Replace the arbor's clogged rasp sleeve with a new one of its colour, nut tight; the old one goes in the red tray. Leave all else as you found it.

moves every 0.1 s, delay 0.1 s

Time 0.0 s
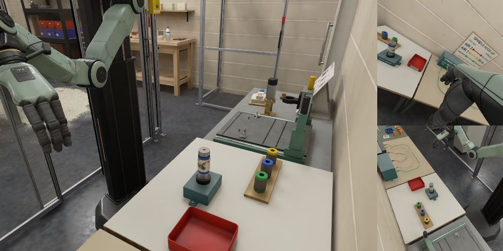C525 R419566378500600500576500435115t519487648i527625649m505626650r484626645e413552465

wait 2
Ri501500500m501500500r500488501
Ri502500500m502500500r500451492
Ri503500500m502500500r502430465
Rm502500500r503439438
Rr504471444
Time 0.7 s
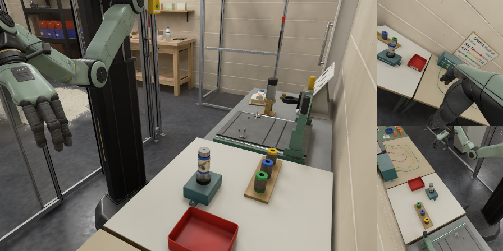C525 R419566378500600500576500434115t519487648i529625649m507626650r483577636e413552465

hold
hold
R502500501500501500500i500499500
R513502504500504500500t500504501i500494501m500496500r500500499
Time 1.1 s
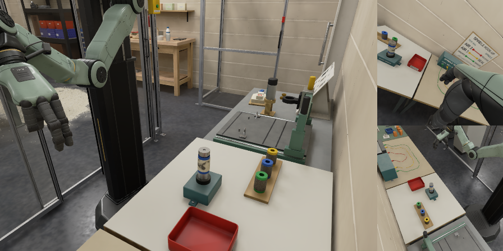C525 R419566378500600500576500434115t519487647i530625649m508626650r487548581e413552465

R526505509500509500500t500507501i500491501m500493500
R538507513500513500500t500510501i500489500m500490500
R547508516500516500500t500510500i500489500m500489500
R550509518500518500500t500510500i500490500m500489500
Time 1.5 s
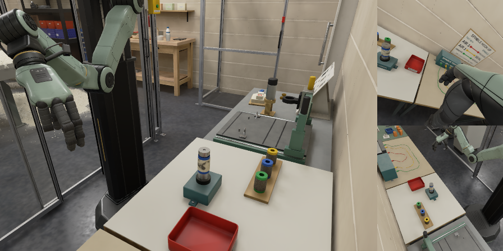C525 R429568382500600500566500425104t520494649i530615650m508619650r487548580e420560470

R550510517500518500500t500511500i501490500m500489500
R550510517500517500500t500511500i500489500m500489500
R549509517501517500500t500511500i500489500m500489500
R549509517500518500500t500511500i500489500m500489500
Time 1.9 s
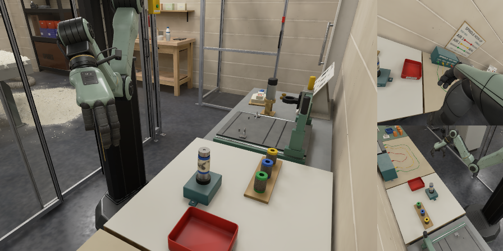C525 R451572390500600500543499410077t520507649i531602650m508605650r487548580e435571480

R550510517500518500500t500510500i500495500m500489500
R550511517500517500500t500503500i500496500m500495500
R549511516500517500500t500502500m500496500
R549514516500517500500t500503500
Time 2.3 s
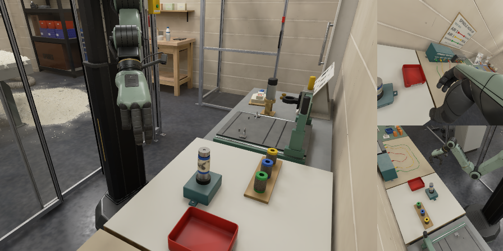C525 R473576398500600500517499401055t520518649i531593650m508592650r487548580e449577489

R548515516500517500500t500503500i500498500m500498500
R547517517501517500500t500512499i500493499m500494499r500500497
R547518516500517500500t500501500i501500500m501500500r499500500
R546518515500516501500i500502500m500501500
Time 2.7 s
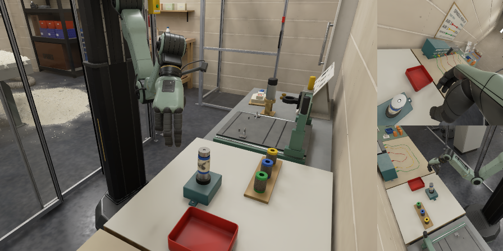C525 R495583406500600500489500401048t520522649i530589650m508589650r487548579e461578496

R542518514500514500500r500500502
R529519510500510500500
R515520505500505500500
R505520502500502499500
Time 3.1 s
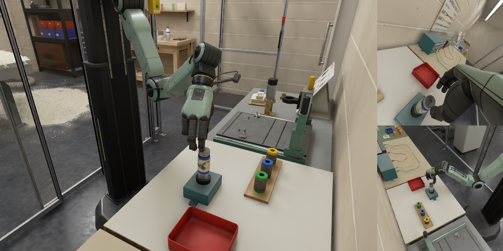C525 R512591412499600500468499405050t520522649i531591650m508590650r487548580e471577500

R500519501
R500512500
hold
R500499500500500500500
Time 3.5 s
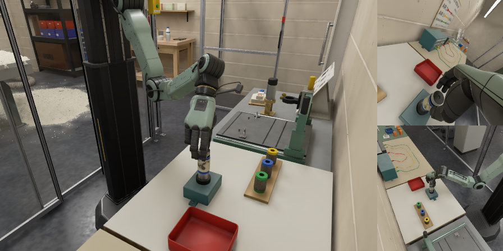C525 R513599412500600500467500406050t520521649i530591650m508590650r487548580e470578503

hold
hold
hold
R500500501500497500500t500505500i500497500m500497500
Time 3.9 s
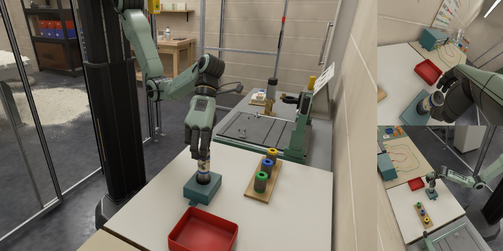C525 R513599412500600500466500406050t520521649i530591650m508590650r487548580e470578503

R500499502500495500500t500508500i500493500m500493500
Rt500511500i500490500m500490500
Rt500511500i500489500m500489500
Rt500511500i500489500m500489500
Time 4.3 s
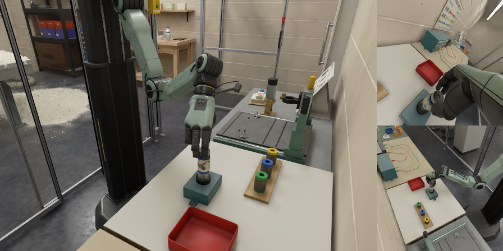C525 R513598413500600500471500404033t520530649i531583650m508582650r487548580e469579503

Rt500502499i500500499m500501499r500500499
R500501500t501512496i499496498m500498498r500500497
R500501500500497500500t502524491i498491496m500493495r500500496
R500500500500483500500t503528490i498487496m500489495
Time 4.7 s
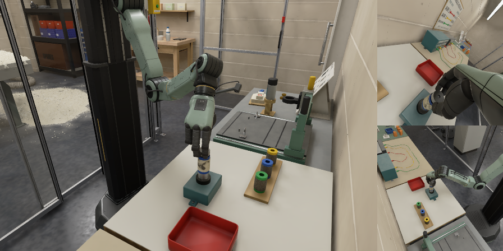C525 R513599413500600500471500404028t520533648i531581650m508579649r487549578e469579503

R499500499500468500500t503528491i498485496m500487496r500500496
R499500499500462500500
R500500499500462500500r500500497
R500500499500462499500r500501497
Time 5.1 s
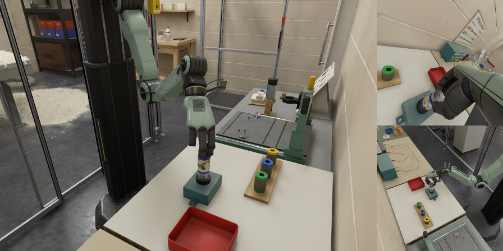C525 R513599413499600500518500402026t521534648i530580650m508578649r487549574e463582505

R500500500500462499500
R500500500500467499500r500501497
R500500500500481499500
Rr500501497
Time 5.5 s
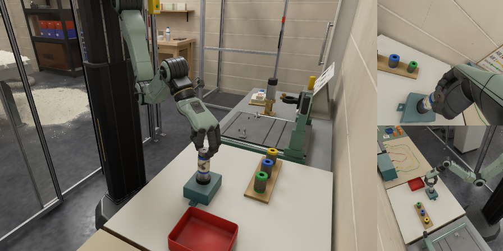C525 R513599412500600500564500423026t521534648i530580650m508578649r487550571e457582501

Rt501523493i499487497m499491496
Rt500519495i499489497m499493497r500501498
Rt500521494i499488497m499491497r500501499
Rt501524492i498487496m500490496
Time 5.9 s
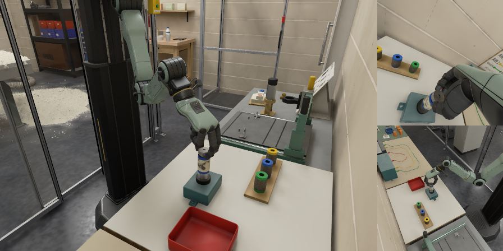C525 R513599413500600500565500424026t520534648i531580650m507578649r487551568e457582501

Rt501525492
hold
R501500500t501516496i499491498m500493498
R504500500t500504499i500498499m500498499
R508500500t500499500i500501500m500501500
R512500499
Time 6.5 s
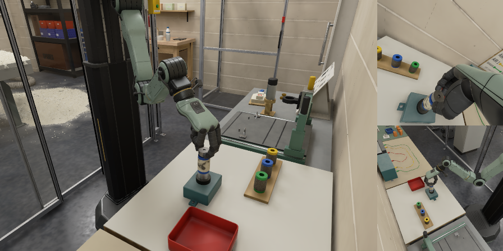C525 R513599412500600500565500424027t519532648i531579650m508578649r487551568e457582501

R512500498i500503500m500502500
R504500496t503504499
R495500491t502504499i500504500m500504500
R491500482t501502499i500507501m500507501r500498504
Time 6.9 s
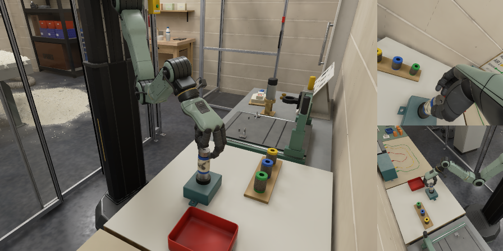C525 R516598412500600500565500424037t519524649i531581649m508580649r487551568e458581500

R493500476i500505501m500507501r500497507
R503500475t497506499r500498509
R515500480t498510499r500499507
R524499491t502511499r500500505
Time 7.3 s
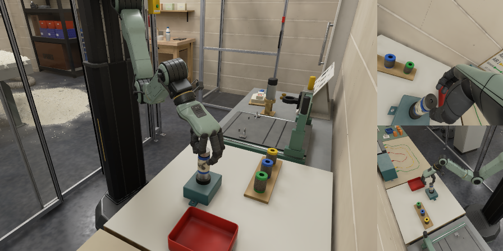C525 R514599404500600500565500424050t517518649i531587650m508587650r487549574e459578494

R526499504t505511499r500500503
R520500516t508506500
R509500524t508500501
R496501525t507495502
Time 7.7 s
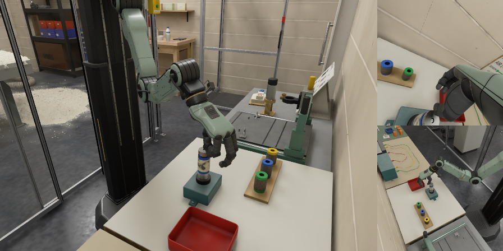C525 R524598404500600500565500424035t516533647i531587650m508587650r487548579e463576493

R485501519t504492502
R477501508t500490502
R476501496t497490501
R481500484t494492501
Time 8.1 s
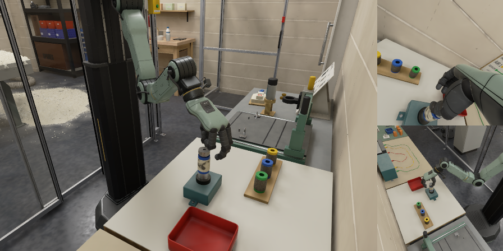C525 R519598412500600499565499424039t527529649i531587650m508587650r487549579e460580499

R489501476t491497500
R502500475t490503499
R514500480t493508499
R523499491t498511499
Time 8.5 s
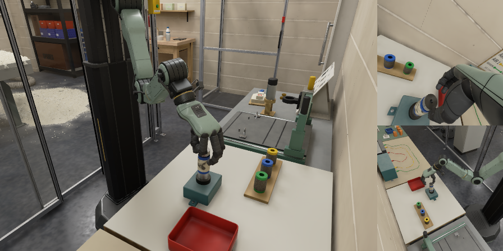C525 R514598404500600500565500424054t518514649i531587650m508587650r487549579e459578494

R525499504t503511499
R520499517t508510500
R511500525t513503501
R498502527t512495502
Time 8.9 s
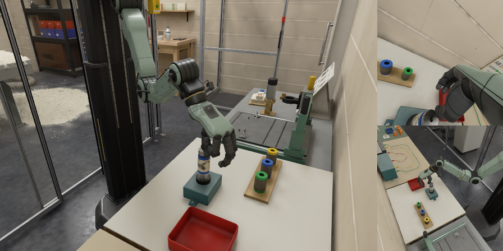C525 R523598404500600500565500424035t510533646i531587650m508587650r487549579e463576493

R485502520t509490502
R476502508t503488502
R476500495t500490501
R481500484t496492501
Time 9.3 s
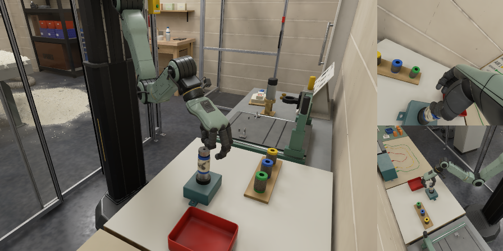C525 R519598412500600499565499424039t527529648i531587650m508587650r487549579e460580499

R489501477t493496500
R502500476t492503500
R514500480t493509499
R523499490t497513499
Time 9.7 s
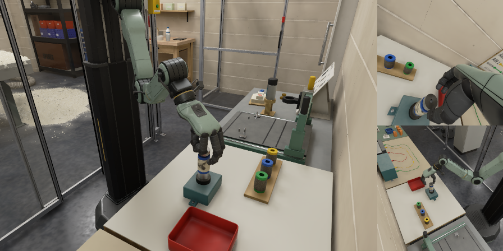C525 R514598404500600500565500424056t520512649i531587650m508587650r487549579e459578494

R526499503t502515499
R521499516t507512500
R512499525t513507501
R498500527t512498502
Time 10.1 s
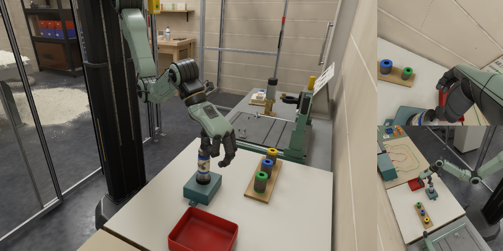C525 R523598403500600500566500424036t510532646i531587650m508587650r487549579e463576493

R485502521t508492502
R477501507t503490502
R476500494t500491501
R480501484t495492501
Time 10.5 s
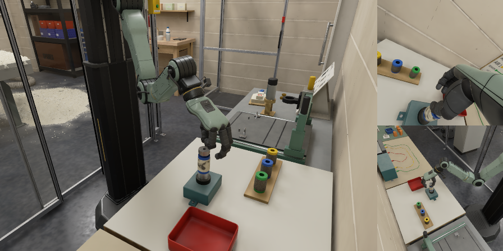C525 R519597412500600499565499424038t527530648i531587650m508587650r487549579e460580499

R489501477t492496500
R501499475t491503499
R514499480t492509499
R524499490t496513499
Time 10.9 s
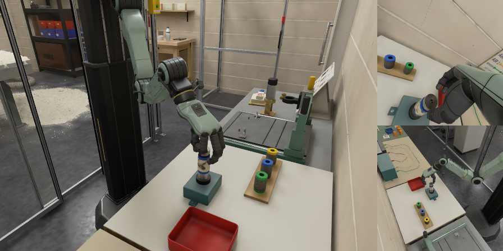C525 R514598404500600500565500424055t521513649i531587650m508587650r487549579e459578494

R526499503t502514499
R521500516t507511499
R512500525t511505500
R498501527t511497502
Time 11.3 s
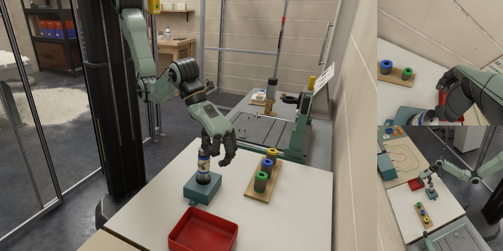C525 R523597403500600500565500424036t511532646i531587650m508587650r487549579e463576493

R484502520t507492502
R476501507t503490502
R475501495t499489502
R480501484t494490502
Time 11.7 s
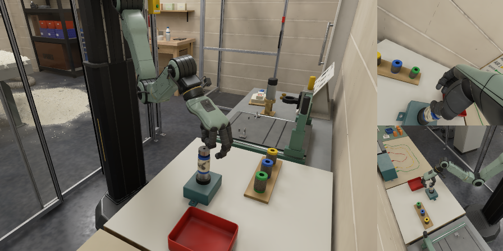C525 R519597412500600499565499424037t527531648i531587650m508587650r487549579e460580499

R488501476t491495501
R501500475t490502500
R515500480t492508499
R524499491t497511499
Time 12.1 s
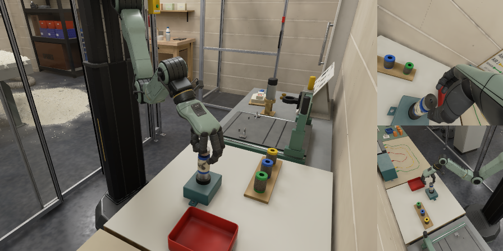C525 R514597404500600500565500424054t520514650i531587650m508587650r487549579e459577494

R525499504t502511499
R520500517t507507499
R509500524t508500500
R495500525t507494501
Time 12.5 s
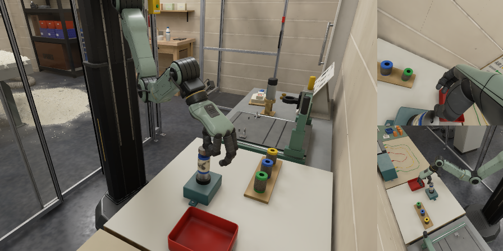C525 R524597404500600500565500424035t514533647i531587650m508587650r487549579e463575493

R484501519t503492502
R477501507t500492502
R477501495t498493501
R482501484t496497500
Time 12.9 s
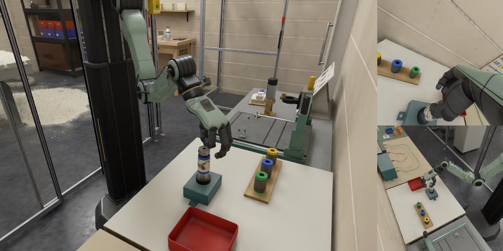C525 R519597412500600499565499424043t524525649i531587650m508587650r487549579e460580499

R489501484t495501500
R496500503t496505499
R500501520t498506499
R501500517
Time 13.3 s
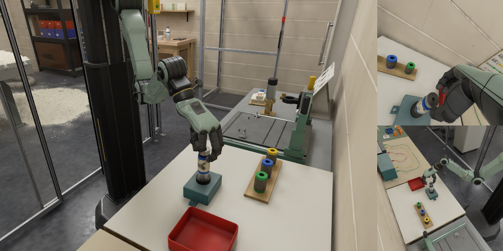C525 R513597409500600500565500424047t519521649i531587650m508587650r487549579e458580498

Rt500502500
hold
hold
Rt501500500
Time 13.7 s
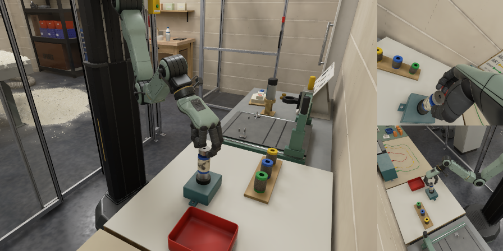C525 R514597413500600499565499424043t519525648i531587650m508587650r487549579e457581501

hold
hold
hold
Rt500502500i500497500m500497500
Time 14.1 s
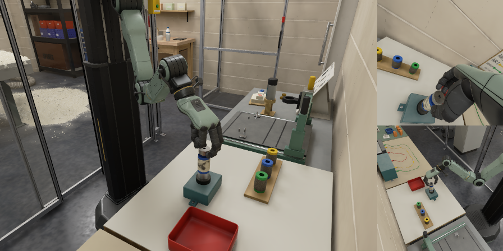C525 R514597413500600500565500424043t519525648i531587650m508587650r487549579e457581500

Rt500505500i500493500m500494500
Rt500509500m500491500
Rt500510500i500494500m501495500
Rt500503500i500494500m501495500
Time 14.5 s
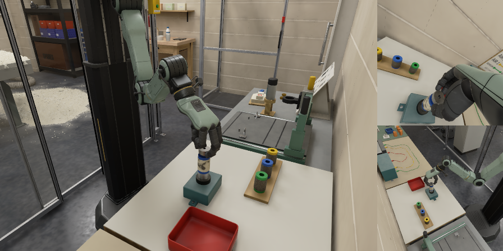C525 R514597413500600500565500424033t519529648i531582650m508582650r487549579e457581500

Ri499497499m500498499
Rt501507498i499495499m499494498r500500498
Rt502513497i499495498m499493497r500500496
Rm500494498
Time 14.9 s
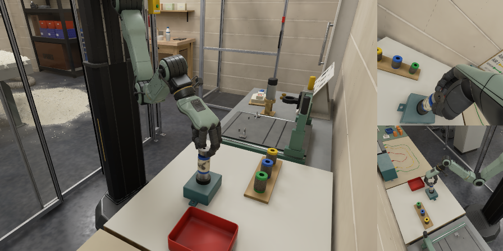C525 R514597413500600500565500424029t519531649i531578650m508579650r487549579e457581500

R500498500t501514497i499493498m500493498r500500496
R500497500t501513497r500500497
R500497500r500500497
Rr500501497
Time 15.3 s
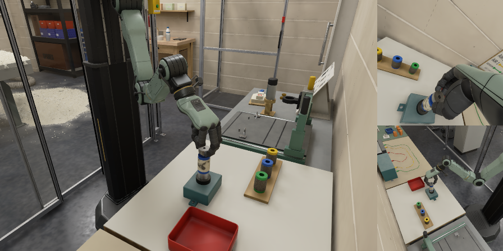C525 R514597413500600500565500424027t520532649i531578650m508579650r487549574e457581500

hold
Rr500501497
R500496500
R500487501r500501497
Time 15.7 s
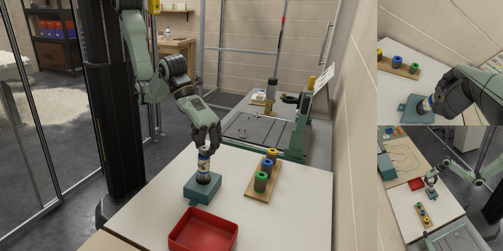C525 R514597413500600500565500424027t520532649i531578650m508579650r487550571e457581500

R498479501500502500500
R495480501500506500500t501515496m500492497r500501498
R490484501500510500500t501517496i499492498m500491497r500501499
R485490502501514500500t501519495i499491498
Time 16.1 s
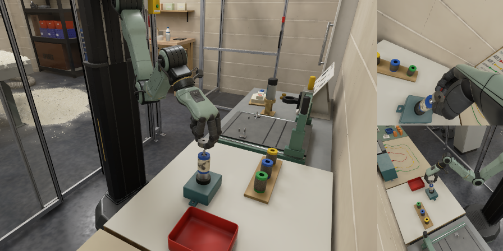C525 R513589413500600499562499421027t520532648i531578650m508579650r487551568e458580498

R481497502501516501500
R476504502500517501500m500490496
R472511502500517500500
R469515502500517500500
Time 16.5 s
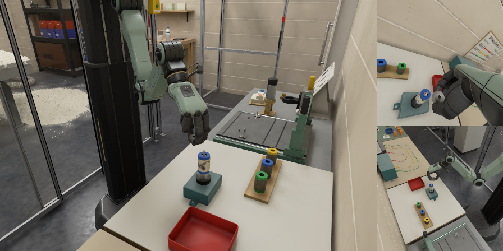C525 R504588414500600500541500409026t519533648i531578650m508579650r487551567e457582501

R470519503500517501500
R474523503500517501500
R479527503500518501500
R484532503500518501500
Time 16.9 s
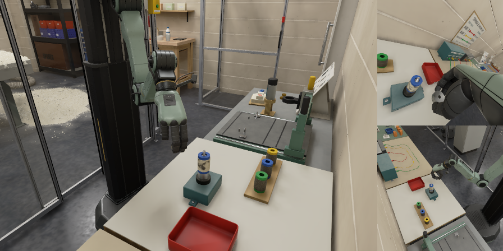C525 R491596415501600500516500401026t519533648i531578650m508579650r487551567e452586509

R488537504500517501500
R493541505500517501500
R497543505499516500500
R498542504499515500500
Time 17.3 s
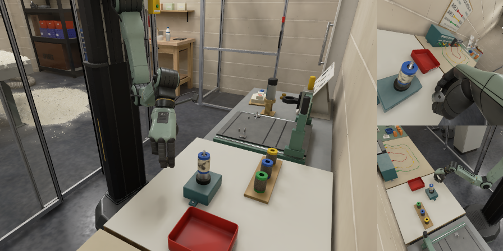C525 R485612416500600501488501401026t519533648i531578650m508579650r487551567e449589517

R499537504500513500500
R500529503500509500500
R500522502500505501500
R500518501
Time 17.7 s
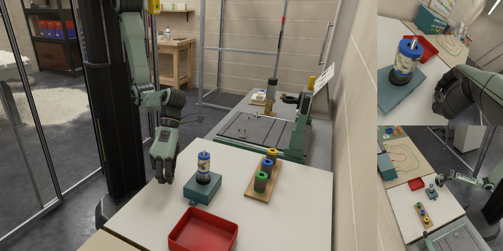C525 R485629418500600501469501405026t519533648i531578650m508579650r487551567e449590521

R500514500t503519495
R500507500
hold
hold
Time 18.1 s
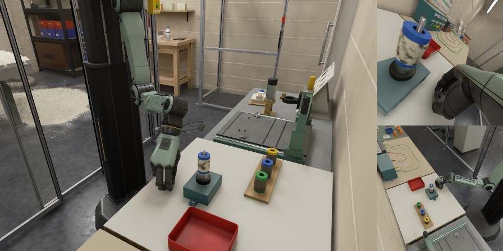C525 R485635418499600501468500405026t520533649i531578650m508579650r487551567e449590522

hold
R500500500t501512497i499494498m499494498
R500501500t500503500i500499500m500498500
Rt500499500i500501500m500501500
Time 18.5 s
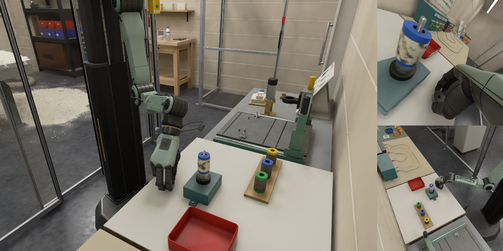C525 R485635418499600500468500405027t520532649i531578650m508579650r487551567e449590522

hold
Rt500499500i500501500m500501500
R500499500i500501500m500501500
R500489501499500499500t500497500i500504500m500504500
R501476501498501498500t500493500i499509500m500509500r500498504
R503468503497504495500t500491500i499511500m500510500r500499506
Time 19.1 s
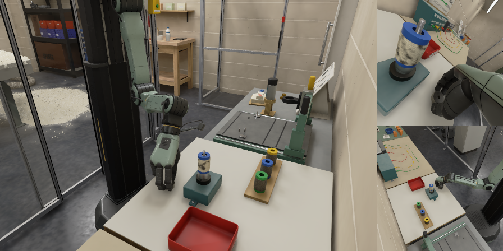C525 R485633418500600500468500405032t520530649i532581650m508581650r487551567e448590522

R506464504495506491500m500508500r500499506
R507464505493507489500r500499507
R508465506492508488500r500499506
R509468506491509488500r500499505
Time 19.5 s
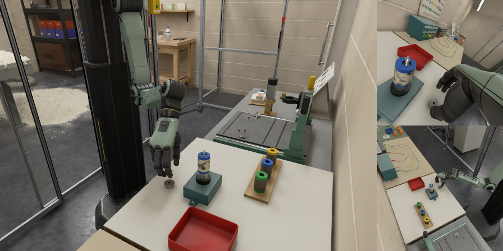C525 R487618419512599491460497408051t520521649i531591650m508592650r487550574e448591524

R510472507491509488500
R511476507492508488500
R512479508492508488500
R512483507492508488500
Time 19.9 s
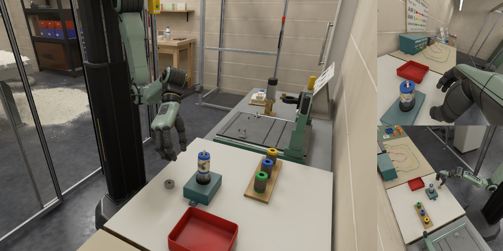C525 R493605422528593476447494415052t520521649i531592650m508592650r487549579e446592528

R512485506491508487500
R512489504491508487500
R513495502492508488500
R513499499492508488500
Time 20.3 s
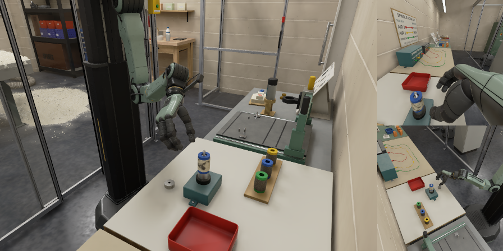C525 R498597424541582460436495424052t520521649i531592650m508592650r487549579e444593533

R513503497491508488500
R513507495492507489500
R513509493494506491500
R514513488497503495500
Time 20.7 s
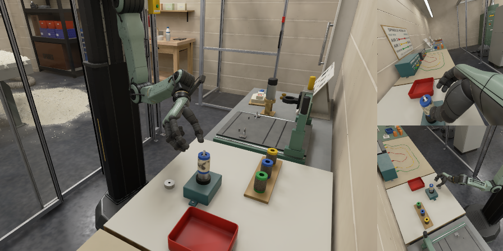C525 R505598422549568445426498433052t520521649i531592650m508592650r487549579e443593536

R514517483499501498500
R513518484
R510514487
R505507493
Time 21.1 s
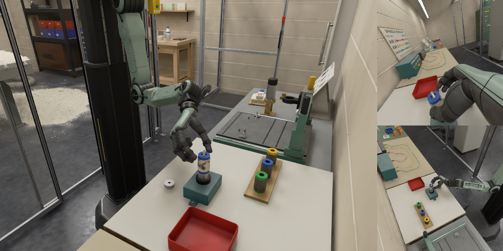C525 R511605416550564441424500435052t520521649i531592650m508592650r487549579e447592532

hold
hold
hold
hold
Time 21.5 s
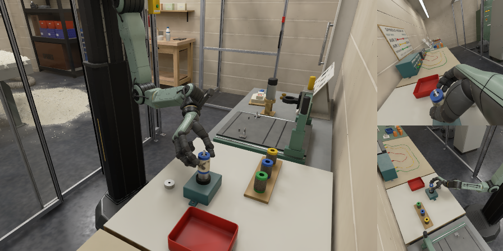C525 R512606414550564442424500435052t520521649i531592650m508592650r487549579e448592531

Rt500502500i500497500m500498500
Rt500506500i500494500m500494500
Rt500509500i500491500m500491500
Rt500511500i500489500m500489500
Rt500511500i500494500m500489500
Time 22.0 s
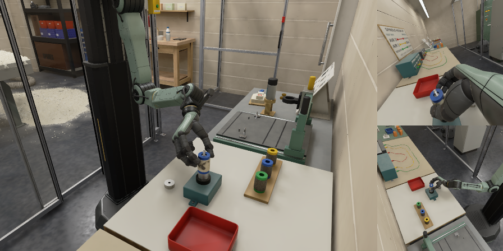C525 R512606414550564442424500435042t520525649i531586650m508587650r487549579e448592531

Rt500499500i500498500m500494500
Rt500507498i499495498m500497498
R501501500t501515495i499491497m499494496r500500497
R501498500t501517496i499492498
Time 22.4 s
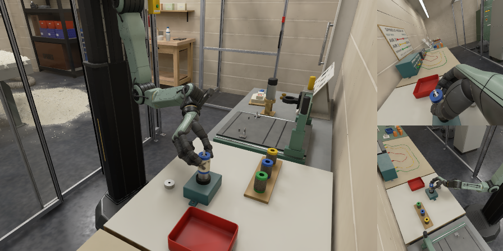C525 R512606414550564442424500435034t520527649i531582650m508581651r487549579e448592531

R500487500r500500496
R500475500t501514497r500500497
R500466500t502516496i499491498m500493498r500500497
R500462500t502517496i499490498r500500497
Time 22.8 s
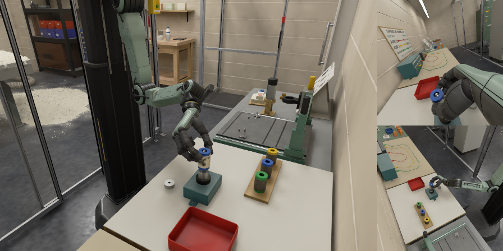C525 R512601414550564442424500435033t519529648i531581650m508581649r487549575e449592530

R500461499t503519495i499489497m500492497r500501497
R500467495500499500500t503520495m500491497r500501497
R500485481500495500500r500501497
R499503467500492500500r500501497
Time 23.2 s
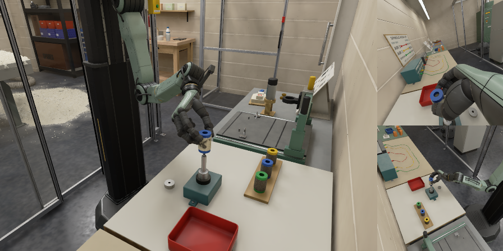C525 R513585413551564442425500434032t519530648i531581650m508581649r487550571e453590525

R499515458500491500500
R499522455499490500500
R499525455499491500500r500501499
R499527457500492500500
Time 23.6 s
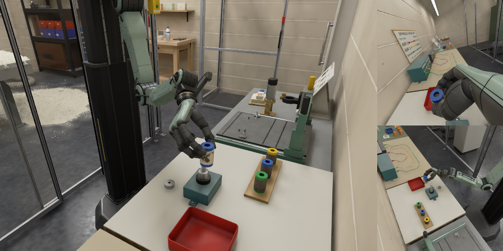C525 R513590396558564450434500424032t519530648i531581650m508581649r487551568e454588517

R499528457499492499500
R499528457499492499500
R498527459500493500500
R498525462500493500500
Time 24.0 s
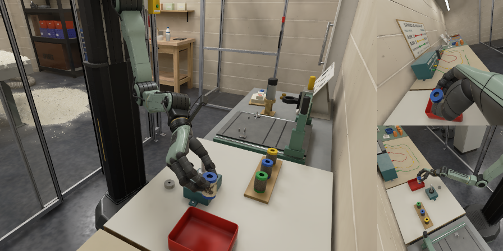C525 R514602377564564458445500416032t519530648i531581650m508581649r487551568e455584505

R498520469499494500500
R498513478499496500500
R498507489500498500500
hold
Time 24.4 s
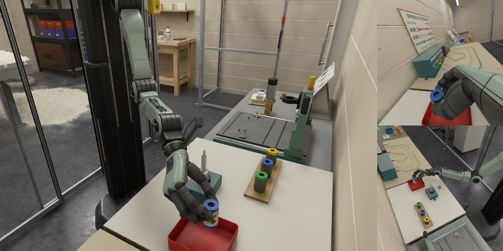C525 R514611363568564464453500412032t519530648i531581650m508581649r487551568e456577492

hold
hold
hold
hold
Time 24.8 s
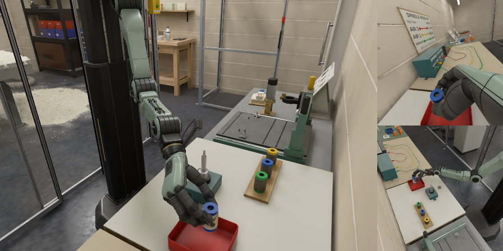C525 R513612362568564464454500411032t519530648i531581650m508581649r487551568e456577491

R501511500
R501521501
R500526501
R500525500
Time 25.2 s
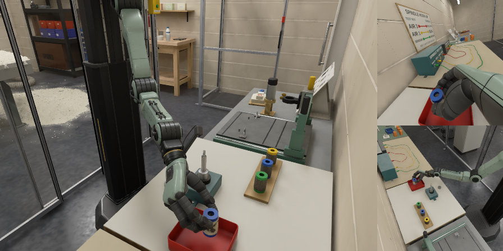C525 R514618362568564464454500411032t519530648i531581650m508581649r487551568e456576491

R499520500
R499513501
R499506501
Rt504520495i498489497
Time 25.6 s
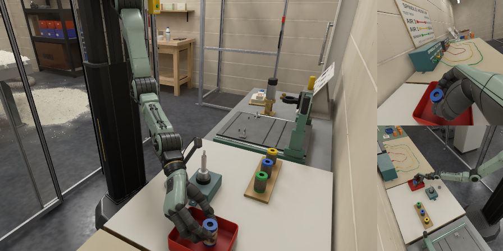C525 R514626362568564464454500411032t519530648i531581650m508581649r487551568e456576490

R500499500
hold
R500500500t502515497i499491498m500494498
Rt500505499i500497499m500498499
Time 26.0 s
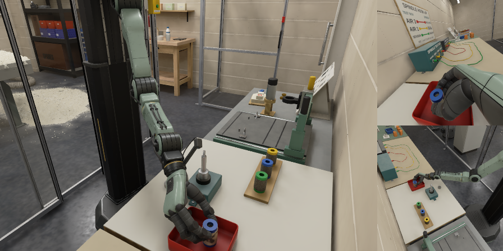C525 R514626362568564464454500411032t520529649i530581650m508580649r487551568e456575490

R500501500t499500500i500501500m500501500
Rt500499500
Ri500501500m500501500
Ri500501500m500501500
R499498501t500498500i500503500m500503500
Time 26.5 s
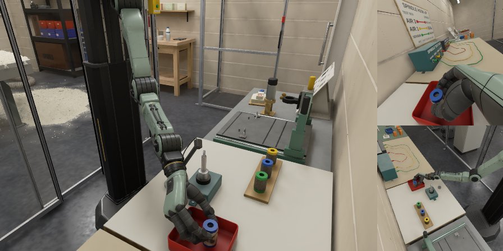C525 R514627362568564464454500411036t520527649i530583650m508582650r487551568e456575489

R496489503t500493500i500507500m500507500r500499503
R492478506t500492500i500508500m500508500r500498507
R495472513t500495500i500505500r500497508
R502470519t500499500r500498508
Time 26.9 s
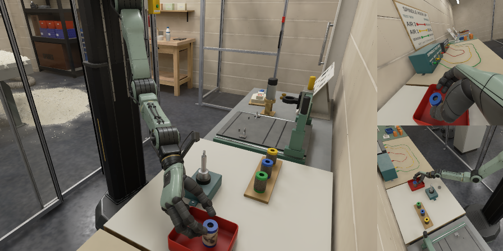C525 R511620364568564464453500412050t520521649i531590650m508589650r487550572e455577492

R513472527500501499500m500501500
R522475533r500500503
R527476536499501500500
R527476537499502499500r500500501
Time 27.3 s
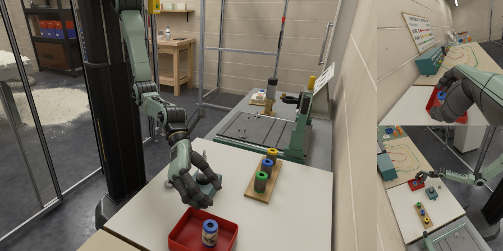C525 R517608377568563463452500412051t520521649i531591650m508591650r487548579e454583502

R528479537
R531482536500501499500
R533486536500502499500
R535491536500502499500
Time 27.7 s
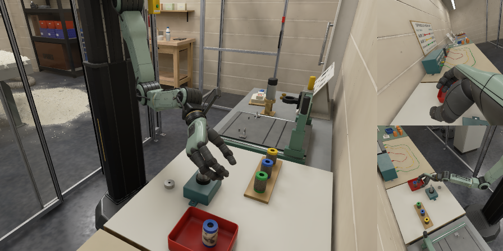C525 R530599393567562460449500414051t520521649i531591650m508591650r487548579e457586512

R535497536
R534503536500501500500
R531510535500502499500
R529517535
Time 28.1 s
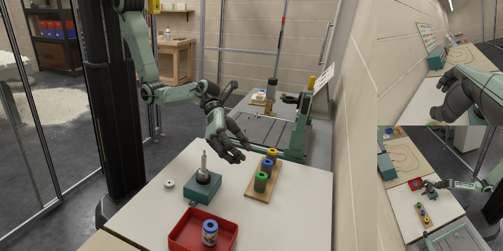C525 R544598409566562457446500416051t520521649i531591650m508591650r487548579e461587519

R527522536500500500500
R526525536500501500500
R525524534
R524522532500500499500
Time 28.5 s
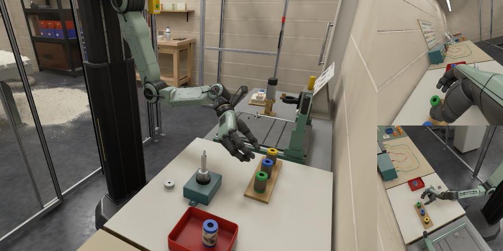C525 R556608425566561456444500417051t520521649i531591650m508591650r487548579e462588525

R518518525
R512512517500500500500
R506506509
hold
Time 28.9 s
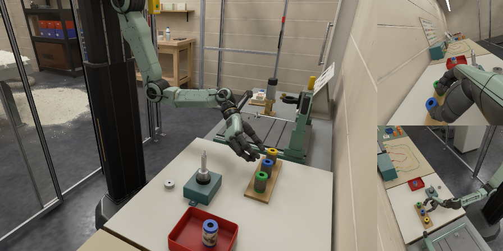C525 R563615435566560455444500417051t520521649i531591650m508591650r487548579e464588528

hold
hold
hold
R505507497t500502500i500499500
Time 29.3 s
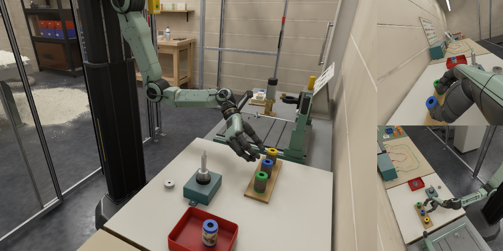C525 R563615435566560455444500417051t520521649i531591650m508591650r487548579e464588529

R510514493t500507499i500496499m500497499r500500499
R512517492t500502500i500499500m500499500r500500501
R512517493
R510514493r500500501
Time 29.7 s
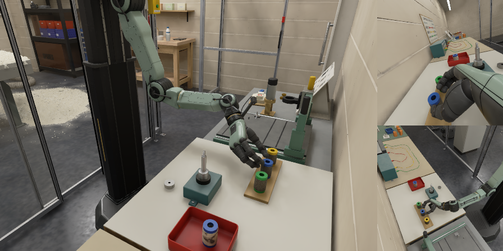C525 R567621433566560455444500417045t520525648i531589650m508590649r487548580e468587527

R507512495
R504506497
R501502499
hold
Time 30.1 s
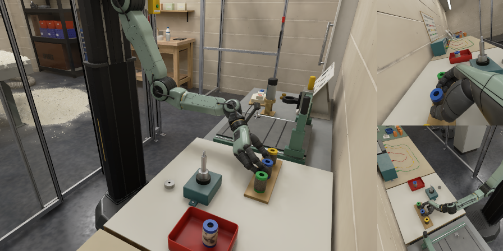C525 R570625431566560455444500417047t520523649i531590650m508590650r487548580e472585524

hold
Rt500502500i500498500m500499500
Rt500506500i500494500m500495500
Rt500509500i500491500m500492500
Rt500511500i500489500m500490500
Rt500499500i500494500m500490500
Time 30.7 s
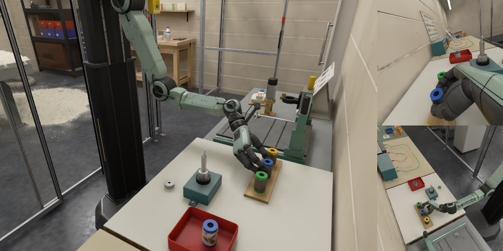C525 R570625431566560455444500417038t520528649i531584650m508586650r487548580e472585524

Rt500503499i500497499m500499500
Rt501513497i499495498m500497498r500500497
Rt502523494i499493497m500496497r500500496
R500498500t502523494i499491498m500493497
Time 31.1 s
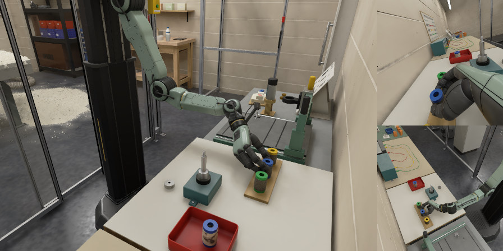C525 R570625431566560455444500417034t520528649i531581650m508582650r487548580e472585524

R500488500i499489497m500491497r500500496
R500476500
R497467500i498488497m499490497r500500497
R492464499500501500500r500501497
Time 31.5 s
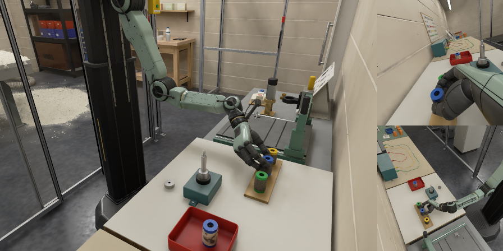C525 R570620431566561455444500417032t520531648i531582650m509583650r487548574e472585524

R481466496500503500500
R469469494500504500500r500501497
R463470492500504500500
R462470492500504500500r500501497
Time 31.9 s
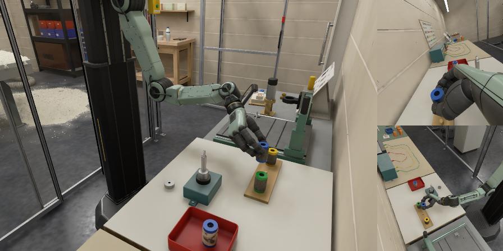C525 R562605429564561453441500419032t520531648i530582650m508582650r487549571e468587525

R461471491499505500500
R461474491499505500500
R460476489500505500500r500502499
R459478488500505500500
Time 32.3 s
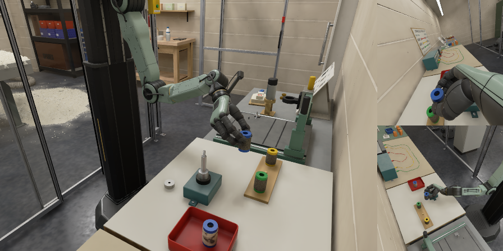C525 R544593425561561449436500423032t520531648i530582650m508582650r487550568e461589527

R458480487499505500500
R457485486500506500500
R458490485500507500500
R462496486499508500500
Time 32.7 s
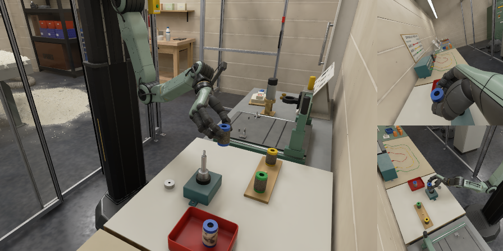C525 R526584419557561445430500428032t520531648i530582650m508582650r487552568e455590527

R473502490499506500500
R485506495500504500500
R494504498
hold
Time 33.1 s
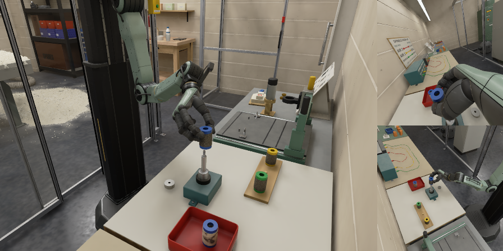C525 R513584414553560440425501434032t520531648i530582650m508582650r487552568e452591527

hold
hold
hold
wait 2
R500507500500500502500
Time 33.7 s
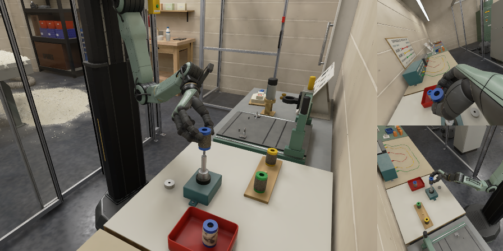C525 R513585414552561440424500435032t520531648i530582650m508582650r487552568e452591527

R500513500501500503500
R500515500
R500515500
R500516501
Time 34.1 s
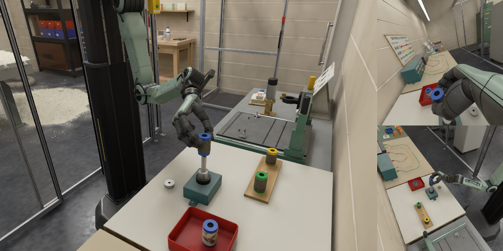C525 R513591414550563440424499435032t520531648i530582650m508582650r487552568e451591528

R500517501
R500523500
R500528500
R499525500
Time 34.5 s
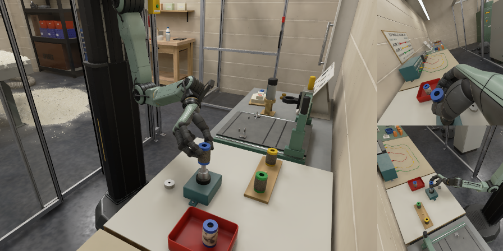C525 R513600414550562440424499435032t520531648i530582650m508582650r487552568e449592530

R500517501
R500508501
hold
hold
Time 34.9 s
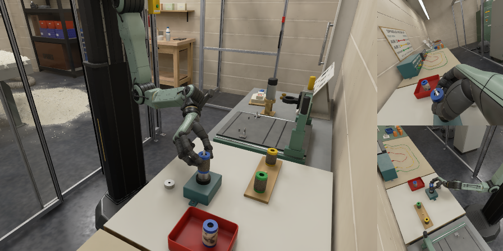C525 R513607414550562440424499435032t520531648i530582650m508582650r487552568e448592531

R500500500t501515496i499491498m500492497
R500501500t500505499i500497499m500497499
Rt500499500i500501500m500501500
hold
Ri500501500m500501500
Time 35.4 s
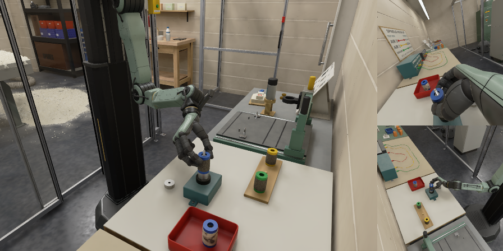C525 R513607414551562440424499435035t519529649i531583650m508583650r487552568e448592531

R499499501t500499500i500501500m500501500
R495491506t500497500i500503500m500503500
R489483512t500493500i500507500m500507500r500498503
R486480515502499502500t500492500i500509500r500497507
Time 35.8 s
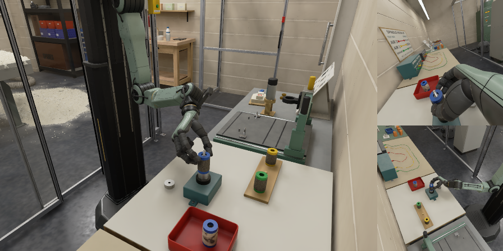C525 R511604415550562440424499435040t519527649i531586650m508586650r487552568e447592532

R485482514504497505500t500495500i500506500r500497508
R485489510506494508500i500502500r500498507
R486497505508492511500i500499500r500499505
R487502501509492513500
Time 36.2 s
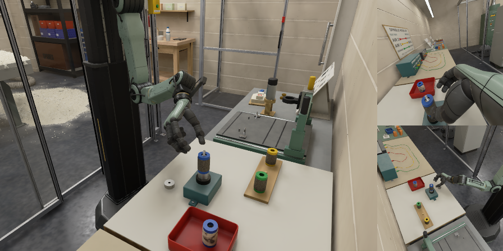C525 R504598421548571448429497430052t519521649i531593650m508591650r487548577e444593535

R488507498509492513500r500500502
R489511497508492512500
R489513496508492512500
R488515495509492512500
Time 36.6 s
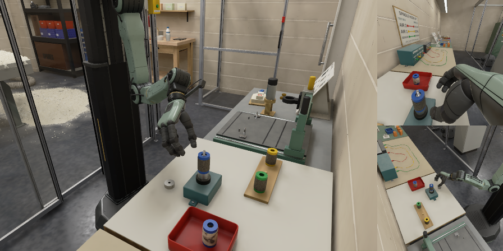C525 R499603421538585464440493421052t519520649i531592650m508591650r487548579e445592532

R489516495509492512500
R489517495509492513500
R489519496509492513500
R489521496508493512500
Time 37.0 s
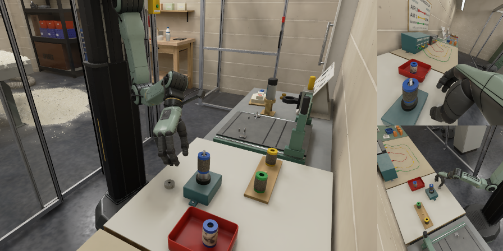C525 R493611420524595480452494413052t519520649i531592650m508591650r487548579e447592527

R489522496508493512500
R488522496508492512500
R489521496508493511500
R492518497506495508500
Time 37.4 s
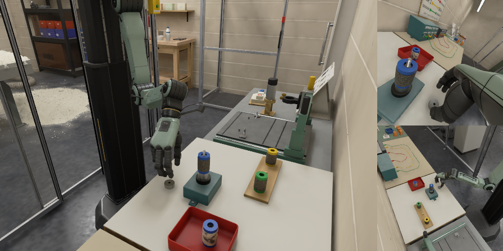C525 R487621418507600495463498407052t519520649i531592650m508591650r487548579e448591523

R494513498504496506500
hold
R499501500
hold
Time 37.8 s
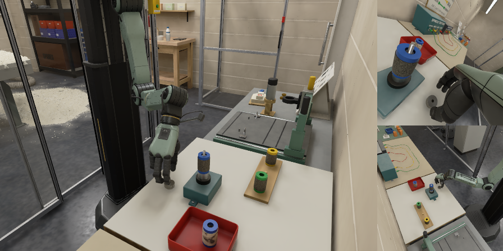C525 R485626418500600500468500405052t519520649i531592650m508591650r487548579e449590520

R500500500500500500500
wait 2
R501510501t500503500i500496500m500497500
R501520501i500498500m500499500
R500522501t501509499i500495499m500496499r500501498
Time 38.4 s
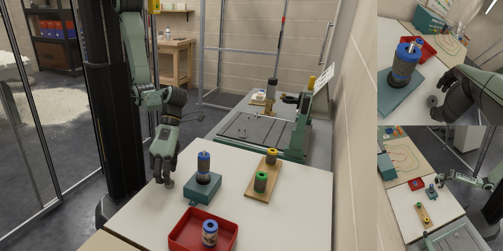C525 R485627418500600500468500405051t519521649i531591650m508591650r487548579e449590521

R500518501t500502500i500498500m500498500r500500501
R500511501t500503500i500498500r500500501
Rt500509498i499494499m500495499r500500498
Rt500499500i500499500m500499500r500500501
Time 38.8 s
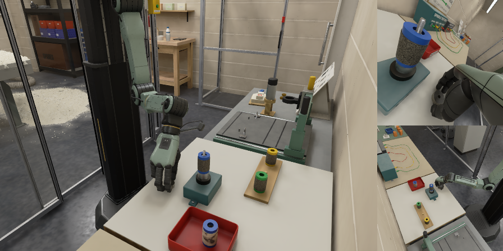C525 R485635418500600500468500405042t520526648i531587650m508588650r487548580e448590522

R500500500i500501500r500500501
Rm500502501r500500502
hold
Rt500501500i500499500m500499500
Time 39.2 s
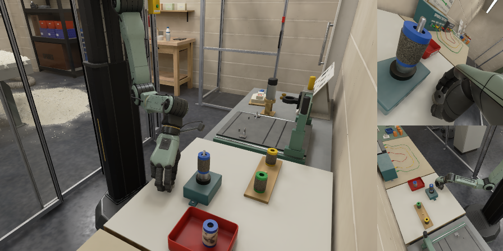C525 R485635418500600500468500405042t520526648i531587650m508587650r487548580e448590522

Rt500505500i500495500m500495500
Rt500508500i500492500m500492500
Rt500510500i500490500m500495500
Rt500503500i500496500m500495500
Ri500499500m500498500
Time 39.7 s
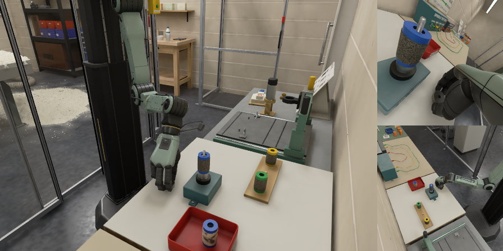C525 R485635418500600500468500405030t520532648i531580650m508581650r487548580e448590522

Rt501508498i499497499m500495498r500500497
Rt501516496i499493498m500493497r500500496
R500498500t502518495i499492497m500492496
R500487500500498500500t501518495i499491497m500491497r500500496
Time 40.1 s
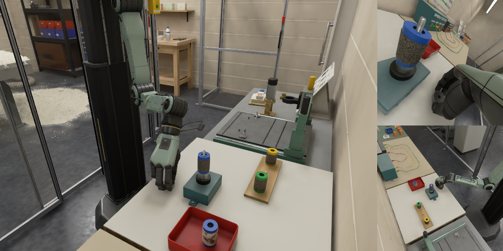C525 R485635418500600500468500405028t520532648i531579650m508579650r487548578e448590522

R500474500500496500500i499491498
R501463501500491500500r500500497
R502456501500485500500r500501497
R505455500500482500500
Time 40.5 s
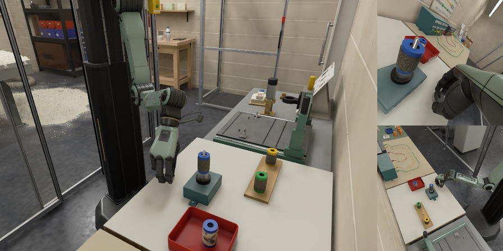C525 R485625418500600500475500403027t520533648i531579650m508579650r487548574e448590522

R507457499500482500500m500490497r500501497
R513460498500482500500
R519463497501482500500r500501497
R525466495501482500500
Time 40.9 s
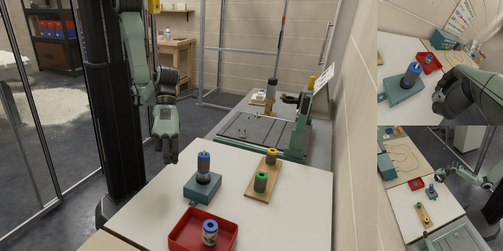C525 R489606418500600499503499400026t520533648i531579650m508579650r487550570e449589517

R529469494500482500500
R530473494500482500500t502518495r500501499
R528478494501482500500
R525486494501482499500
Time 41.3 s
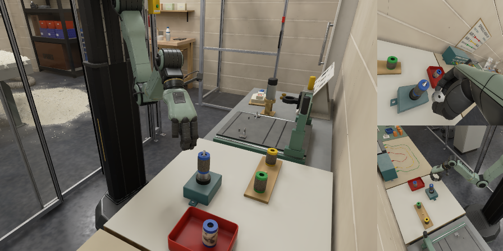C525 R501592416499600499530499405026t520533648i531579650m508579650r487551568e455584506

R522493494500482499500
R518501495500482499500
R515506496500484499500
R509510497500489499500
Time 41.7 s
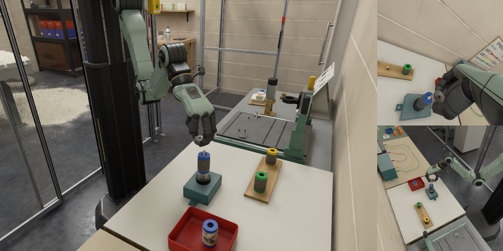C525 R511589414499600500556500417026t520533648i531579650m508579650r487551568e458580499

R504511498500494499500
R501508500
hold
hold
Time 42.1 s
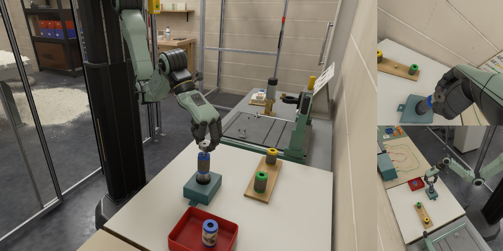C525 R514593413500600500565500424026t520533648i531579650m508579650r487551568e458580499

hold
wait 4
R500500500
R500502500
R500504500
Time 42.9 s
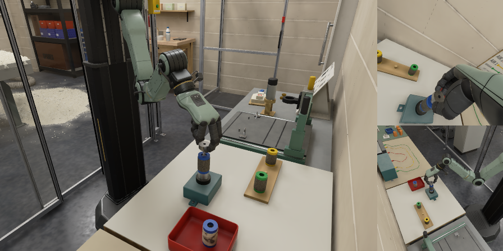C525 R514593413500600500565500424026t520533648i531579650m508579650r487551568e458580499

R500505500
R500505500
R500505500t503518495
R500505500
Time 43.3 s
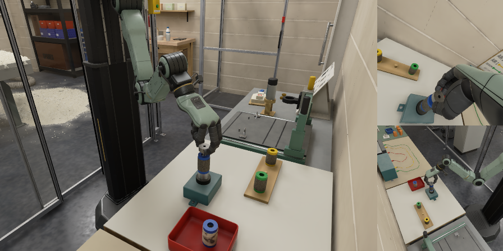C525 R514595413500600500565500424026t520533648i531579650m508579650r487551568e457581500

R500505501
hold
R500500501500499500500
hold
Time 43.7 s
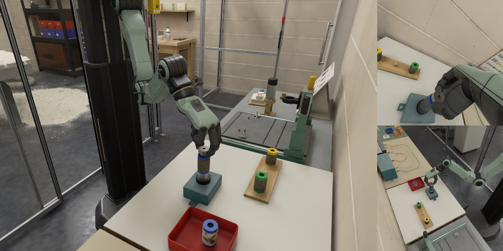C525 R513597413500600500565500424026t521533648i531579650m508579650r487551568e457581500

hold
R501500501500516500500
R501501501500532500500
R501501501500538500500
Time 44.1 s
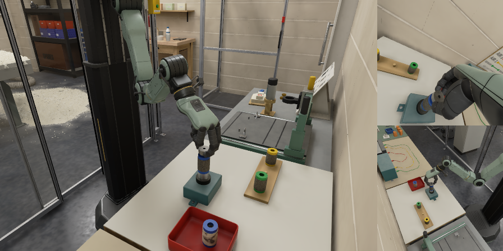C525 R513597413500600500557500418026t521533648i531579650m508579650r487551568e458582502

R501501501500538501500
R501501500500538501500
R500501500500540501500
R500500500500538501500
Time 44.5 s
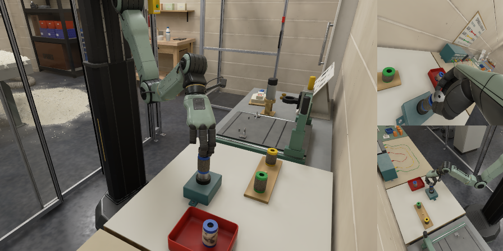C525 R514597413500600500503500400026t520533648i531579650m508579650r487551568e464581504

R500500500500524501500
hold
R500500500500501500500
hold
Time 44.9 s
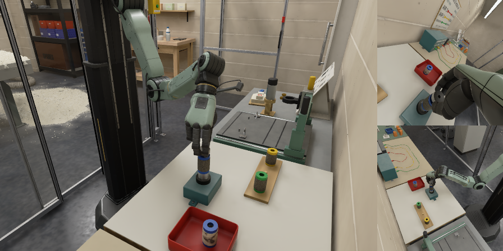C525 R514597413500600500467500406026t521533648i531579650m508579650r487551568e470578503

Rt501513497i499493498m499493497
R500501499t500504499i500498499m500498499
R499501498t500499500i500501500m500501500
R499501497
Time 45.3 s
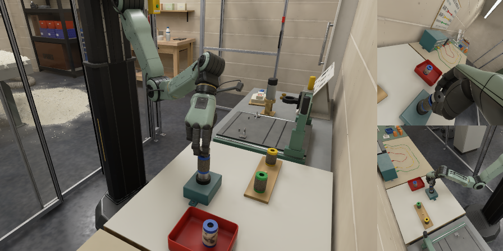C525 R514597413500600500467500406028t520532648i531579650m508579650r487551568e470578502

R500501494i500502500m500501500
R506500487500498500500t500501500m500502500
R511500479500495500500t501500499i500503500m500504500
R507500474500493500500t502499499i500507500m500508500r500499503
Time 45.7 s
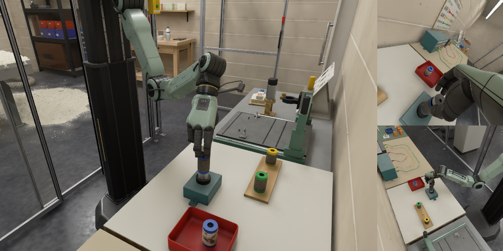C525 R515597409500600500470500405037t519524649i531581650m508580650r487551568e471577501

R498500474499493500500r500498507
R487499481499493500500t498502499r500497508
R479499490499493499500t496503499i499502500r500498508
R477500502500492499500t491503500
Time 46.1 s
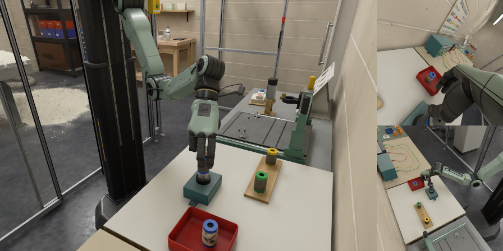C525 R515597400500600500480500402045t528524648i531587650m508588650r487549575e471574495

R479501514500492500500t488498500r500500503
R488502522500492501500t487491501r500500502
R501503525500492500500t491487502
R515502521500492500500t496487502
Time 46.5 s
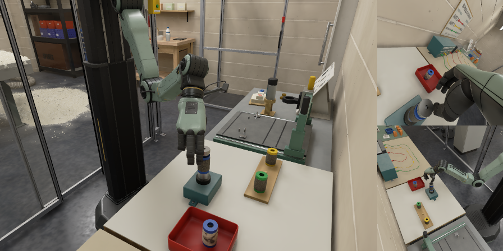C525 R507597405500600500490500400040t516528647i530588650m508588650r487548579e465579499

R523501512500492501500t500492501
R524500500500493500500t504498501
R521500491500493500500t506503500
R514500483500493500500t506505500
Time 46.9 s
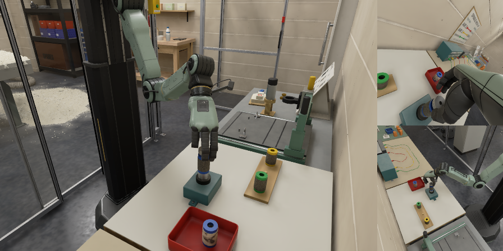C525 R517598409500600500502500400052t515517649i530588650m508588650r487548580e466580502

R506499478500493499500t505509499
R494499478500493499500t502510499
R483500483500493500500t499510499
R477500494500493500500t494507499
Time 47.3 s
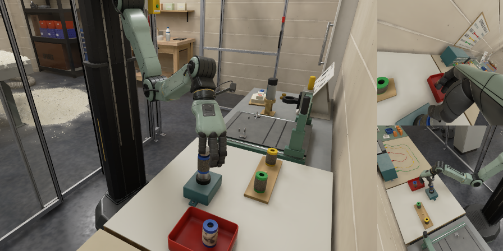C525 R519598401500600500513500401045t527523649i530588650m508588650r487548580e468576496

R475501506500493500500t490501500
R481502517500493500500t490495501
R492502524500492500500t492489502
R506503524500492500500t497486502
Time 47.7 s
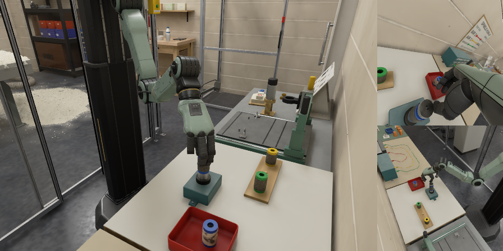C525 R510597403500600500523500403034t517535647i530588650m508588650r487548580e462579498

R517502520500493500500t500487502
R524501510500493500500t505491501
R526501500500493500500t507496501
R520500489501493500500t507501500
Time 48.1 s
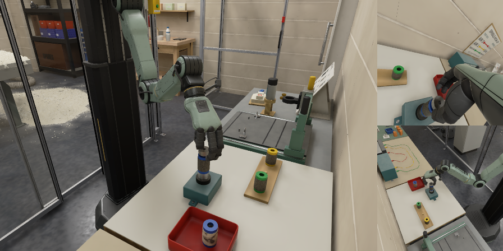C525 R518598410500600499534499406052t514516649i530588650m508588650r487548580e462581502

R512500481501493500500t505504500
R500500478500493499500t502507500
R490500480499493499500t499509499
R480500488499493500500t494509499
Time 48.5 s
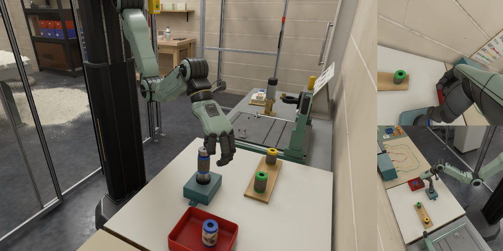C525 R523598403500600500544500410051t529518649i530588650m508588650r487548580e465576496

R474500497500493500500t490505499
R474502509500493500500t488496501
R481503520500492500500t488489502
R497503527501492500500t493484502
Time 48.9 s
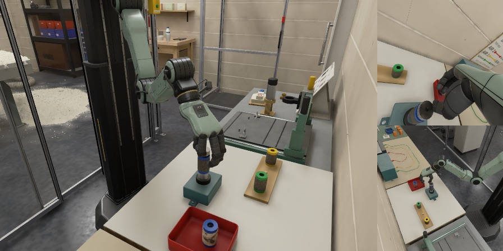C525 R514597402500600499553499415032t518536646i530588650m508588650r487548580e460577495

R511503526501492500500t497485502
R520502518500492500500t503490501
R525501508500493500500t506496501
R523500496501493500500t506501500
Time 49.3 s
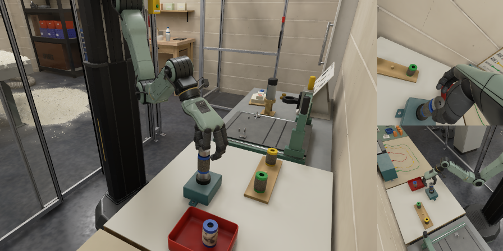C525 R519598412500600499563499422053t513516649i530588650m508588650r487548580e459580500

R516500486500493500500t505505500
R507500480500493500500t502508499
R497500477500493500500t499511499
R485500481500493499500t494510499
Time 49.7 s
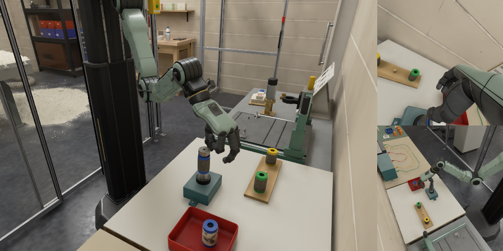C525 R525598407499600500571501429052t528517649i530588650m508588650r487548580e463576494

R475500489499493499500t490507500
R473501502499493500500t487498500
R477502514500492500500t490491501
R489503524501492500500t495486502
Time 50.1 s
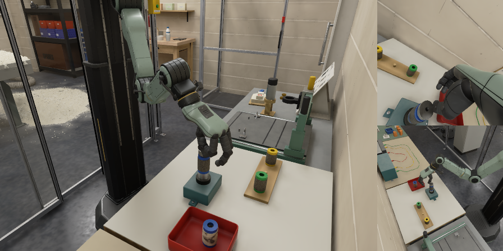C525 R517598403500600499577500437033t517535647i530588650m508588650r487548580e460575491

R502502527501493500500t499487502
R513501524500493500500t504491501
R521501517500493500500t507496501
R525501505501493501500t509501501
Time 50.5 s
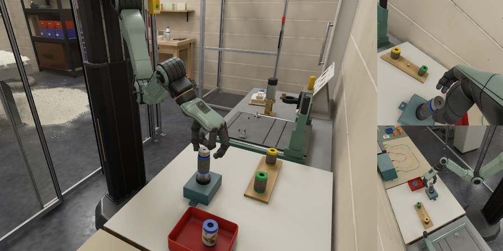C525 R519598413500600499584499446052t513517649i530588650m508588650r487548580e458579496

R523500492501493500500t507505500
R514500482500493500500t504508500
R504500477500493500500t500508499
R491500478500493499500t496508499
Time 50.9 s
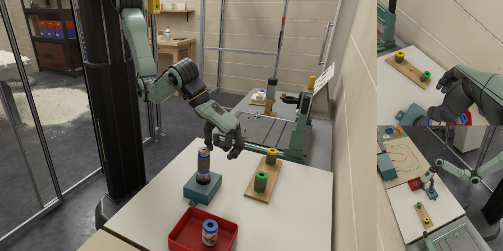C525 R527598410499600500590501455049t527520649i530588650m508588650r487548580e462575491

R479500483500493499500t492504499
R473501495500493500500t490497500
R473502507500492500500t492491501
R481502520500492500500t496487502
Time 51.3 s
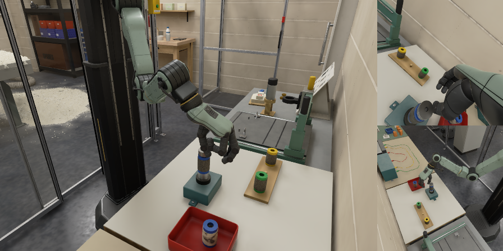C525 R520598405500600500594500465035t517534646i530588650m508588650r487548580e460571485

R492501527500493500500t500488502
R504501528500493500500t504492502
R515501523501493500500t507497501
R523501512501493500500t506501501
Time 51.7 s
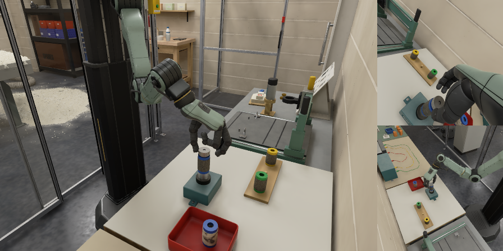C525 R518598415500600499597500476051t515517649i530588650m508588650r487548580e457575490

R525501500500493500500t505504500
R519500488500493500500t502506500
R511500480500493500500t499507499
R498500476500493500500t494507499
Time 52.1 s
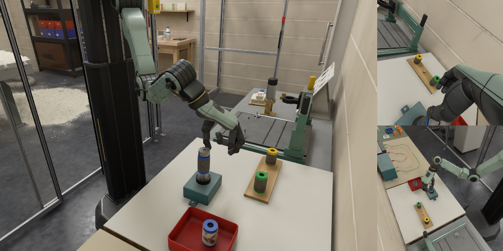C525 R528598414500600500599500487049t528520650i530588650m508588650r487548580e462572487

R486500478500493500500t491503499
R476501487500493499500t490497500
R472501499500493499500t491492501
R475502513500493500500t496489501
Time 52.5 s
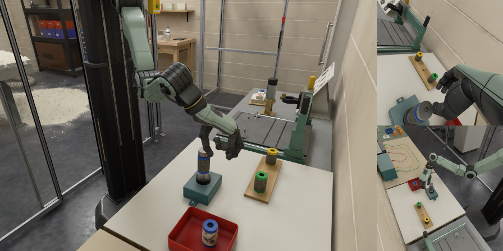C525 R522598407500600500600500497036t517533647i530588650m508588650r487548580e462566479

R482501521500493500500t500490501
R488500516t504494501
R491501506t505497500
R494501500t504502500
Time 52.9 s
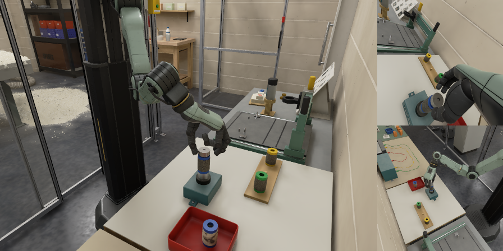C525 R515598413500600499600500505048t516520649i530588650m508588650r487548580e458570483

R497501499t503504500
hold
Rt501503500
hold
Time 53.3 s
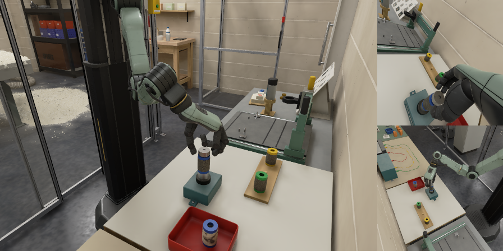C525 R514599413500600500600500505045t519524649i530588650m508588650r487548580e457570483

hold
R500500500500502500500t500501500i500499500m500498500
R499500500500504500500t500505500i500495500m500495500
Rt500508500i500492500m500491500
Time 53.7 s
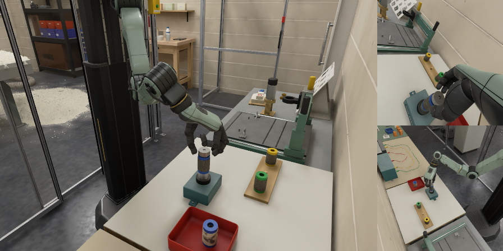C525 R514599413500600500600500502043t520525649i530587650m508587650r487548580e457571483

R500500500t500511500i500490500m500490500
Rt500511500i500490500m500493500
R500500499500502500500t501508498i500498499m500497498r500500499
R500500500500513500500t502521493i499493497m499491495r500500497
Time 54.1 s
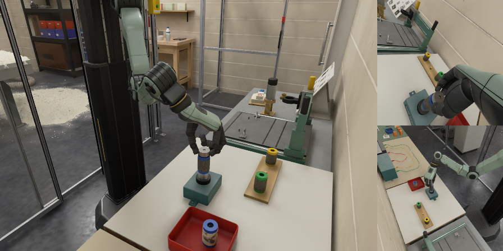C525 R514598413500600500600500501028t520531650i531578650m508580651r487548580e457571484

R500501500500525500500t504535486i498486494m499484492r500500496
R501500500500530500500
R501499500500531500500t505536486i497484495m499483493r500500496
R501499500499531500500
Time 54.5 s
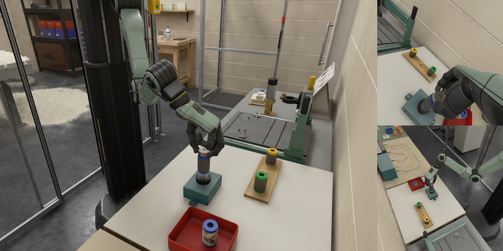C525 R513599413500600501593500464026t518534648i531578649m508580649r487548576e456576491

R501499499499531500500r500500497
R500499499500531500500t508536485m499482492r500501497
R500499498500531501500
R499500497499531501500t512536485i498486495m499480492r500501497
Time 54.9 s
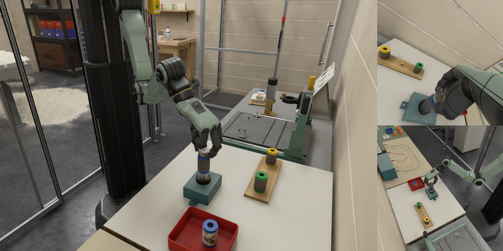C525 R514599414501600501567500426026t513534648i531577649m508581649r487549572e456581500

R498499497499529501500
R497499497499519501500t513535486i498488496r500501497
hold
hold
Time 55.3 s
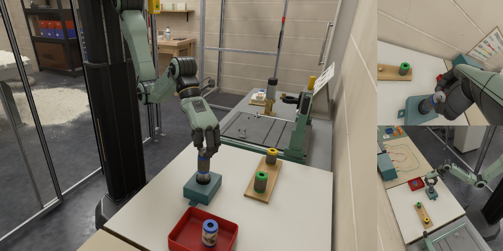C525 R514599413500600500540500408024t513535647i532576649m507581649r487550568e459583504

R499500500500500500500t515535486r500502499
hold
R499500499
hold
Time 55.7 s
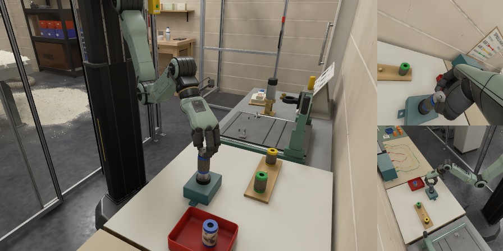C525 R514599413501600500541499409024t514535647i532576649m507581649r487552567e459583504

R500500500500500500500t516535486i496486495m500480491
hold
hold
hold
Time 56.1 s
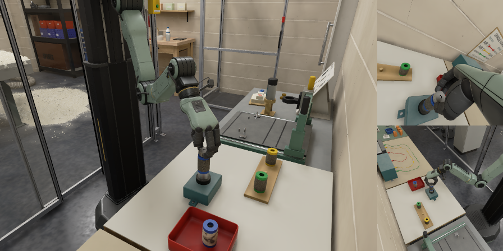C525 R514599413501600499542499409025t515535647i531576649m508581649r487552567e459583505

Rt515534487i497487495m499480492
R499500499500500501500t508517496i498493498m499490497
R498499498500498501500t499500500i500499500m500499500
R498499498t499500500i500501500m500501500
R498500498t500500499
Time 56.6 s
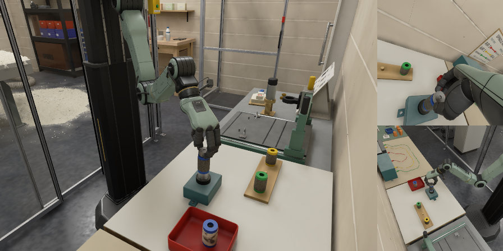C525 R514599413500600500545500410028t516532648i531577649m508581650r487552567e459583504

Ri500501500m500501500
R499498500t500500499i500501500m500502500
R499488500t500496500i500505500m500505500r500499501
R499476501499500499500t502490501i499511500m500509500r500498506
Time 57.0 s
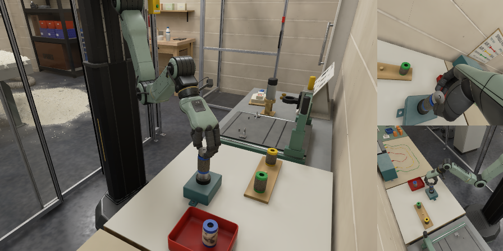C525 R514598413500600500544500410031t516531647i532580649m508583650r487552567e459582504

R498473506494500497500t503488501i499515500m500511500r500496508
R496475511489501495500t503488501i499513501m500512500r500498509
R494477514486501494500t502489500i500511500m500511500r500499506
R494479515484501493500t501489500i500510500m500511500r500500504
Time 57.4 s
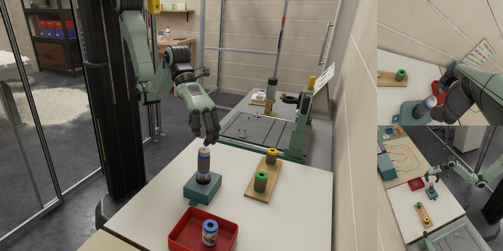C525 R512586415506599487542486411058t519518648i530595650m508596650r487548576e458584506

R495482515483501493500i500506500m500507500
R494482515483501493500m500503500r500500502
R494482515484501493500m500499500
R494482515484501493500
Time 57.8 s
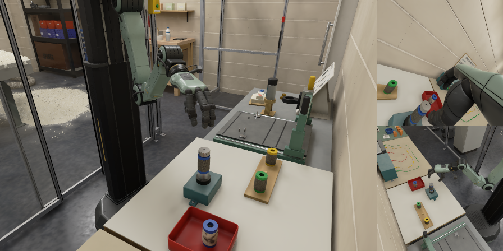C525 R510577421516591463538460417075t519509648i531603650m508605650r487548579e450590520

R495482515484501493500
R495484514485501493500
R496488511488501495500
R498492507491501496500
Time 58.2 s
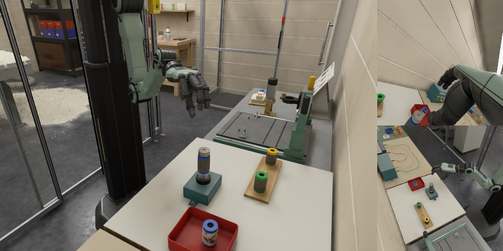C525 R508569426524579443531438428075t519509648i531603650m508603650r487548580e442593535

R499496503
R500499501
hold
hold
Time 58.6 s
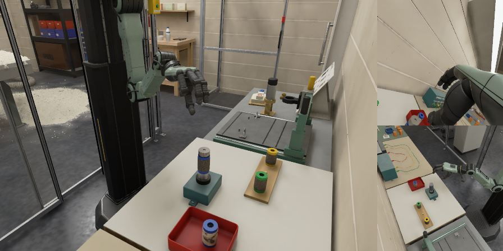C525 R508567427526575439529433431075t519509648i531603650m508603650r487548580e439593539

hold
hold
hold
hold
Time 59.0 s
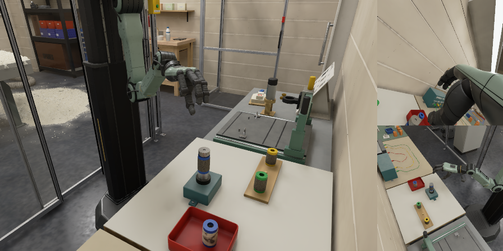C525 R508567427526575439529433431075t519509648i531603650m508603650r487548580e439593539

hold
hold
hold
hold
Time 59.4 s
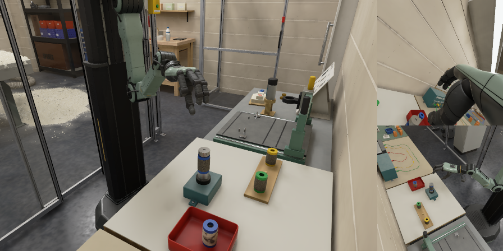C525 R508567427526575439529433431075t519509648i531603650m508603650r487548580e439593539

done
